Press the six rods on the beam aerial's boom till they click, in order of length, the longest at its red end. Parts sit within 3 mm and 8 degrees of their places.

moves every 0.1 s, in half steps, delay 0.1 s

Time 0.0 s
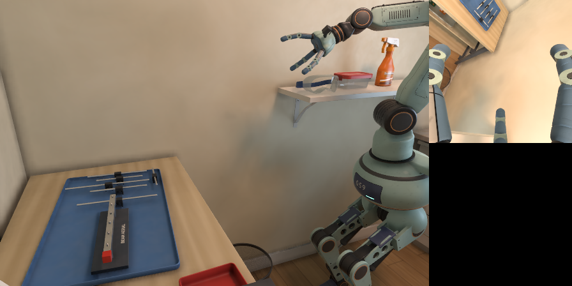C521 R573523527414551495471460587142t500418647i571541647m429541647e714490524

hold
B505502500
B517506500
B531511499
B543516499
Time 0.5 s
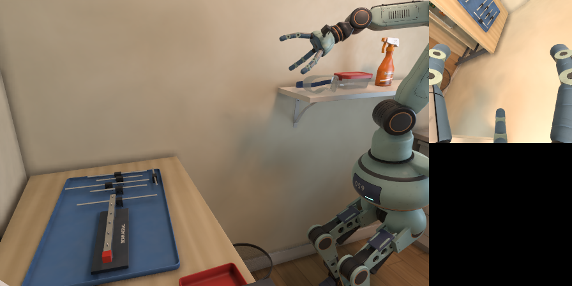C521 R568523523414551495471460587142t500418647i571541647m429541647e709490520

B548518499
B546517499
B538514500
B524509500
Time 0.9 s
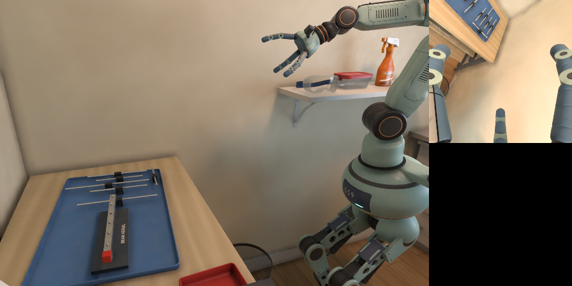C521 R552523510414552495471459587142t500418647i571541647m429541647e696490509

B509503500
hold
B499500500
B501501500
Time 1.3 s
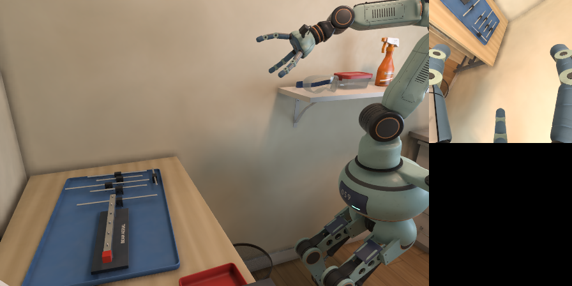C521 R550523508414551495471460587142t500418647i571541647m429541647e690490505

B504501500
B505501500
B505502500
B506502500
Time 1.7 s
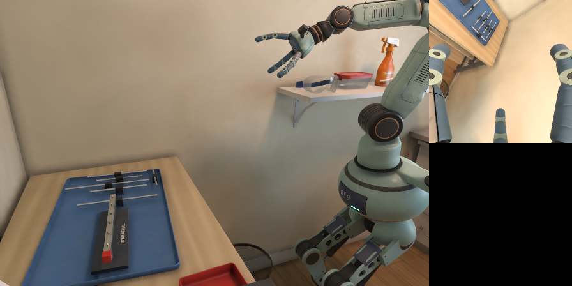C521 R548523507414551495471460587142t500418647i571541647m429541647e689490504

B507502500
B507503499
B507503499
B508503500
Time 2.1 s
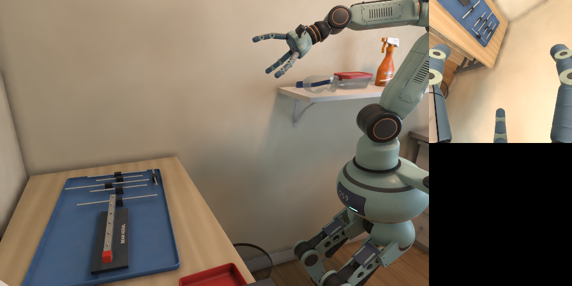C521 R546523505414551495471460587142t500418647i571541647m429541647e687490502

B509503500
B509503500
B509503500
B509504500
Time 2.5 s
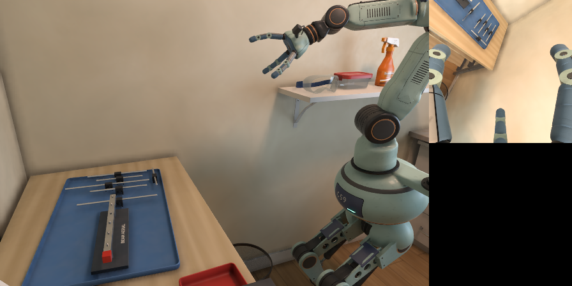C521 R542523502414551495471459587142t500418647i571541647m429541647e683490499

B510504500
B510504500
B510503500
B510503500
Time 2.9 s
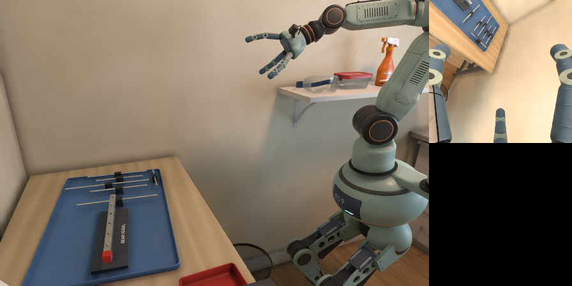C521 R539523499414551495471459587142t500418647i571541647m429541647e680490496

B510504500
B510504499
B509504499
B509503500
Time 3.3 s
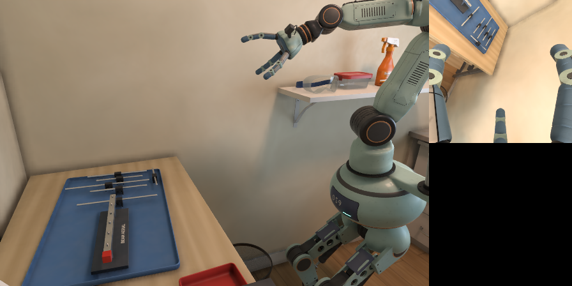C521 R535523496414551495471459587142t500418647i571541647m429541647e677490493

B509503500
B508503500
B508503500
B507503500
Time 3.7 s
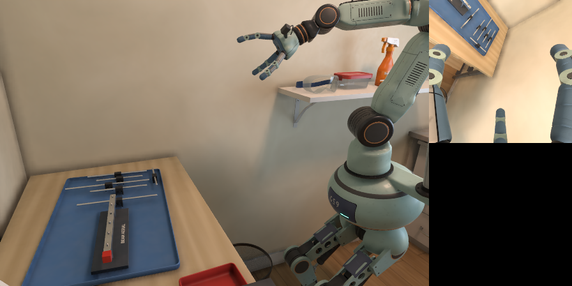C521 R532523494414551495471459587142t500418647i571541647m429541647e674490491

B507502500
B506502500
B505502500
B504502500
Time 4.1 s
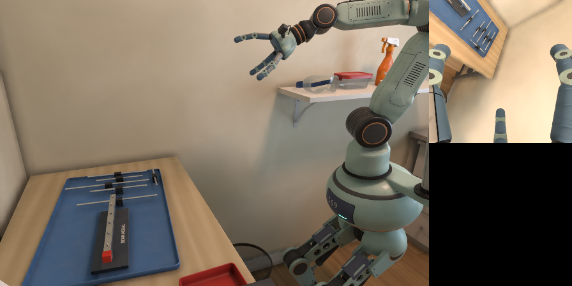C521 R530523492414551495471460587142t500418647i571541647m429541647e671490488

B503501500
B503501500
hold
hold
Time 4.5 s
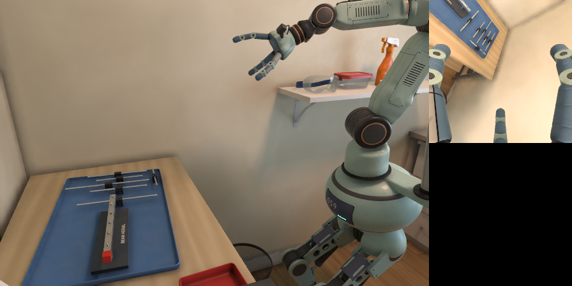C521 R529523491414551495471459587142t500418647i571541647m429541647e670490488

hold
hold
hold
hold
hold
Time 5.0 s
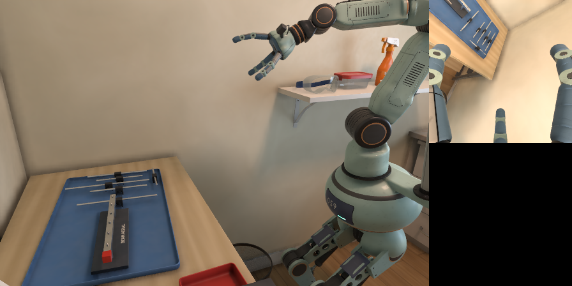C521 R529523491414551495471459587142t500418647i571541647m429541647e670490488

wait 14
B500502500
B500506500
B500513500
B500520500
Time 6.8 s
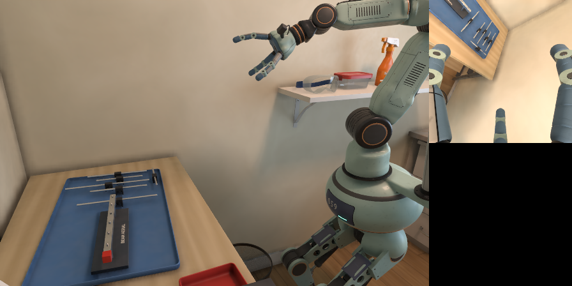C521 R529523490414551495471460587142t500418647i571541647m429541647e670490487

B500525500
B500529500
B500532500
B500534499
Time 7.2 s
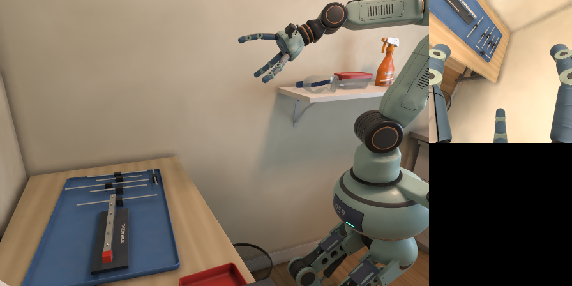C521 R534523477414551495471460587142t500418647i571541647m429541647e675490473

B500533499
B500531500
B500528500
B500524500
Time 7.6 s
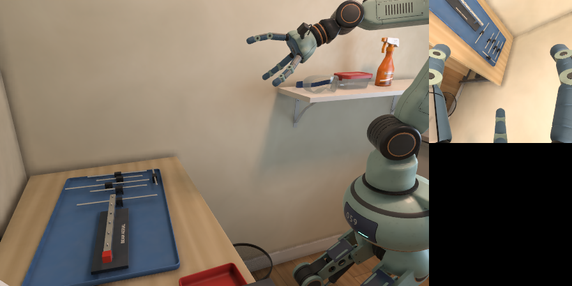C521 R538523465414551496471459587142t500418647i571541647m429541647e678490463

B500518500
B500512500
hold
B506502500
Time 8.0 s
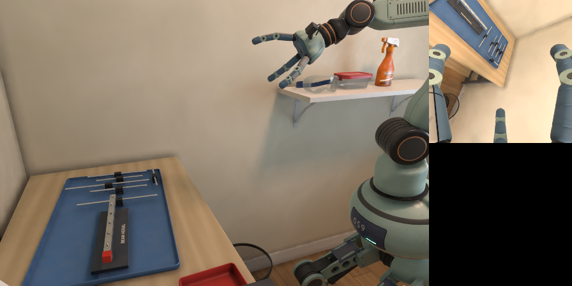C521 R540523458414551496471459587142t500418647i571541647m429541647e681490455

B518502500
B533505500
B546507499
B554509499
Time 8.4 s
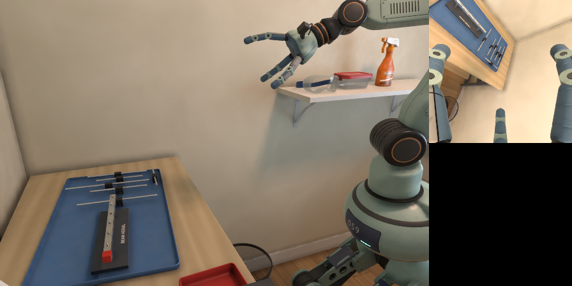C521 R532523454414551495471460587142t500418647i571541647m429541647e675490451

B557509499
B556509500
B549508500
B540506499
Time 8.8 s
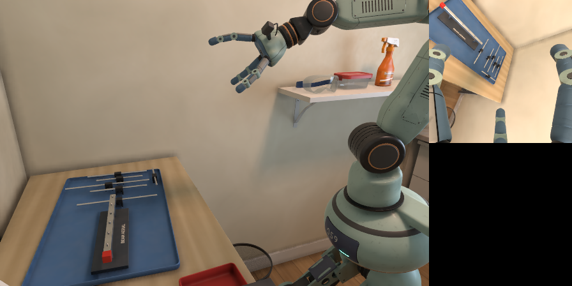C521 R507523441414552496471459587142t500418647i571541647m429541647e648490437

B527504499
B513502500
hold
hold
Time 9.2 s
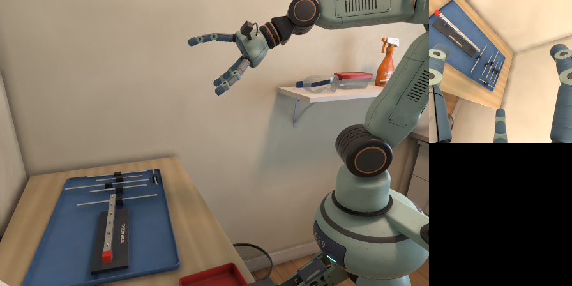C521 R499523438414552496471459587142t500418647i571541647m429541647e641490434

hold
hold
hold
hold
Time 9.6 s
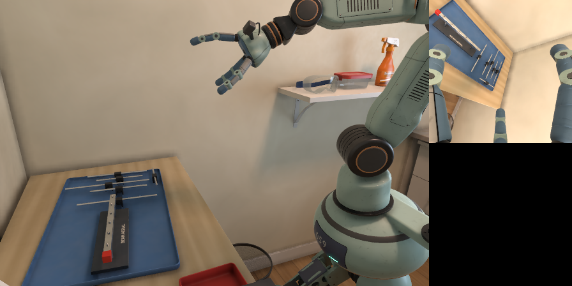C521 R501523438414551496471459587142t500418647i571541647m429541647e642490434

R488512506501500498500t500503500i497498500m503498500
R473522509502498494500t500512500i490494500m510494500
R466528512503498492500i490494500m510494500
R467528513502498494500t500510500i491495500m509495500
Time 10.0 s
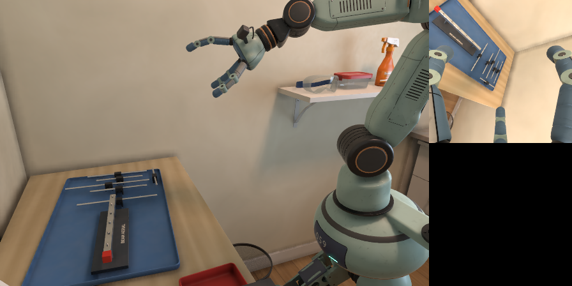C521 R496527440416554496469459586128t500428647i562536647m438536647e635488433

R467532513502498494500t500507499i491495499m509495499
R462534514503498492500t500506500i491495500m509495500
R459536514503496492500t500505500i490495500m510495500
R459536514503496492500t500506500i490494500m510494500
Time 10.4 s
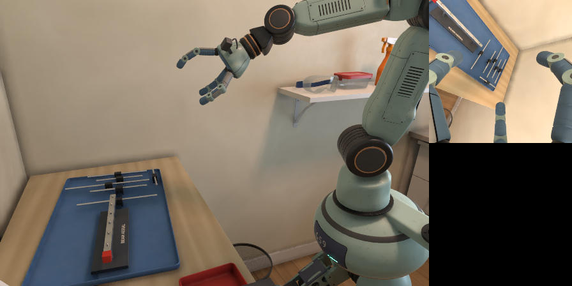C521 R488534443419559495465459584107t500436647i552530647m448530647e624485433

R462534514503498492500t500507500i490494500m510494500
R461534515503498492500t500508500i490494500m510494500
R459534514503498492500t500508500i490494500m510494500
R459534514503498492500t500508500i490494500m510494500
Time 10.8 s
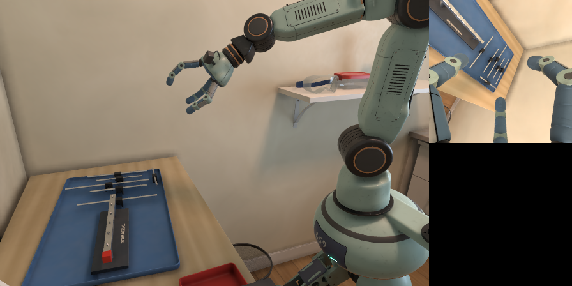C521 R479542446423564495461460583084t500444647i541524647m459524647e611484434

R462536514503498492500t500508500i490494500m510494500
R462536514503498492500t500508500i489494500m511494500
R461534515503496492500t500512500i489494500m511494500
R459534514503496492500t500512500i489494500m511494500
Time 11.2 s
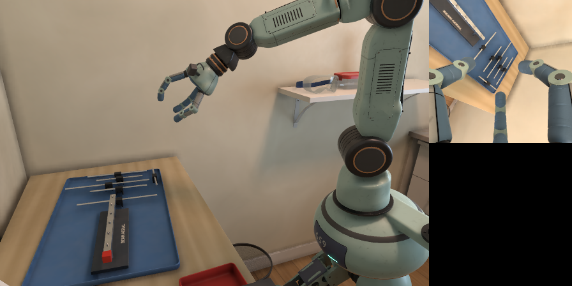C521 R472549449427568495457460581062t500453647i531518647m469518647e602484435

R459534514503498492500t500512500i490494500m510494500
R461536515503498492500t500512500i495497500m505497500
R461536515503498492500t500512500i495497500m505497500
R460534512503498492500t500512500
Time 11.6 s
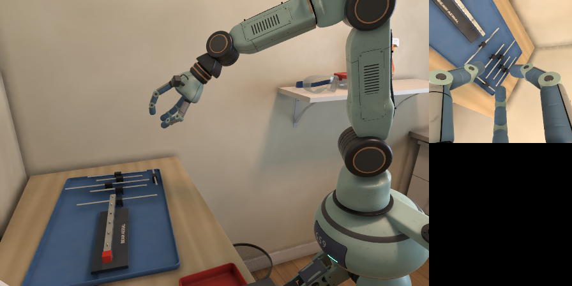C521 R463557452432573495453461579037t500468647i521512647m479512647e589485438

R460534512503496492500t500510496i484491493m516491493
R459534514503496492500t500504500i499500500m501499500
R461534515503498492500t500502500
R461536515503498492500t500500502i507504503m493504503
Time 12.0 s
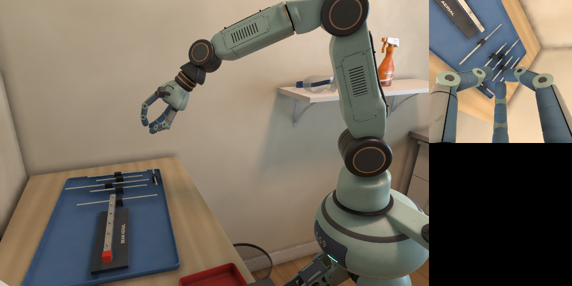C521 R454565455437577495449463577018t500479645i513508645m487507645e577489440

R459534514503498492500
R459534514503498492500
R460536512503498492500
R462536514503498492500
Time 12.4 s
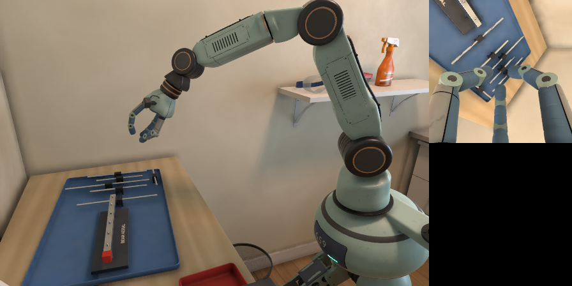C521 R446573459442581496445464575026t500479647i518511647m482510647e564494443

R461534515503496492500
R459534514503496492500
R459534514503498492500
R460536512502498494500
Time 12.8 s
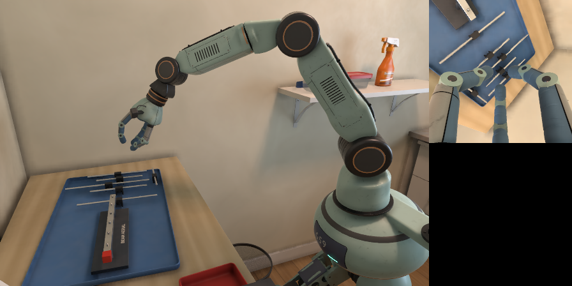C521 R437581462448585497441466573026t500479647i518511647m482510647e553501446

R462536514502498494500
R463536515503498492500
R463536512503496492500
R464536510503496492500
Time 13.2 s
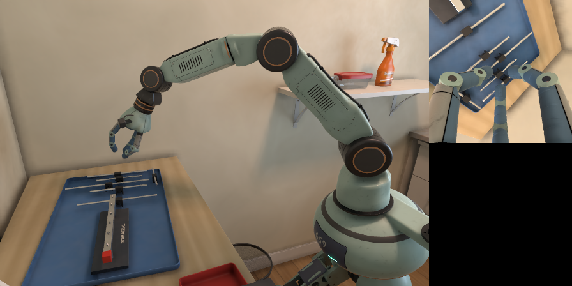C521 R428590466453588498437469571026t500479647i518511647m482510647e540512449

R470532510
R475530509502500497500
R481528508502500497500
R482526507501498498500
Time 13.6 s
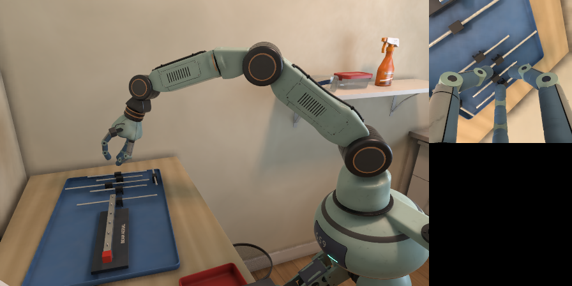C521 R422597468457590499435470570026t500479647i518511647m482510647e533521451

R489516504
R496506502500500500500
hold
R501500498
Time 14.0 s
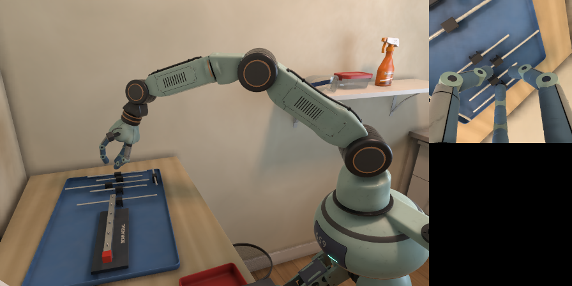C521 R421599468457590499435470570026t500479647i518511647m482510647e531523452

R497504500
R485530506
R471558511500498500500
R467568513
R473560509500498500500
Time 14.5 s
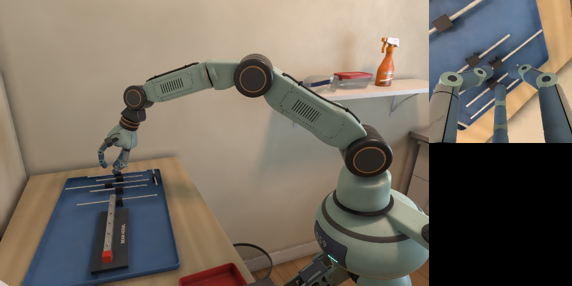C521 R418606470457590498434470569026t500479647i518511647m482510647e527529453

R485534506
R496512502
hold
hold
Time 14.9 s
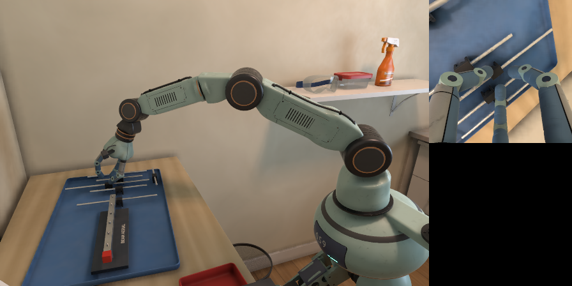C521 R414614471458591498434471569026t500479647i518511647m482510647e523536454

R493514500
R486528499t500501499i498499499m502499499
R488530499t500505498i494496497m506497497
R496522499t500501500i499499500m501500500
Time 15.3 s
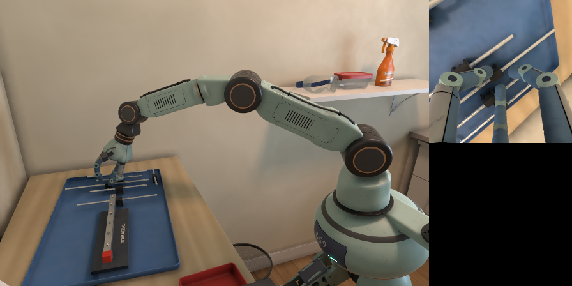C521 R412618471458591498434470569025t500480646i518510646m482510646e522540455

R500512500t500503499i496497498m505497498
Rt500506498i493496497m508495497
Rt500508497i490494495m510494495
Rt500505498i493496497m506496497
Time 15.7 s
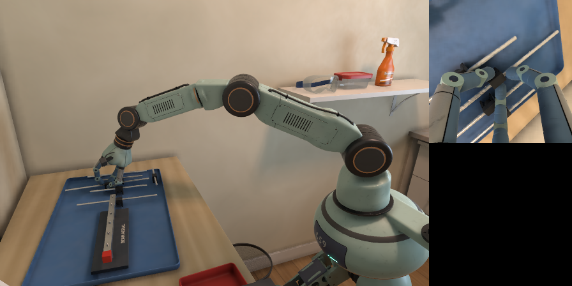C521 R412620471457590498434470569018t500482645i515508645m486508645e521541455

Rt500505498m507494497
R500496500t500506497i495497498m508493495
R500468500499500502500t500507497i494497498m509492495
R501436496i497498499m507492495
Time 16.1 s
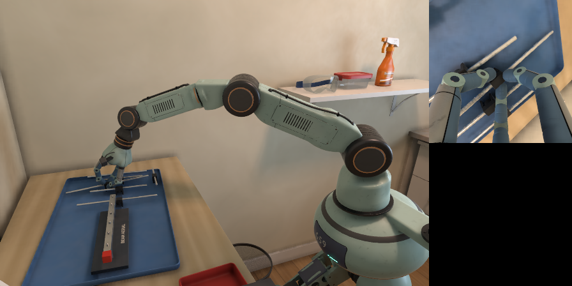C521 R412619471457590498434470569012t500484645i510506643m488509645e522540455

R508418483498500503500t500505498i501501501m505493497
R516422462495500504500m504493497
R526444434495498504500m504492497
R533470412498498503500
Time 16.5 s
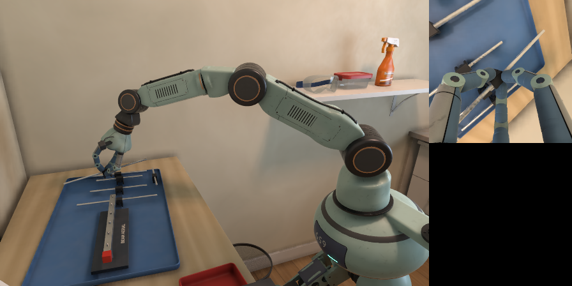C521 R414604467455589496435470569012t500483645i509505643m488509645e526531453

R537486400498500503500
R538492398495500504500
R540494399495500504500t500506497i501501501m504492496
R540492399495500504500
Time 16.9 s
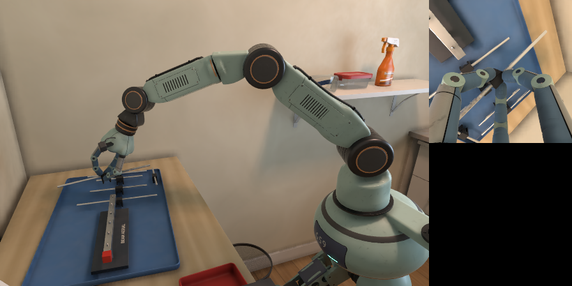C521 R421600446452588493435470570012t500483646i510506644m488508645e534519443

R540492399495500504500
R540494399495500504500
R538494398495500504500
R538492398495498504500t500507497i502500501m504491496
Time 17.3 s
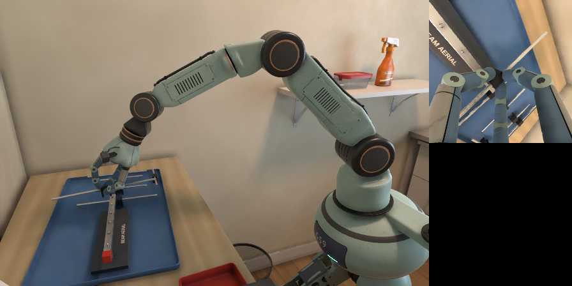C521 R429598423449586490436470571013t500483645i510506644m487508645e542511434

R537492400495498504500
R538494401
R538494401498500503500
R535498406495500504500
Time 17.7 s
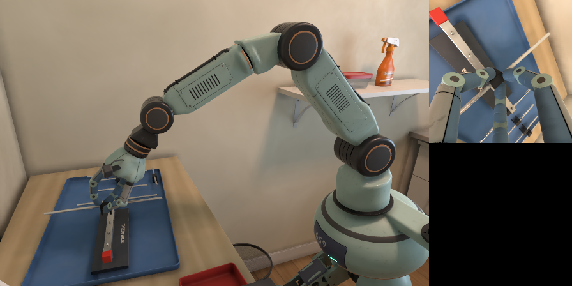C521 R437597400447584488437470571014t500483645i511506645m487507645e547507427

R528510428495498504500
R516518457
R509514479
hold
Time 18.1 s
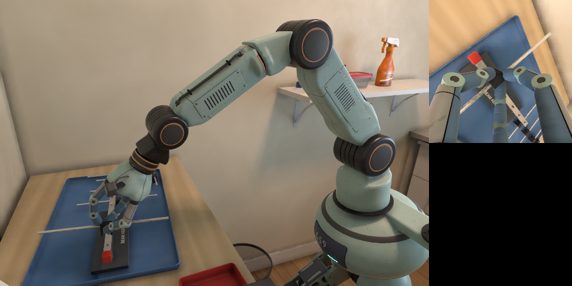C521 R443599384445582485437470572014t500483645i512506645m487507645e550506421

Rm505493496
hold
hold
hold
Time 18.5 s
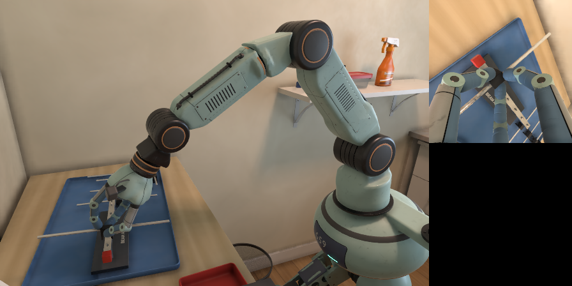C521 R443599383445582485437471572014t500483645i512506645m487507645e550506421

R496514499501498498500
R494528498504496498500
R496532499
R498526499
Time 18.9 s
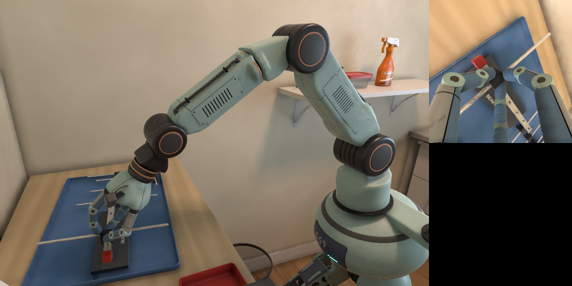C521 R442604383446583486435470570014t500483645i512506645m487507645e547509420

R500524500
R500524500
R500526500
R502532501501500498500t499508496i498499499m505491496
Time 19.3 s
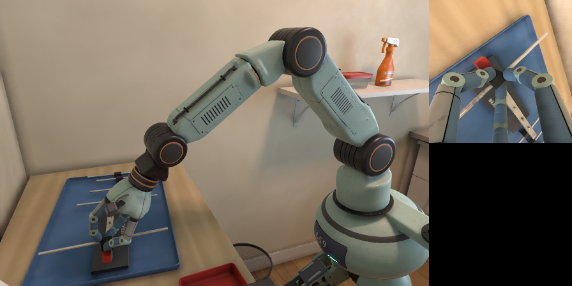C521 R442607383445582485436470570014t500484645i513507645m488508644e546510420

Rt500507497i491495495m507494496
R499530502t500507497i489494495m508493496
R499528502t500507497
hold
R499526502t500505498i492495497m506494497
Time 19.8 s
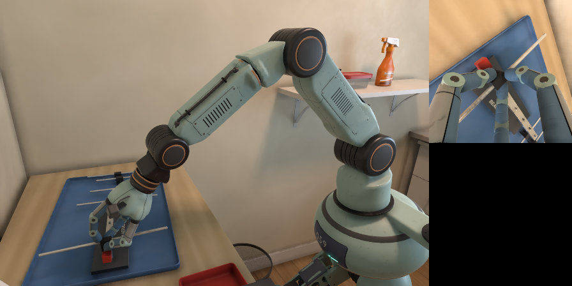C521 R443608383444582485436469570014t500485644i513508644m490509644e546510419

R499512502t500502499i497498499m502498499
R499498502t500499500i501500500m499500500
R499496502500500493500i501500500
R500496503500502490500t500501500i500501500
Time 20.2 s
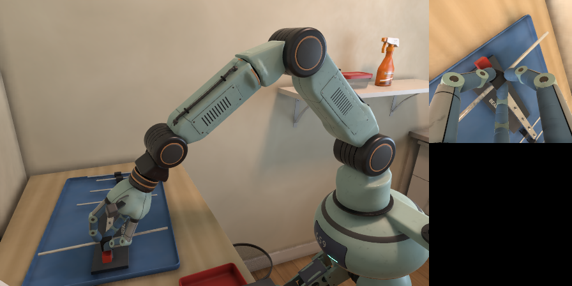C521 R443607383446583486435470570016t500483645i513507644m488510644e546510420

R514492505500502493500m501499499
R525488507501502496500
R528490509499502494500t500502499
R522498507m502499500
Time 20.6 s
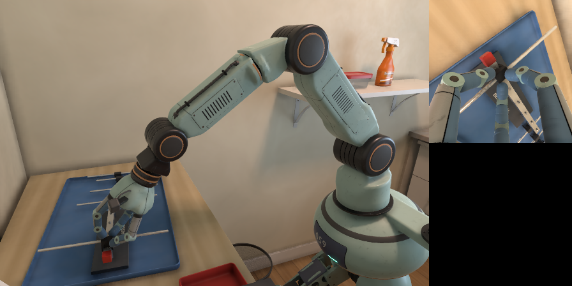C521 R447605384451586486435474571015t500484645i513508644m489510644e548508421

R512506504500500497500t500499500i501500501m498500501
R504514501t500497501i503501501m496501502
R500528500t500496502i503501502m495501502
R502540501i503501502m496501502
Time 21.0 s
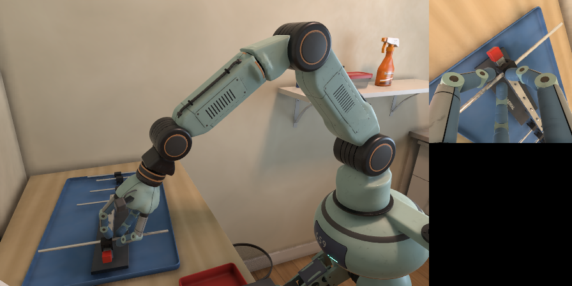C521 R449607385451586486435475572018t500483645i514509644m487510645e549507421

R502540501i503501503m497500501
R498536499i502500504
hold
Ri500499505
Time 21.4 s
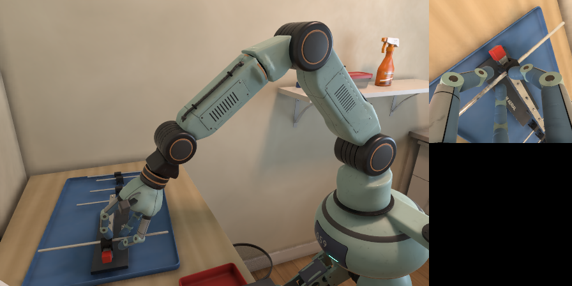C521 R449608385449585485435474572024t500480646i518511644m484510646e549507421

R496530499i499499505
R496508499
R494484501i499499505
R489462511
R488448531500500500500t500497500i502501500m497501500
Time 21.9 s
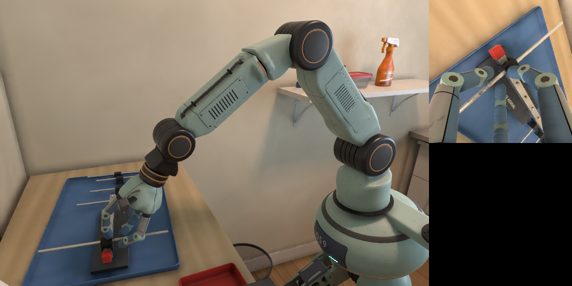C521 R449606385451586486435475572024t500480647i518510648m483510646e550507421

R485464562499500504500i502501498
R476494587499500504500
R470512598499500504500
R472520602499500504500m499501500
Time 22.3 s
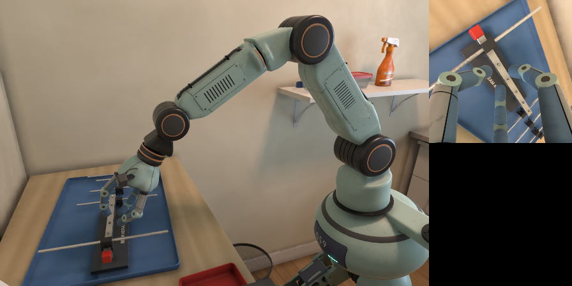C521 R444600400449585485435474572028t500477647i519511647m481511646e550504428

R472520602498500506500
R472520599500500507500
R472522602501500506500
R473520600499500504500
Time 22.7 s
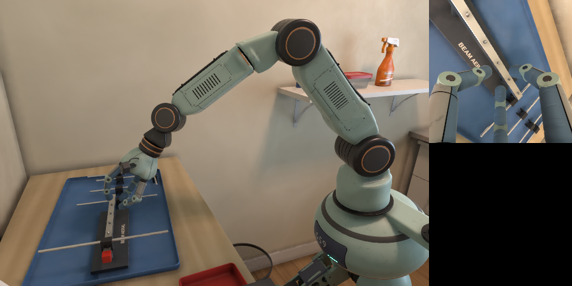C521 R439603420446583484436472572029t500477647i520511647m480512646e547505434

R472522599498500506500
R472526592500500507500
R473536570
R477538543500500503500
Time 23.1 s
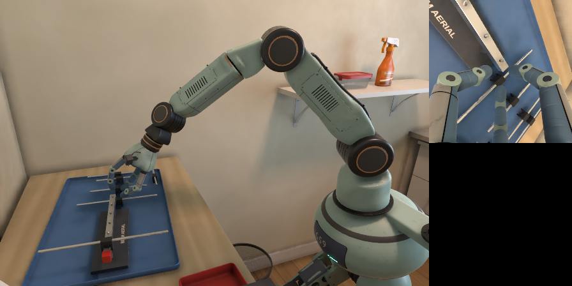C521 R434608442443580483438471572029t500477647i520511647m480512646e542510443

R485526519
hold
hold
R501500498
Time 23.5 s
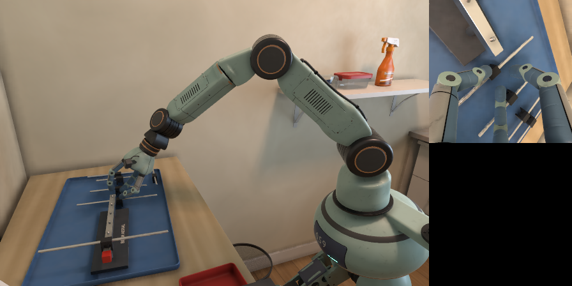C521 R430614448442580483438470572029t500477647i520511647m480512646e538514446

R500504497
R494514495
R486526495500502500500i498499499
R488528496t500504499i494497498m504498499
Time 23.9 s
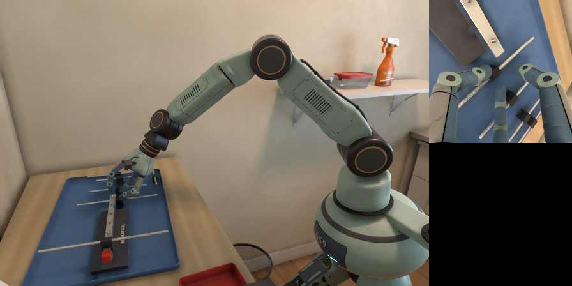C521 R430615447442580483438470572029t500477647i520511647m480512646e537515445

R494522498t500502500i498499499m502498500
R498510499t500504499i495497498m504497498
Rt500500501i501501501m501500501
Rm500500501
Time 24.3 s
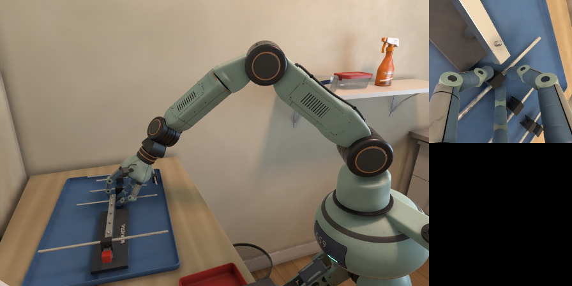C521 R428620446442580484439470573023t500480646i516509646m482510646e534518445

Rt500504500i498499501m502499501
Rt500505500m504498500
Rt500505500
Rt500502499i497498498m504498498
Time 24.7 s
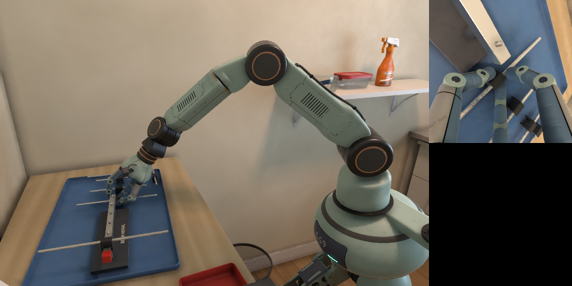C521 R428620446442580484439470573018t500483647i514509647m484509647e534518445

Rt500506497i492495496m508494496
Rt500510495i488493493m513491493
R500496500t500510495
R500470500t500511495i494496497m511491493
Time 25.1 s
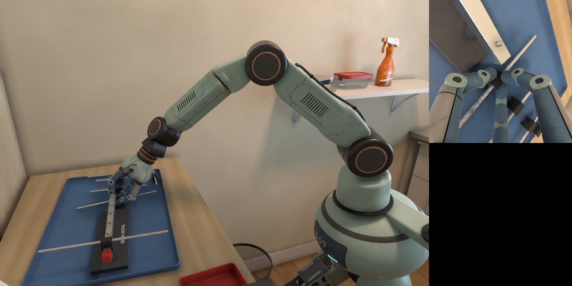C521 R428620446442580484439470573010t500485646i508505643m487509646e534518445

R500440500499500502500m511490493
R503422500t500507497i498499499m507492496
R503420492499500502500m506492496
R506426472499500502500
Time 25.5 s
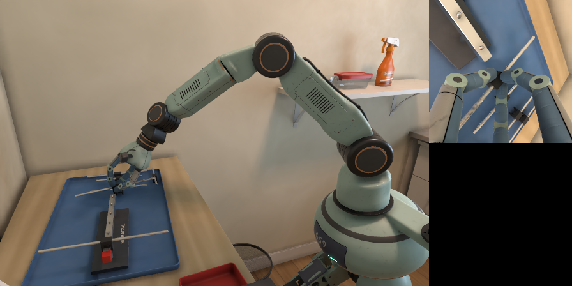C521 R428604446441579483439469573010t500485646i508505644m487509646e541511445

R512438449499500502500m506491496
R519462423498500503500
R521486407
R523498401499498502500
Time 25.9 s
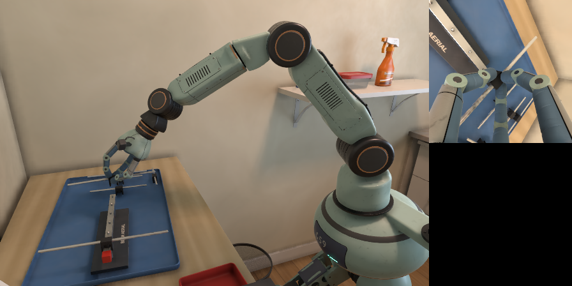C521 R432595431439577482440469573010t500485646i507505643m487509646e547506439

R524500400498498503500
R523500401
R523502401499500502500i499499499m507490495
R523502404498500503500
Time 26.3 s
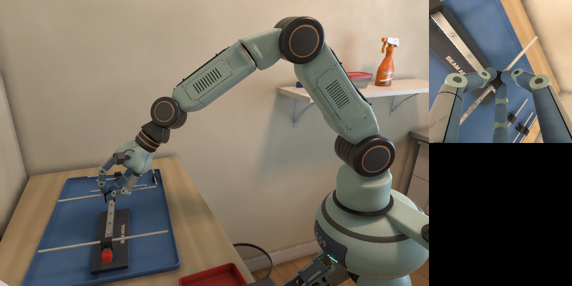C521 R436595411438576481440469573010t500485646i507505643m487509646e550504433

R522504413
R514512435
R509520459497500500500
R503516480t500509496i499499500m507490495
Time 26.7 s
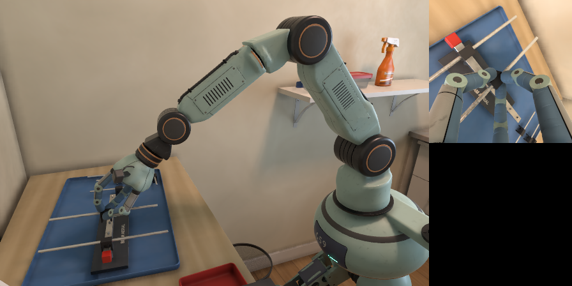C521 R440598394437575480440469574011t500485646i508505643m486508646e551504426

R502506494
Ri499498500m508489494
Rt500509495
R500502500t500510495i499498499
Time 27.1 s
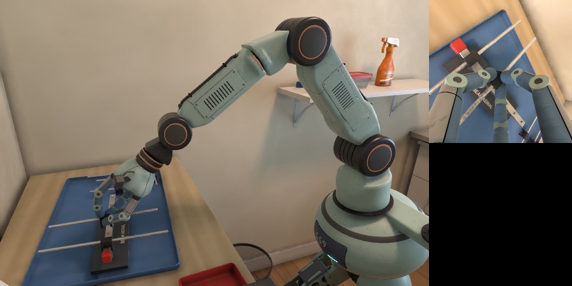C521 R440599393437575480440469574010t500485646i507504644m486508646e550505426

R502514501502502501500m509488493
R503526500500504503500
R503530500i498498499
R502528501
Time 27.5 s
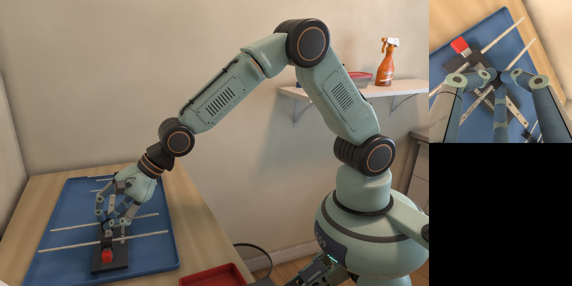C521 R440603393436574481442468575010t500485646i507504644m486508646e549506425

R499524502m510487493
R500524500
R500526500m510487492
R502530501
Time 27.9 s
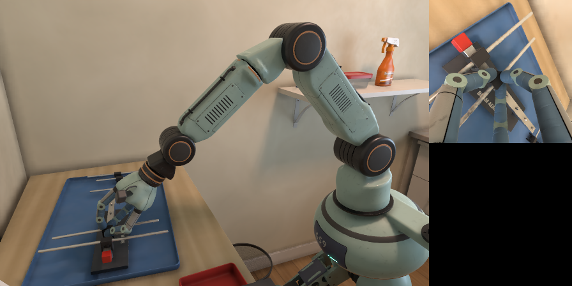C521 R440607393435573481442468575010t500485646i508504644m487508646e547507424

R500530500
R500528500i492495496m511492494
hold
hold
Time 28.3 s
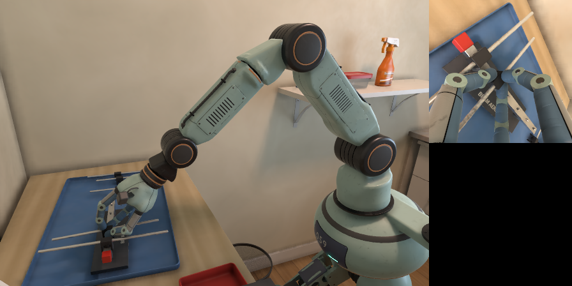C521 R440607393434573481442468575010t500486646i509505643m489510645e547508424

R499510502t500505498i495497498m505495497
R499496502t500499500i500499500m500499500
R499492502t500498500i502501500m498500500
R500492500t500497500i503502500m498501500
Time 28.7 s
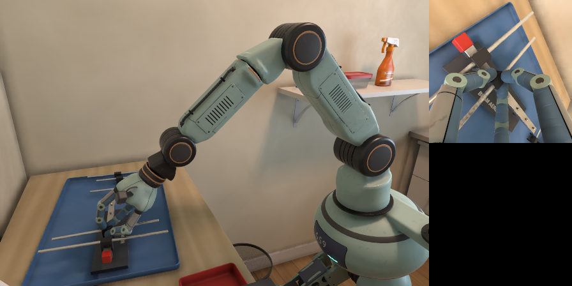C521 R440607393435574481442468575012t500483646i509505643m488510646e548507424

R500488500
R500482503
R496464515501500498500
R492450534500500497500i502501501m499500500
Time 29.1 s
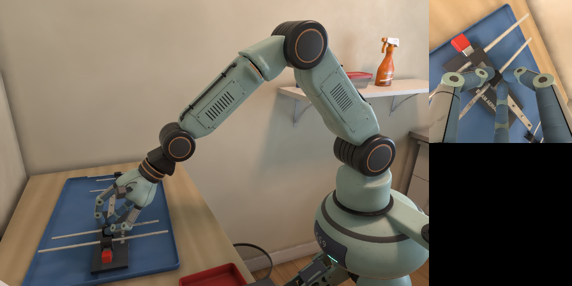C521 R440604394436574481442468575016t500482646i511507643m487511645e549506425

R484464563498500496500t500499500i503502501m498500500
R476490590499498494500t500498500i505503502m497500501
R472506602499498494500i505503502m496500501
R472512602499500494500t500498500
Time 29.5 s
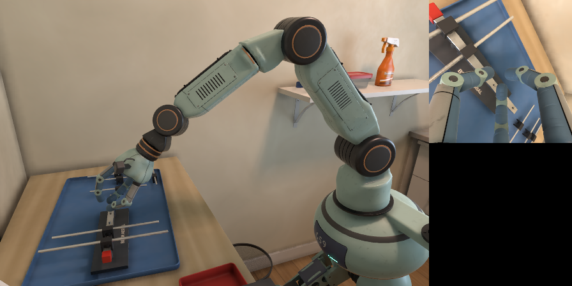C521 R436598409438576480440471575021t500481646i515509645m485511646e550504430

R475514602499500494500
R473514603501498496500i502501501
R472514605501498496500
R473514603499500494500
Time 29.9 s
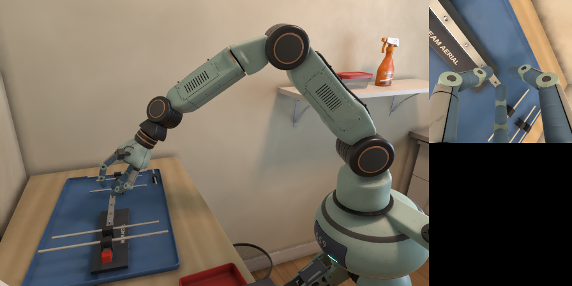C521 R431601432442579479438474574025t500479646i518510646m482511646e544508439

R475514602499500494500
R473514603499500494500
R472514605499500494500
R473514603
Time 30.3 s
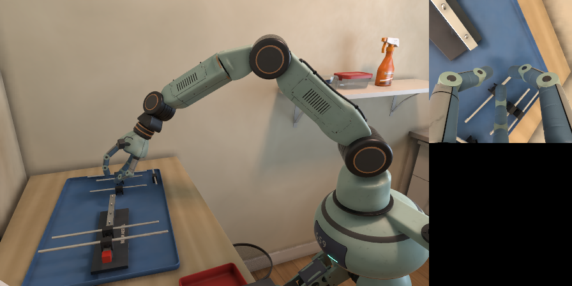C521 R425604458446581478437478574026t500479646i518511646m482511646e536517452

R473514603500500497500
R473514603499500494500
R472516602499500494500m499500500
R471520596
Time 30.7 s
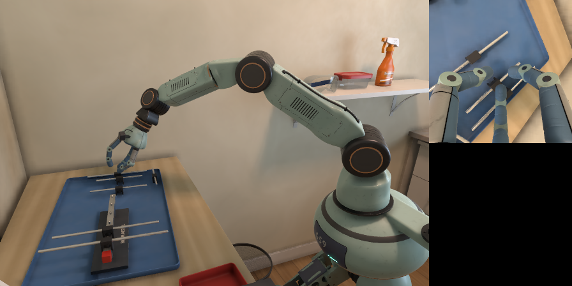C521 R420607481449583477436481574026t500479646i518511646m482511646e529530464

R473530570500500497500
R479538544
R487526520500500500500
R495508506
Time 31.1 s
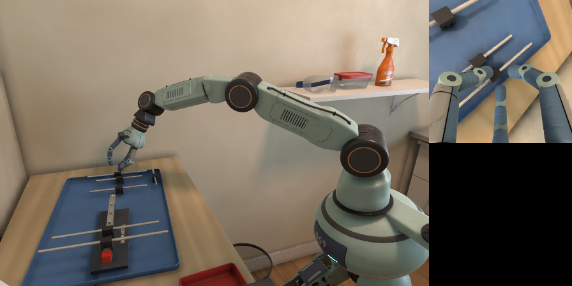C521 R416614492451584477435482574026t500479646i518511646m482511646e525542471

hold
R500500500500500500500
hold
hold
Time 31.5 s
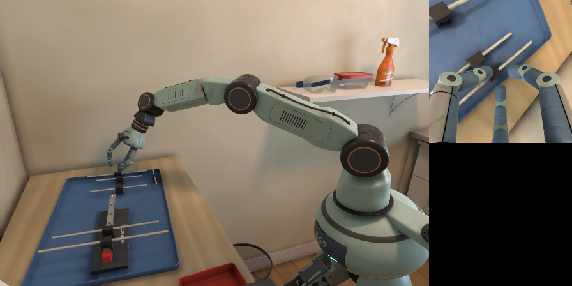C521 R415614492451584477435482574026t500479646i518511646m482511646e524544472

R495516496
R490530493
R491530495t500503499i495497498m504497498
R496522499t500501500i499499500m502499500
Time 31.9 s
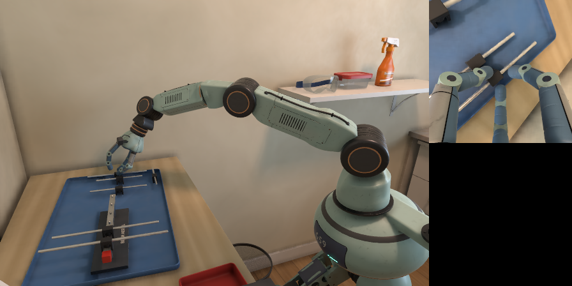C521 R414619491451584477435482574025t500479646i518510646m482511646e523547472

R500512500t500503499i495497498m504497498
Rt500506498i492495496m508495497
Rt500501500i498499500m501499500
Rt500503499i496498498m504497498
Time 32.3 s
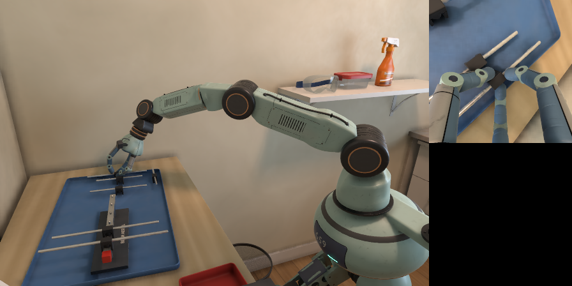C521 R414620491451584477435482574015t500483645i512507644m486508645e523548472

Rt500507497i493496497m508494496
R501496498i492495495m510494494
R501470496t500508496i493496496m509493495
R504442488500502503500i496498498m509493495
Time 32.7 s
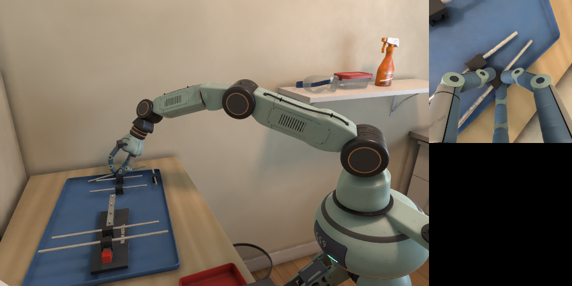C521 R414619491451584477435482574011t500483645i508504642m488508644e523548472

R512436464t500507498i498499500m506494497
R520446435500500503500t500505499i500500501m504494498
R523464414500500503500
R526478407500500503500t500505498
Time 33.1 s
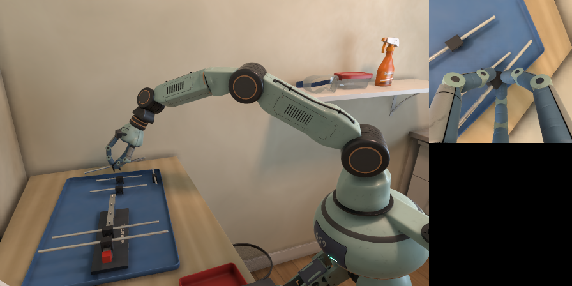C521 R417607481448583478436480575011t500484646i508505643m488509645e527534466

R527486402500500503500m505493497
R527488402500500503500t500507497i498499499m506492496
R528486401500500503500
R528486401500500503500
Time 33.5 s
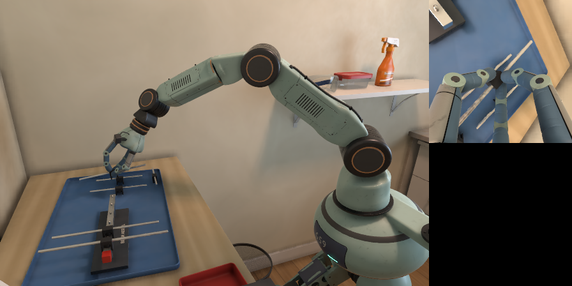C521 R422603459446581478437478575011t500484646i508505643m487508645e533520454

R529486404500500503500m507491496
R527486402500498503500m507491495
R526486404499498504500t500508496i498498499m507490495
R526488404499500504500
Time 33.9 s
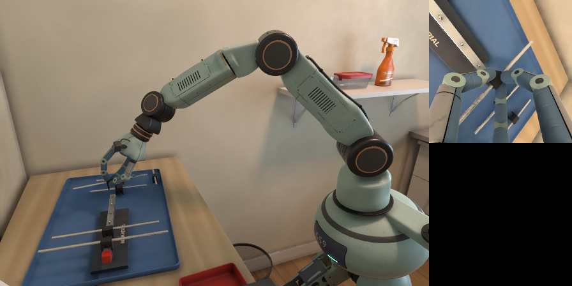C521 R428600438444580478438476574011t500484646i508505643m487508645e540512444

R527486402500500503500i497498499m508490494
R527486402500500503500t500509496
R528490405500500503500
R524494413500500503500i498499499m508490494
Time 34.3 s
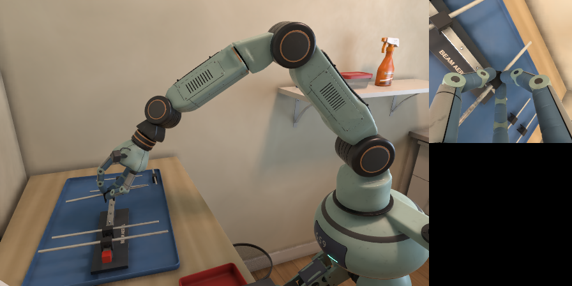C521 R434597414441578479439473574010t500484646i507504643m487508645e547506433

R518504433
R512514459499500502500
R505514481
R502504494
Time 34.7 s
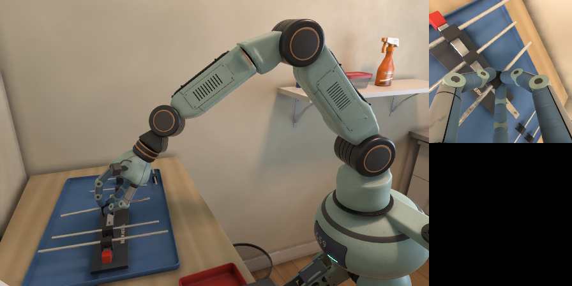C521 R437599403440577479439473575010t500484646i507504643m487508645e548506429

hold
Ri499499500m508489494
R500502500
R500510500498500506500t500510495i498499499m509488493
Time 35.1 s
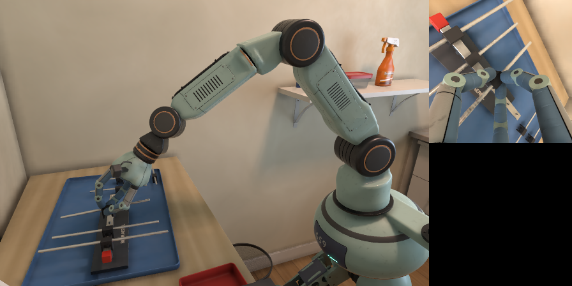C521 R437599403440577479439473575010t500484646i507504644m487508645e548505429

R503518500494500511500
R504522505496502512500t499511495
R501524506m510488493
R500526503
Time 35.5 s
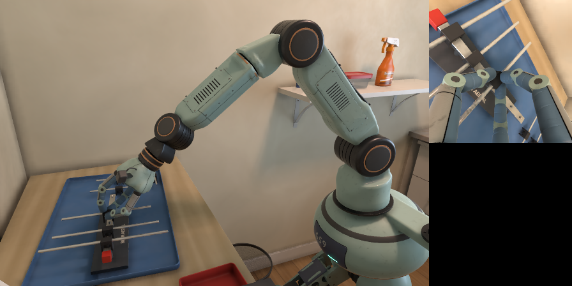C521 R437603403434572477442471576010t500484645i507504643m487507645e548506429

R500526500
R500524500
R500528500t499510495i499499499m510487492
R500530500t499509496m508487493
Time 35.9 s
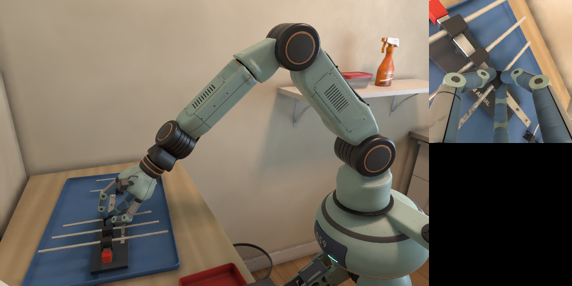C521 R437607403434572477442470576010t500484645i508505644m488508645e546508429

R499528502i493496496m510493494
R497526500
hold
hold
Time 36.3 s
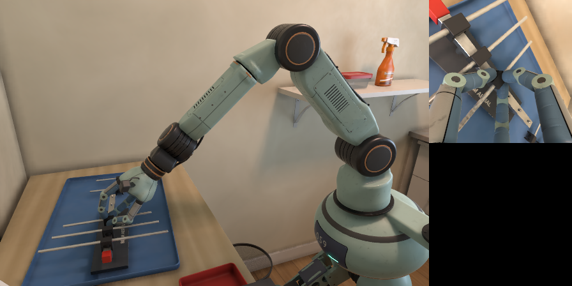C521 R438608403433571477442470576011t500485645i510506643m490510644e546508429

R497510500t500505498i494497498m505494497
R496498502t500501500i499499500m501499500
R497494500t500499500i502501500m499501500
R499494502t500499499
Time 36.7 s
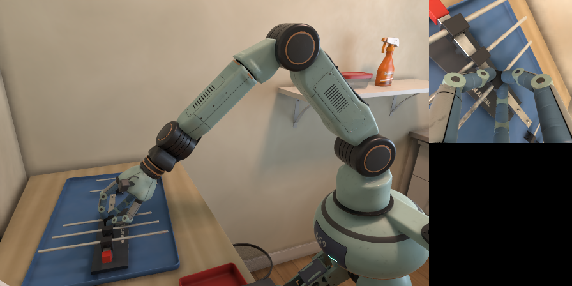C521 R437607403434572477442471576011t500483646i509505643m490510645e546508429

R499490502t500500499
R499482502
R498464509501500498500
R496454525t500499499i502502500m497501500
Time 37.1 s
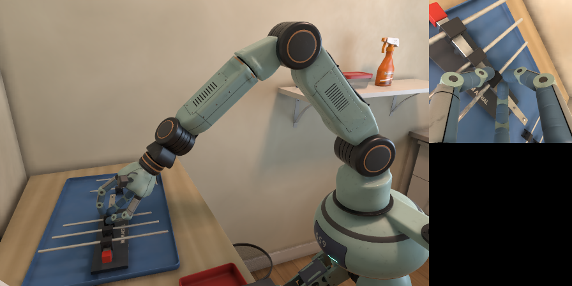C521 R437603404435572478441471576014t500482645i511507643m489510644e548506430

R492470557502500497500t500497500i504503501m495501501
R485494585504500495500t500496501i506503503m493501502
R480510598504500495500t500497501i506503503m494501502
R480518601505500496500t500498501m495500501
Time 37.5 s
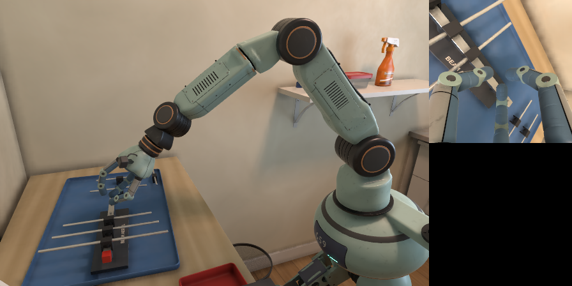C521 R434600421437575479441471575024t500479646i516510645m483511646e547505436

R480522601505500496500t500498501i503502501m497500501
R482522599i502501501
R482522602504500498500
R482522602505500496500
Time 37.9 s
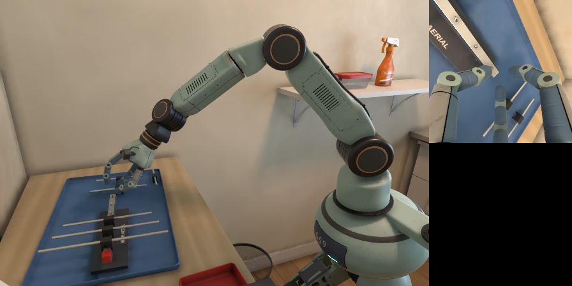C521 R431604443439577481440470574029t500477647i519511646m481511647e542509444

R480522598505500496500
R479526593505500496500
R481536571502500497500
R481540544501500498500
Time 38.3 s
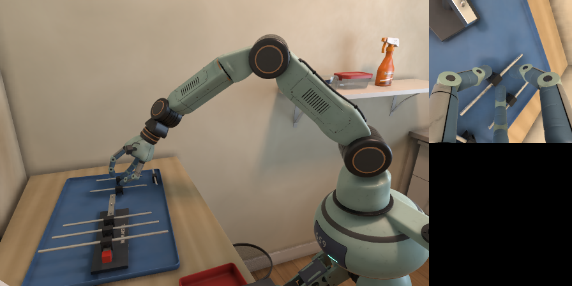C521 R427609461441579483438470573029t500477647i519511647m480511647e538514451

R488526519
R496508505
hold
hold
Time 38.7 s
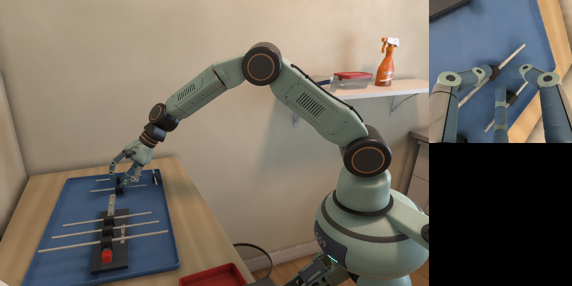C521 R425614465441579483438470573029t500477647i519511647m480511647e534519454

R492514497
R486528495t500501500i499499500m501499500
R488530496t500504499i495497498m505497498
R494520498t500501500i499500500m501499500
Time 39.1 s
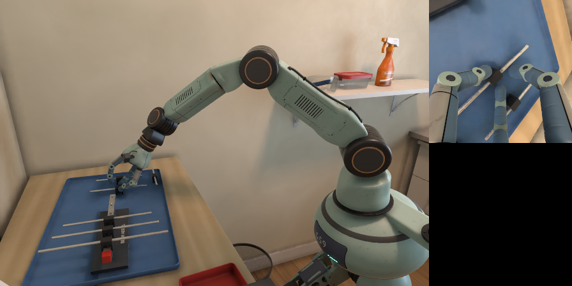C521 R423618464441579483438470573027t500478647i518511646m482511646e532523454

R500512500t500505499i495497498m505497498
Rt500500501i501500500m499500500
R500500500t500504498i495497498m505497498
Rt500504500i498499501m502499501
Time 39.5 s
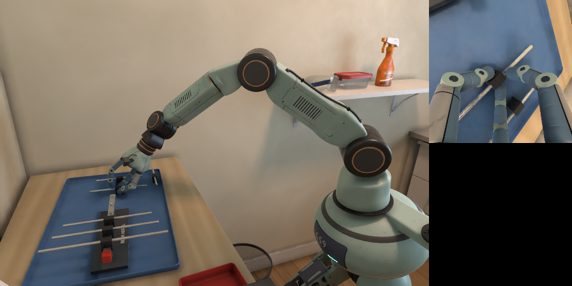C521 R423620465441579483438470573021t500481646i516509645m484509645e531524454

hold
Rt500498501i499499502m497502502
Rt500500499i499499499m502498498
Rt500505497i494496496m508494495
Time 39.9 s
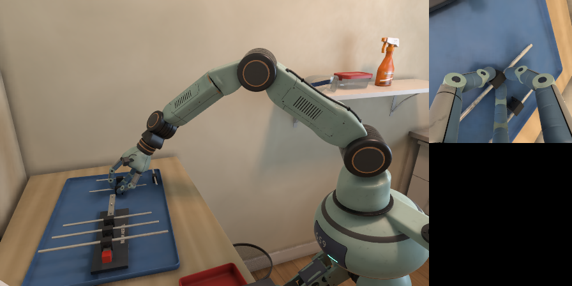C521 R423620464441579483438470573019t500482646i514508646m484510647e531523454

Rt500512495i487493492m515491492
R500496500m513492494
R501470496i493496497m510492495
R503444490t500508497i495497498m508492496
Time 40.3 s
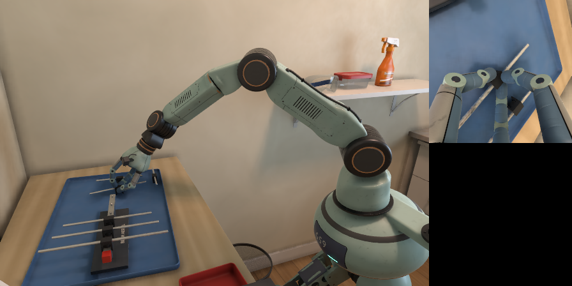C521 R423619464441579483438470573010t500485646i508505643m488509645e531523454

R509436469499500502500t500506498i497498499m506493497
R513440447498500503500
R516456427m506492496
R519470413499500502500t500507497
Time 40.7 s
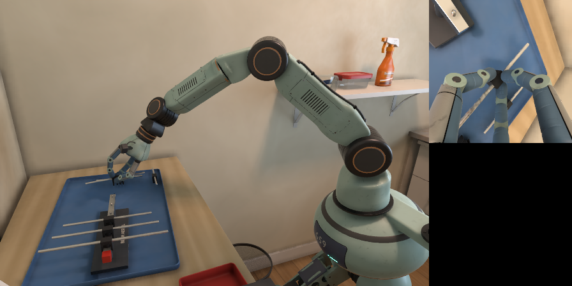C521 R425606456440578483439469573011t500484646i508505644m488509646e537516450

R521478407498500503500
R522480409498500503500
R522478409
R521480410499500502500
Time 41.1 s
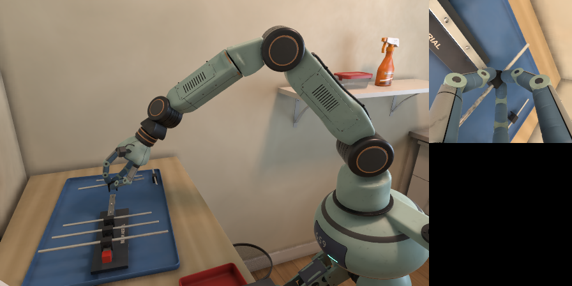C521 R430600433438577482440469573011t500484646i508505644m488509646e544508440

R520482412498500503500
R518486418498498503500m505491496
R515500438
R509510459497500500500
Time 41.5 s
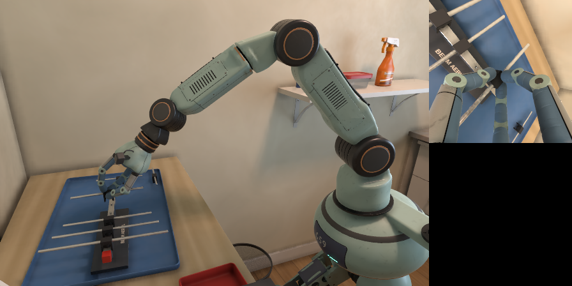C521 R433597417437575481440468573011t500484646i508505644m487508646e548505435

R503510482
R501504496
hold
hold
R502514501503502500500
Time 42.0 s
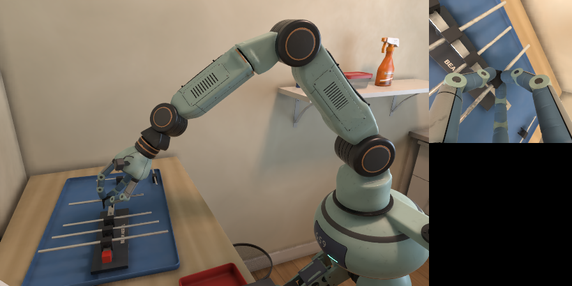C521 R434599413437575480440469574011t500484646i508505644m487508646e548505433

R505526504503504500500
R503530502t500508496i499498499
R502528501
R500526500
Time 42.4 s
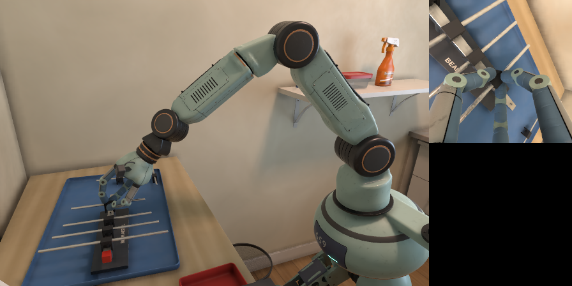C521 R435603414436575482442468575011t500484646i508505644m487508646e546507432

R500524500
R500526500
R500530500
R500530500t500508496i496497497m506489495
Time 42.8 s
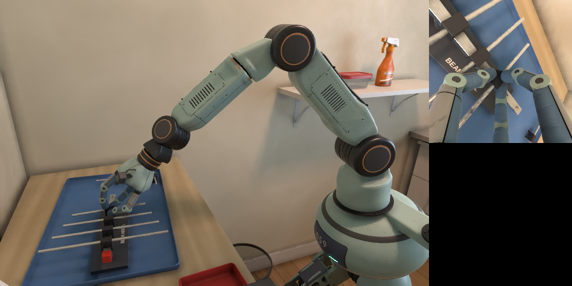C521 R435607414436574482442468575011t500485646i510505644m489509645e544508432

R499528502t500509496i492496496m509492494
Rt500509496i491495496m510491494
hold
R499524502t500507497i493496497m507493496
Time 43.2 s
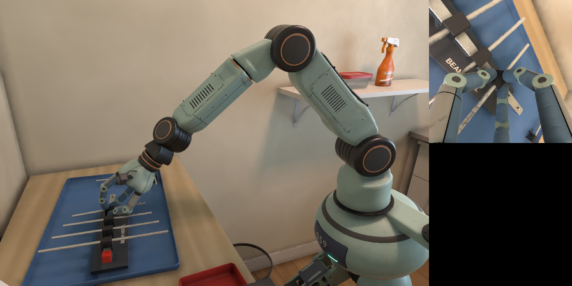C521 R435608413435574482442468575011t500485645i511506643m490510645e544508432

R499512502t500502499i497499499m502497499
R499498502t500499500i501500500m499500500
R497496500502498494500t500498500i502501500m498501500
R499496502503496492500
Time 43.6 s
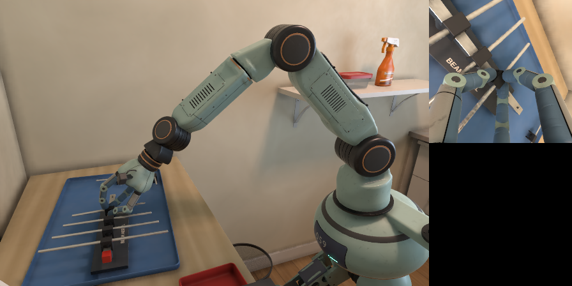C521 R435607413436575482442468575013t500483646i510506643m489511645e545508432

R511492506505490486500
R521490509508488483500i499500500
R521492511510486480500i499500500
R517496511507488480500
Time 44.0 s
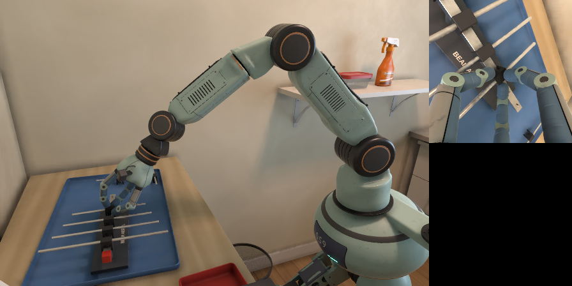C521 R438606415446582481433472569016t500483646i512507643m488511645e545507433

R511504506504492488500t500499501i503501502m497499501
R504512501t500498501i504502503m496499502
R501528498501500498500i505503503m495499502
R502542501i505503503m497500501
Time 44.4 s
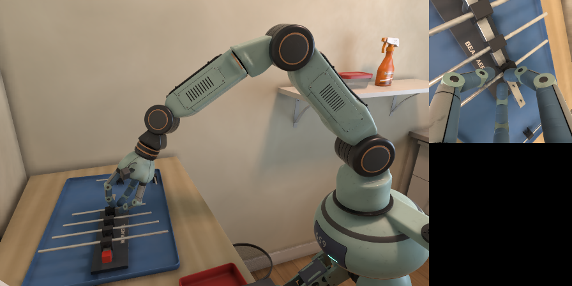C521 R440606416453586481428475564017t500482646i512507644m486510646e545508433

R501542498t500499500i505503504
R497538498
Ri502502505
Ri502502506
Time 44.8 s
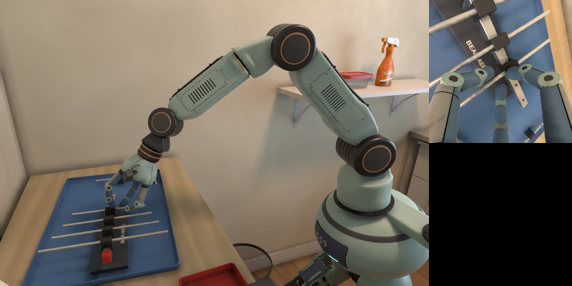C521 R441607416451585481429473565023t500480646i517509643m483510647e545508433

R495532496
R495510496i502503507
R496486499i502503507
R491464508500500497500
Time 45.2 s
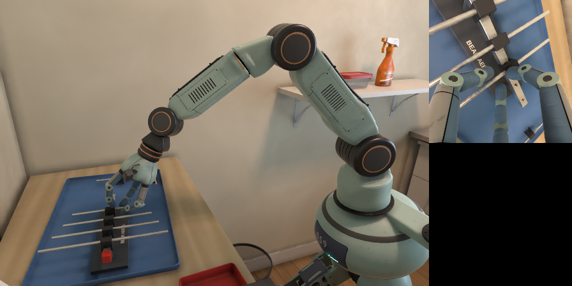C521 R441607416452586481428474565023t500480646i516509646m483510647e545507433

R490448525500502500500t500497500i503502500m497501500
R486464555499504502500i501500497
R477490579499504504500
R473510590499504504500
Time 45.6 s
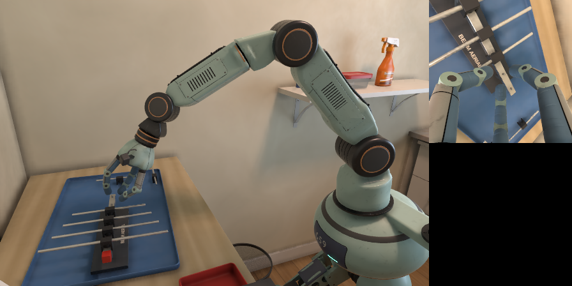C521 R438599425451585482430474566028t500478646i520512648m481511647e546506437

R471516594499504504500
R472516595498504506500
R474518593498504506500
R473516590499504504500
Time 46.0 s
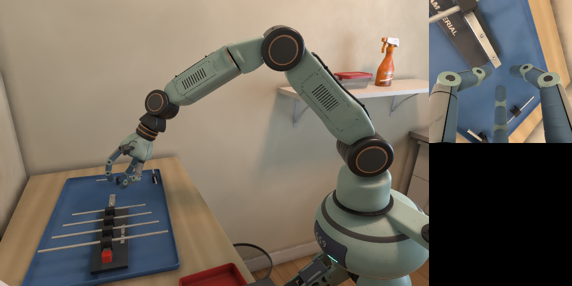C521 R432602445448583482432473569029t500477646i520512647m481511647e541511446

R475518592499504504500
R474518593499504504500
R474518593498504506500
R472520589500504507500
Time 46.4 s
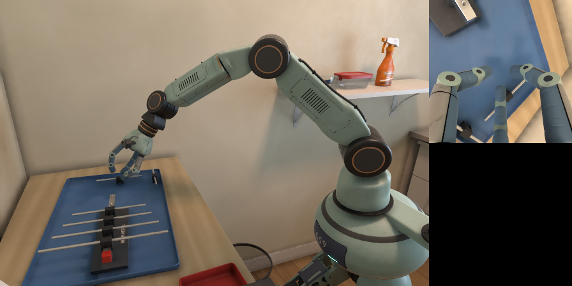C521 R427606466445582482435472571029t500477646i520512647m481511647e536517455

R473524585501504506500
R475532562499504504500
R479536537
R488524516
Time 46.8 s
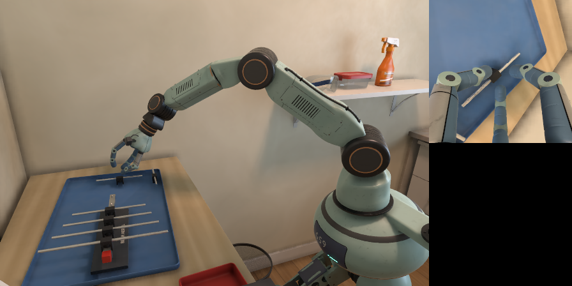C521 R421612482442580483438470572029t500477646i520512647m481511647e531527463

hold
hold
R500500500
hold
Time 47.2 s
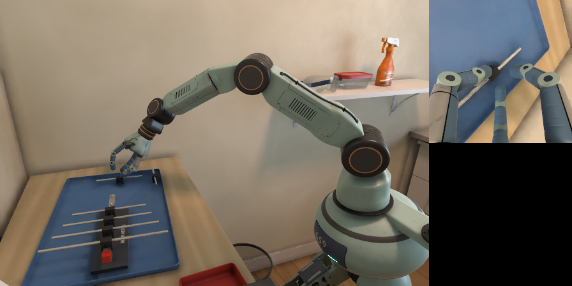C521 R420614483441579483438470572029t500477646i520512647m481511647e530527463

R497508498
R491522495
R488528496t500502500i497498499m503498499
R494526498500502500500t500505498i493495497m507496497
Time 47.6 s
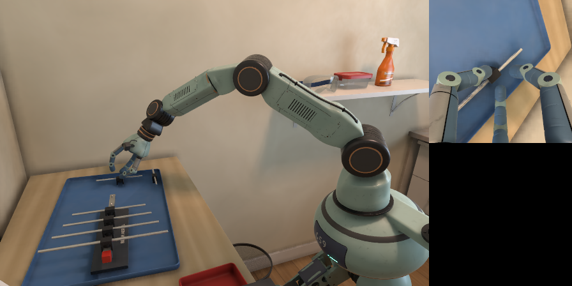C521 R419616483441579483438470572029t500477646i520512647m481511647e529529463

R498514499t500501500i497498499m502498499
R500506500t500505498i493496497m506496497
Rt500500501i500500501m500500501
Rt500504498i495497498m505497498
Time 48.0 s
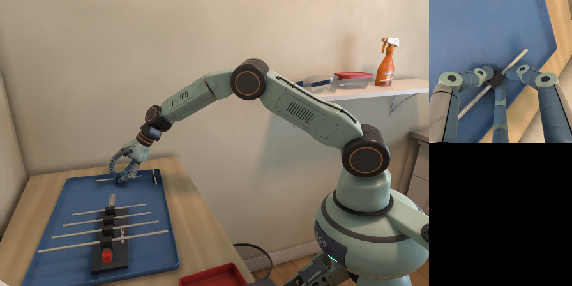C521 R418620482441579484439470573020t500480646i515509645m485509645e528531463

Rt500507497i492495496m509495496
Rt500508496i490495495m510494495
R501482498t500508497i492496496
R503452492499500502500i495497498m507493496
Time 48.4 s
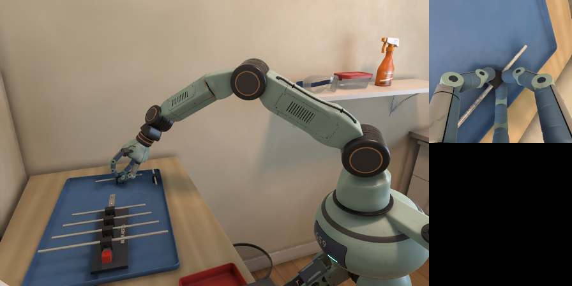C521 R418620482441579484439470573011t500483645i509505642m489508644e528531463

R508434473t500506498i498498499m505494497
R514438445499500502500t500504499i500499500m503495499
R518450421499500502500m503495498
R522466403498500503500i499499499
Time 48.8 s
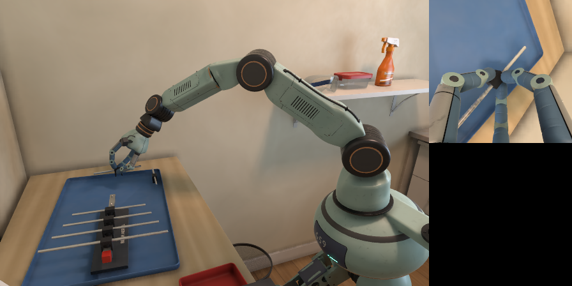C521 R420608476440578483439469573011t500483645i508505643m489508644e532523459

R524476397t500506498i498499499m504494497
R525480398499498502500
R525480398499498502500
R524480400498500503500
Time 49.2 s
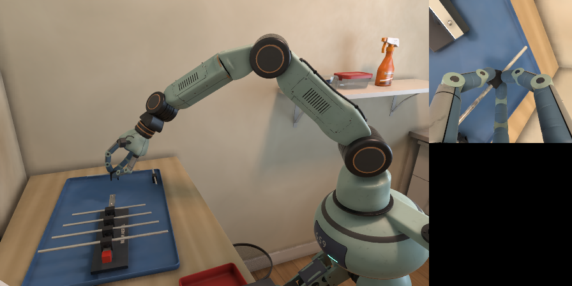C521 R425602454439577482440469573011t500483646i509505643m488508644e539513448

R525480398i498498499m503493498
R524484403497500500500
R519492416497500500500
R514506440499498502500
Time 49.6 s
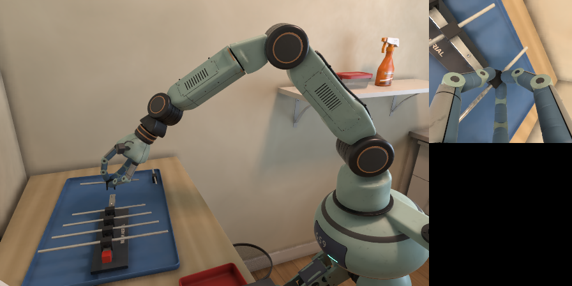C521 R430597430437575481441469574011t500483646i508505643m487508645e546506438

R507514468
R503508487
hold
hold
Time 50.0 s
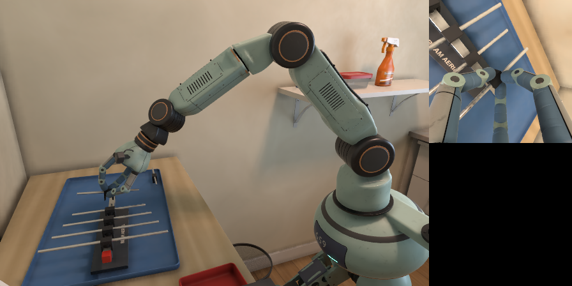C521 R431599423437575481440469574011t500483646i508505643m487507645e546506436

hold
R499514502503504492500
R499526504505506486500
R499528504505504491500m505493496
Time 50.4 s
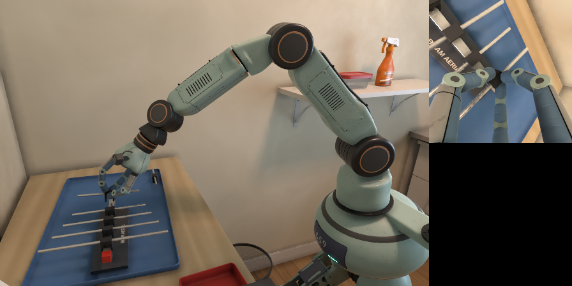C521 R431602424440579483440470574011t500483646i508505643m487507645e544508436

R500526503
R500524500
R500524500
R500528500t500507497m505493497
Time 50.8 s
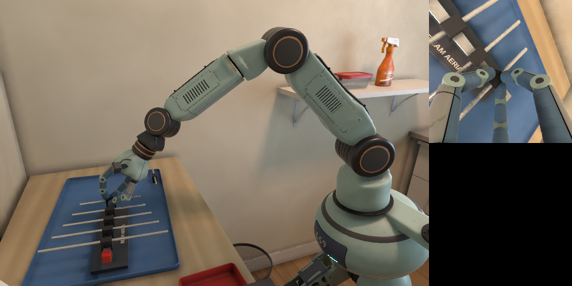C521 R432606424441579484440470575011t500483646i508504643m488507645e543510436

R500532500t500508497i498498499m504492497
R500530500i495497498m505491497
R499528502501500496500t500509496i493497497m509493495
R499528502
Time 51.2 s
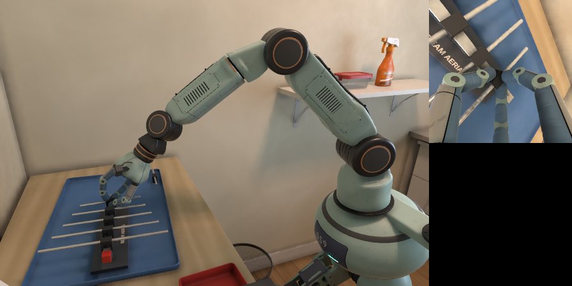C521 R432607424440578484441470575011t500484646i510505642m489508644e542510435

hold
R499524502t500506497i495497498m506494496
R499510502t500502499i498499499m502498499
R499496502t500499500i501500500m499500500
R499492502t500499500m499500500
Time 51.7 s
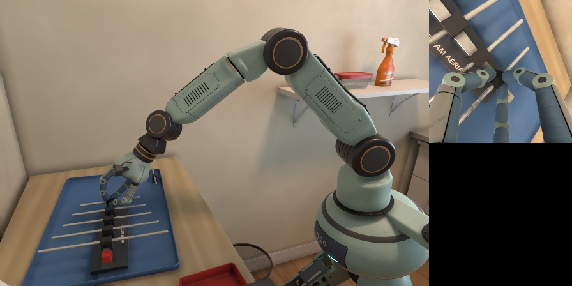C521 R432607424441579484441471575012t500483645i510505642m490509644e542510435

R499492502
R499488502i500500501
R500482503
R504466511
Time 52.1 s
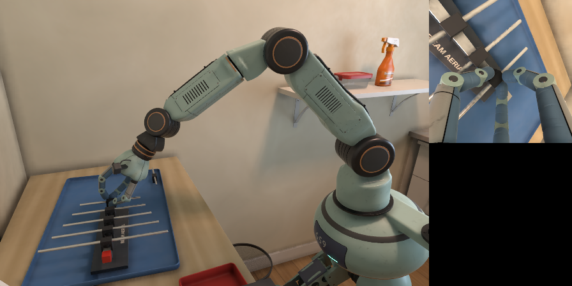C521 R432606424442580485440471575014t500481646i511506642m489509644e543510436

R506452522498504503500t500500499i501501500m498501500
R510466536494514508500t500498500i504502501m496502501
R513488545490526513500t500496501i506504503m494502502
R513504548492532514500i507504503m494501502
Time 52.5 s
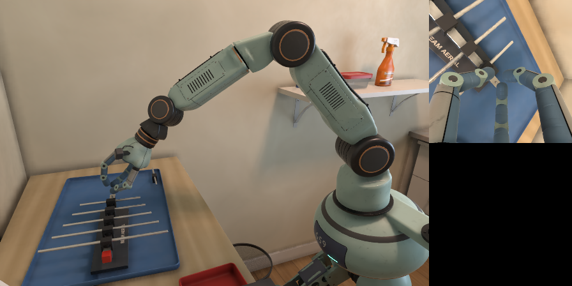C521 R433598430437577487447471580017t500481645i512507643m487510645e548504437

R514510551493534512500
R515512552497534510500i504502502m497500501
R515514552500534510500t500499500
R513514548504536508500
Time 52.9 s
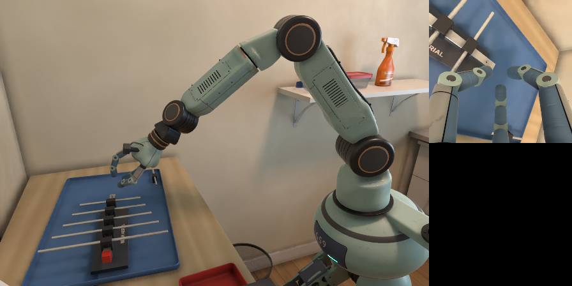C521 R436599440429571499469471590026t500478646i518510646m482511646e550503438

R513514548505536506500i501501500
R516514548506536502500
R515514549507536500500
R512512547506536499500
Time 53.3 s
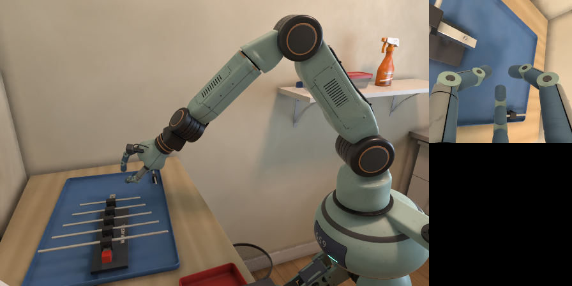C521 R439601451428567520495467594028t500478646i519511647m481511647e550503437

R511512544506538499500
R511512544505538496500
R510510543505536494500
R508510542503536492500
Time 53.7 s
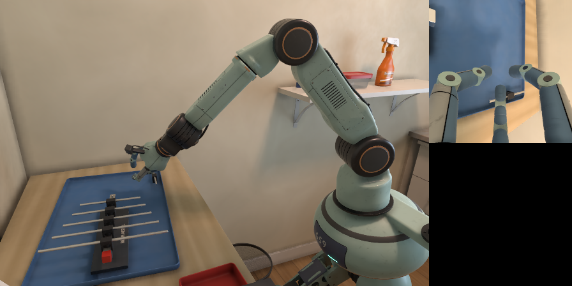C521 R442604462438567542521463591028t500478646i519511647m481511647e547505436

R508510542503536492500
R508508542500536493500
R508508539497534490500
R508510539495534491500
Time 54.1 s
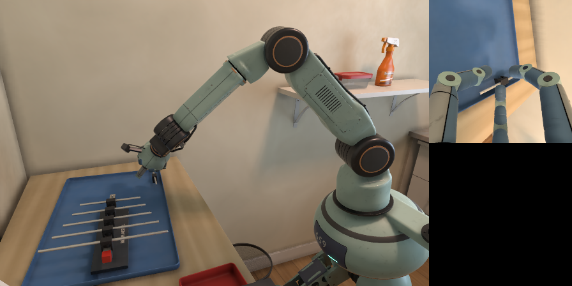C521 R445606473458570558545460580028t500478646i519511647m481511647e541511437

R507512540493534490500
R505514539491534488500
R505516536490532490500
R502524530489526491500
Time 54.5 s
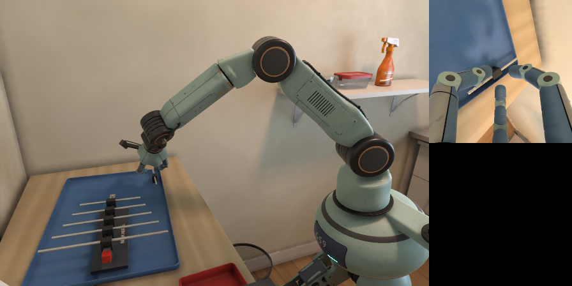C521 R447609482480576562561460569028t500478646i519511647m481511647e534518440

R500528526489520491500
R499520514494512495500
hold
hold
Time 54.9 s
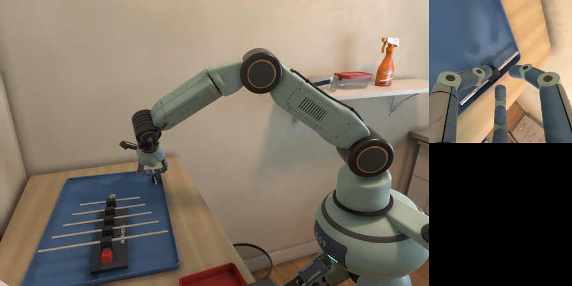C521 R448614486491580559567461563028t500478646i519511647m481511647e531523443

hold
R501514506
R503526510t500501500
R501528508t500503499i495497498m505497498
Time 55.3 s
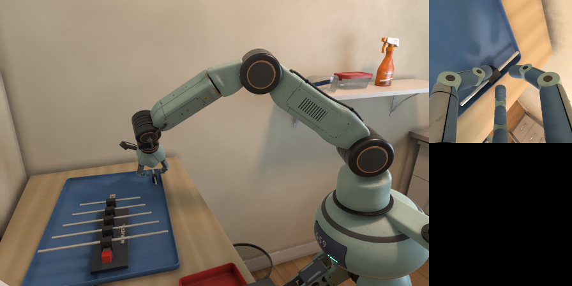C521 R448615487491580559567462563028t500478646i519511647m481511647e530523443

R500520503t500503500i498499500m502499500
R500510500t500503499i495497498m505497498
Rt500500501i500500501m499500501
Rt500502499i496498498m504498498
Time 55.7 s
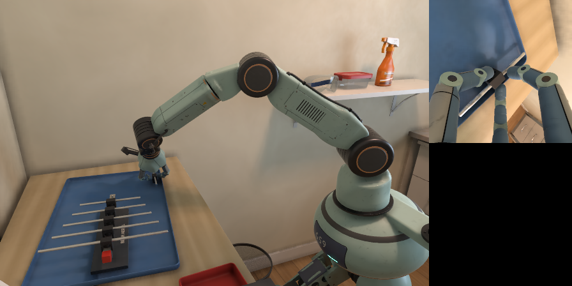C521 R448620488491580559567462563022t500480646i517510646m484509646e529525443

Rt500503501i498499501m502499501
hold
Rt500498501i499499502m497501502
Rt500501499i499499499m502498498
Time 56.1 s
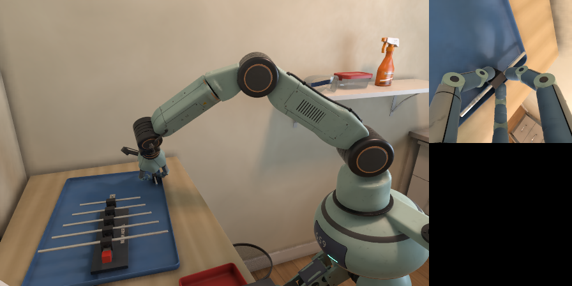C521 R448620488491580559567462563018t500482647i514508646m485509647e529525443

Rt500506497i494496496m508495495
Rt500513495i487493493m515491493
R501486498m513492494
R498460496500498500500i492496496m510491494
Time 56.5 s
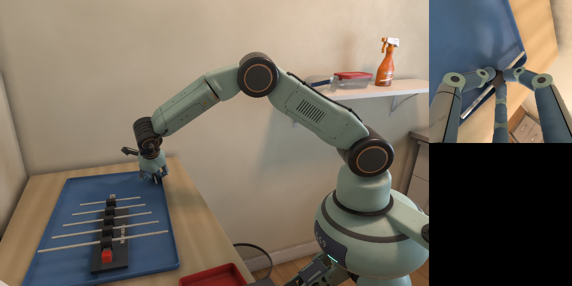C521 R448619488491580559567461563011t500484646i509505644m489509645e530525443

R497446490503492502500t500508496i495497497m508491495
R498454483510480507500t500507497i497498498m506492496
R496464476511470511500
R492472471511468511500m505492496
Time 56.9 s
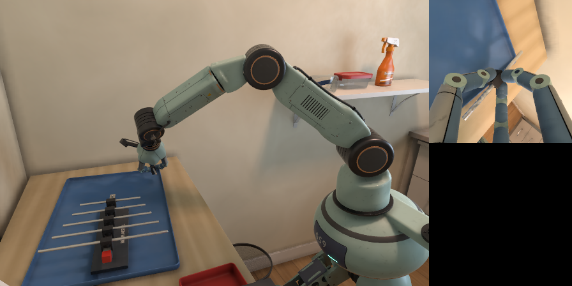C521 R447610486484578561563461567011t500484646i509505644m489509645e534519441

R490480467510466510500i497499498
R489486461507464508500
R489488461505464506500
R489490461504466508500m506491496
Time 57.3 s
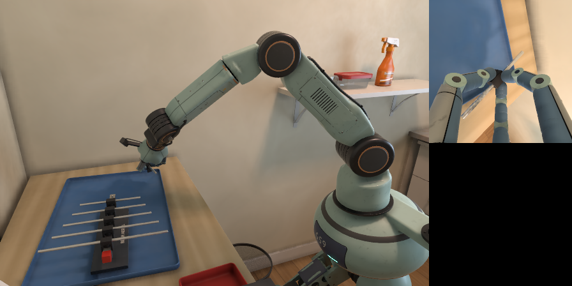C521 R445605478463572559547460578011t500484646i509505644m488508646e541511438

R488492460501466508500
R488492460501464506500
R488492460499464504500
R486490459498464506500
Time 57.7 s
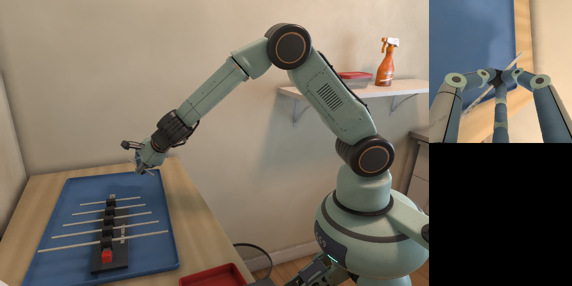C521 R441603469445568548527460588011t500484646i509505644m488508646e545507437

R486490459498464503500t500508496m506490495
R486490459496462502500
R486490459496462502500
R485490458497464500500t500509496m507490495
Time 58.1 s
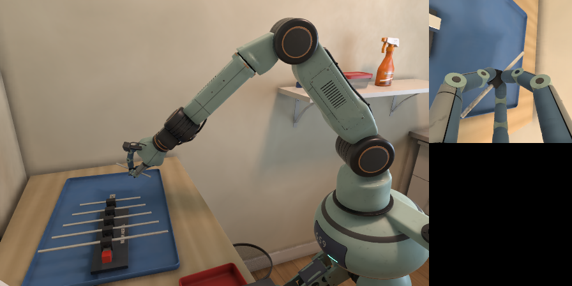C521 R438601459432567530503462592011t500484646i508505643m487508646e549504438

R484488455496464499500i498498499
R484488455497464498500t500510495i497498498m508489494
R481488455498464496500t500511495i496497498m509489494
R481488455499462494500m509488493
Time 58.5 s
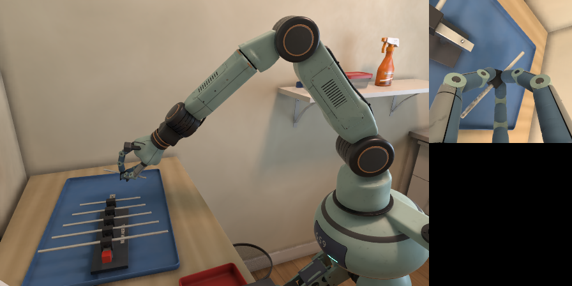C521 R434599449427568509477464590011t500484646i508505643m487507646e550503439

R481490455500464493500
R481492455503464492500
R483500459503468492500
R487510467503476492500
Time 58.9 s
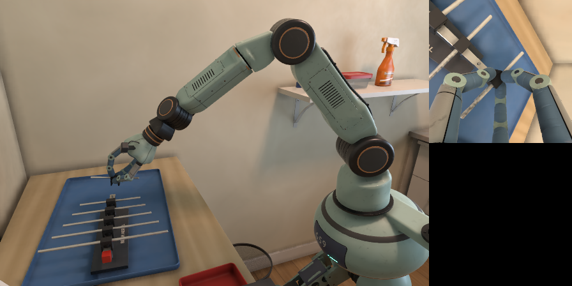C521 R430597438432572488449465579011t500484646i508505644m488507646e546506440

R491512478502486494500
R496506489501494498500
hold
hold
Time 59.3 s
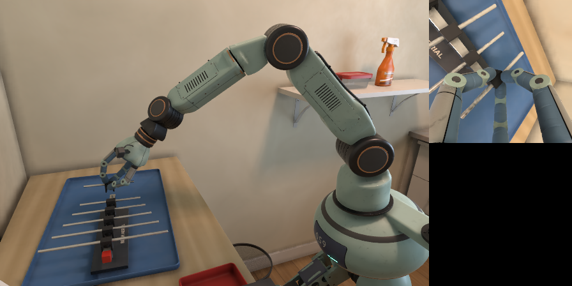C521 R429599433436575483441466573011t500484646i508505644m488507646e544508440

hold
R503514502503500500500
R505526504506500499500i497498498m509487493
R503530502504502498500
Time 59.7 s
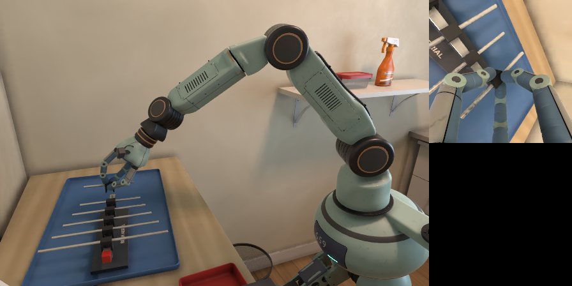C521 R429601434436575484441465572011t500484646i508505644m488507646e543508439

R500528503
R500526500
R500524500i498498499
R499526502
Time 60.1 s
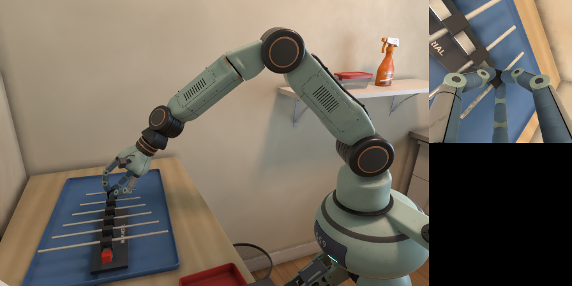C521 R429606434436576485441465573011t500484646i508505643m487507646e542510439

R499532502
R499532502i492495496m511492494
hold
R499530502
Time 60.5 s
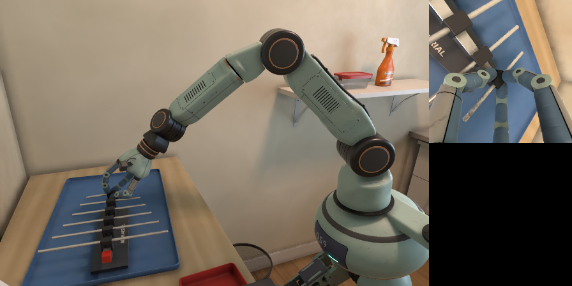C521 R429607434435574485442464573011t500485645i509506644m489509645e541511439

hold
hold
R498512503t500506497i494495497m507493496
R498496503t500502499i498498499m503497499
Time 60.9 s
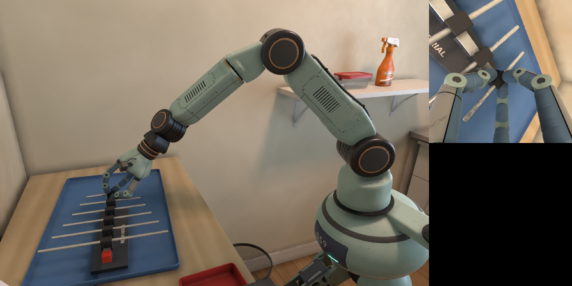C521 R430607434435574485442464573011t500485645i509507644m490510645e541511439

R498494503t500499500i501501500m499501500
R499492502t500498500i503502501m498502500
R499488502i503503500
R502482501t500500499
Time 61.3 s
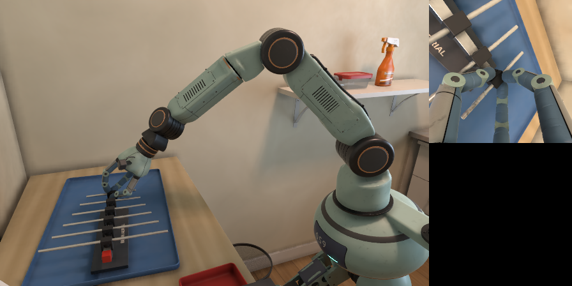C521 R429606434436576485441465573014t500482646i510506644m488511646e542510439

R502462501t500501499i501501500
R506440502t500496499i505503501m495503500
R519430505t500484501i516509503m484507501
R531426509t500484501i517509502m484507501
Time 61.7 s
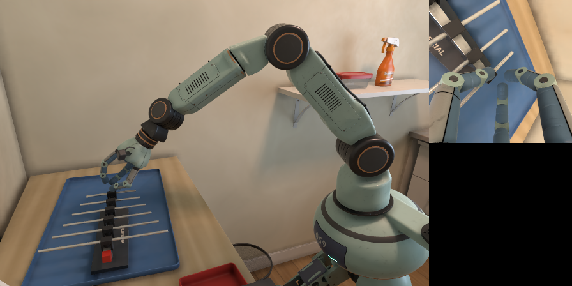C521 R430598434436576485441464573018t500482645i512508644m487512645e545507439

R546428513t500488501i514507502m487505501
R559434518t500495500m493502500
R565438520i504501500
R562444518t500499500i502501500
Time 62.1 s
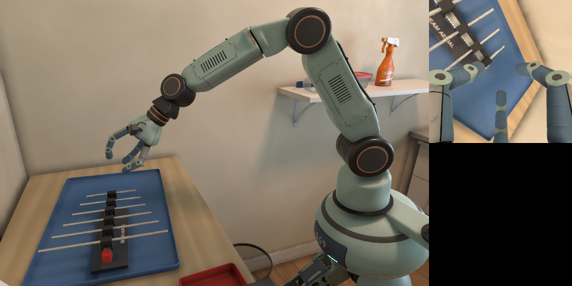C521 R439583437436575485441464573052t500466646i528517646m471518647e558497440

R547456514
R533470510
R516486505
hold
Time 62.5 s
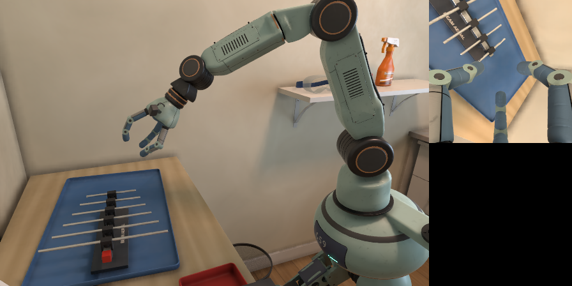C521 R450573440436575485441464573054t500465646i530518646m469518646e570491439

hold
hold
R500500500
hold
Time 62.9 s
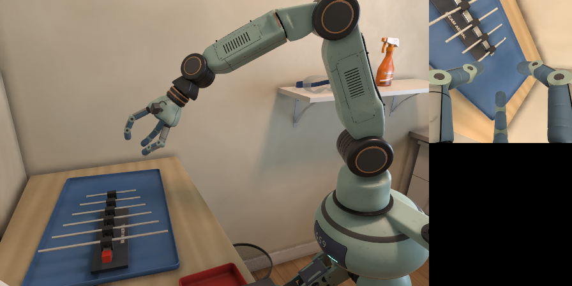C521 R451572440436576485441464573054t500465646i530518646m469518646e571491439

hold
hold
hold
hold
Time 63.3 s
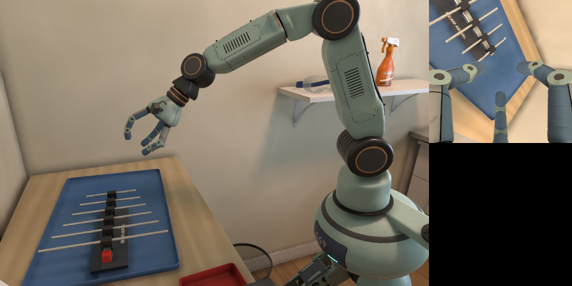C521 R451572440436576485441464573054t500465646i530518646m469518646e571491439

hold
hold
hold
hold
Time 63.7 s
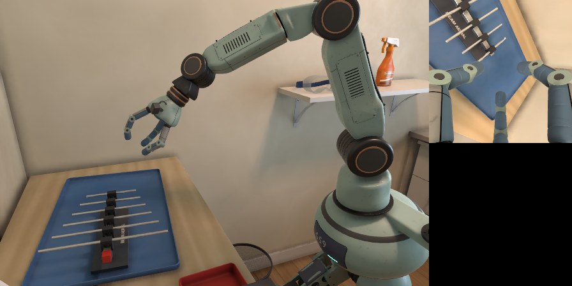C521 R451572440436576485441464573054t500465646i530518646m469518646e571491439

done
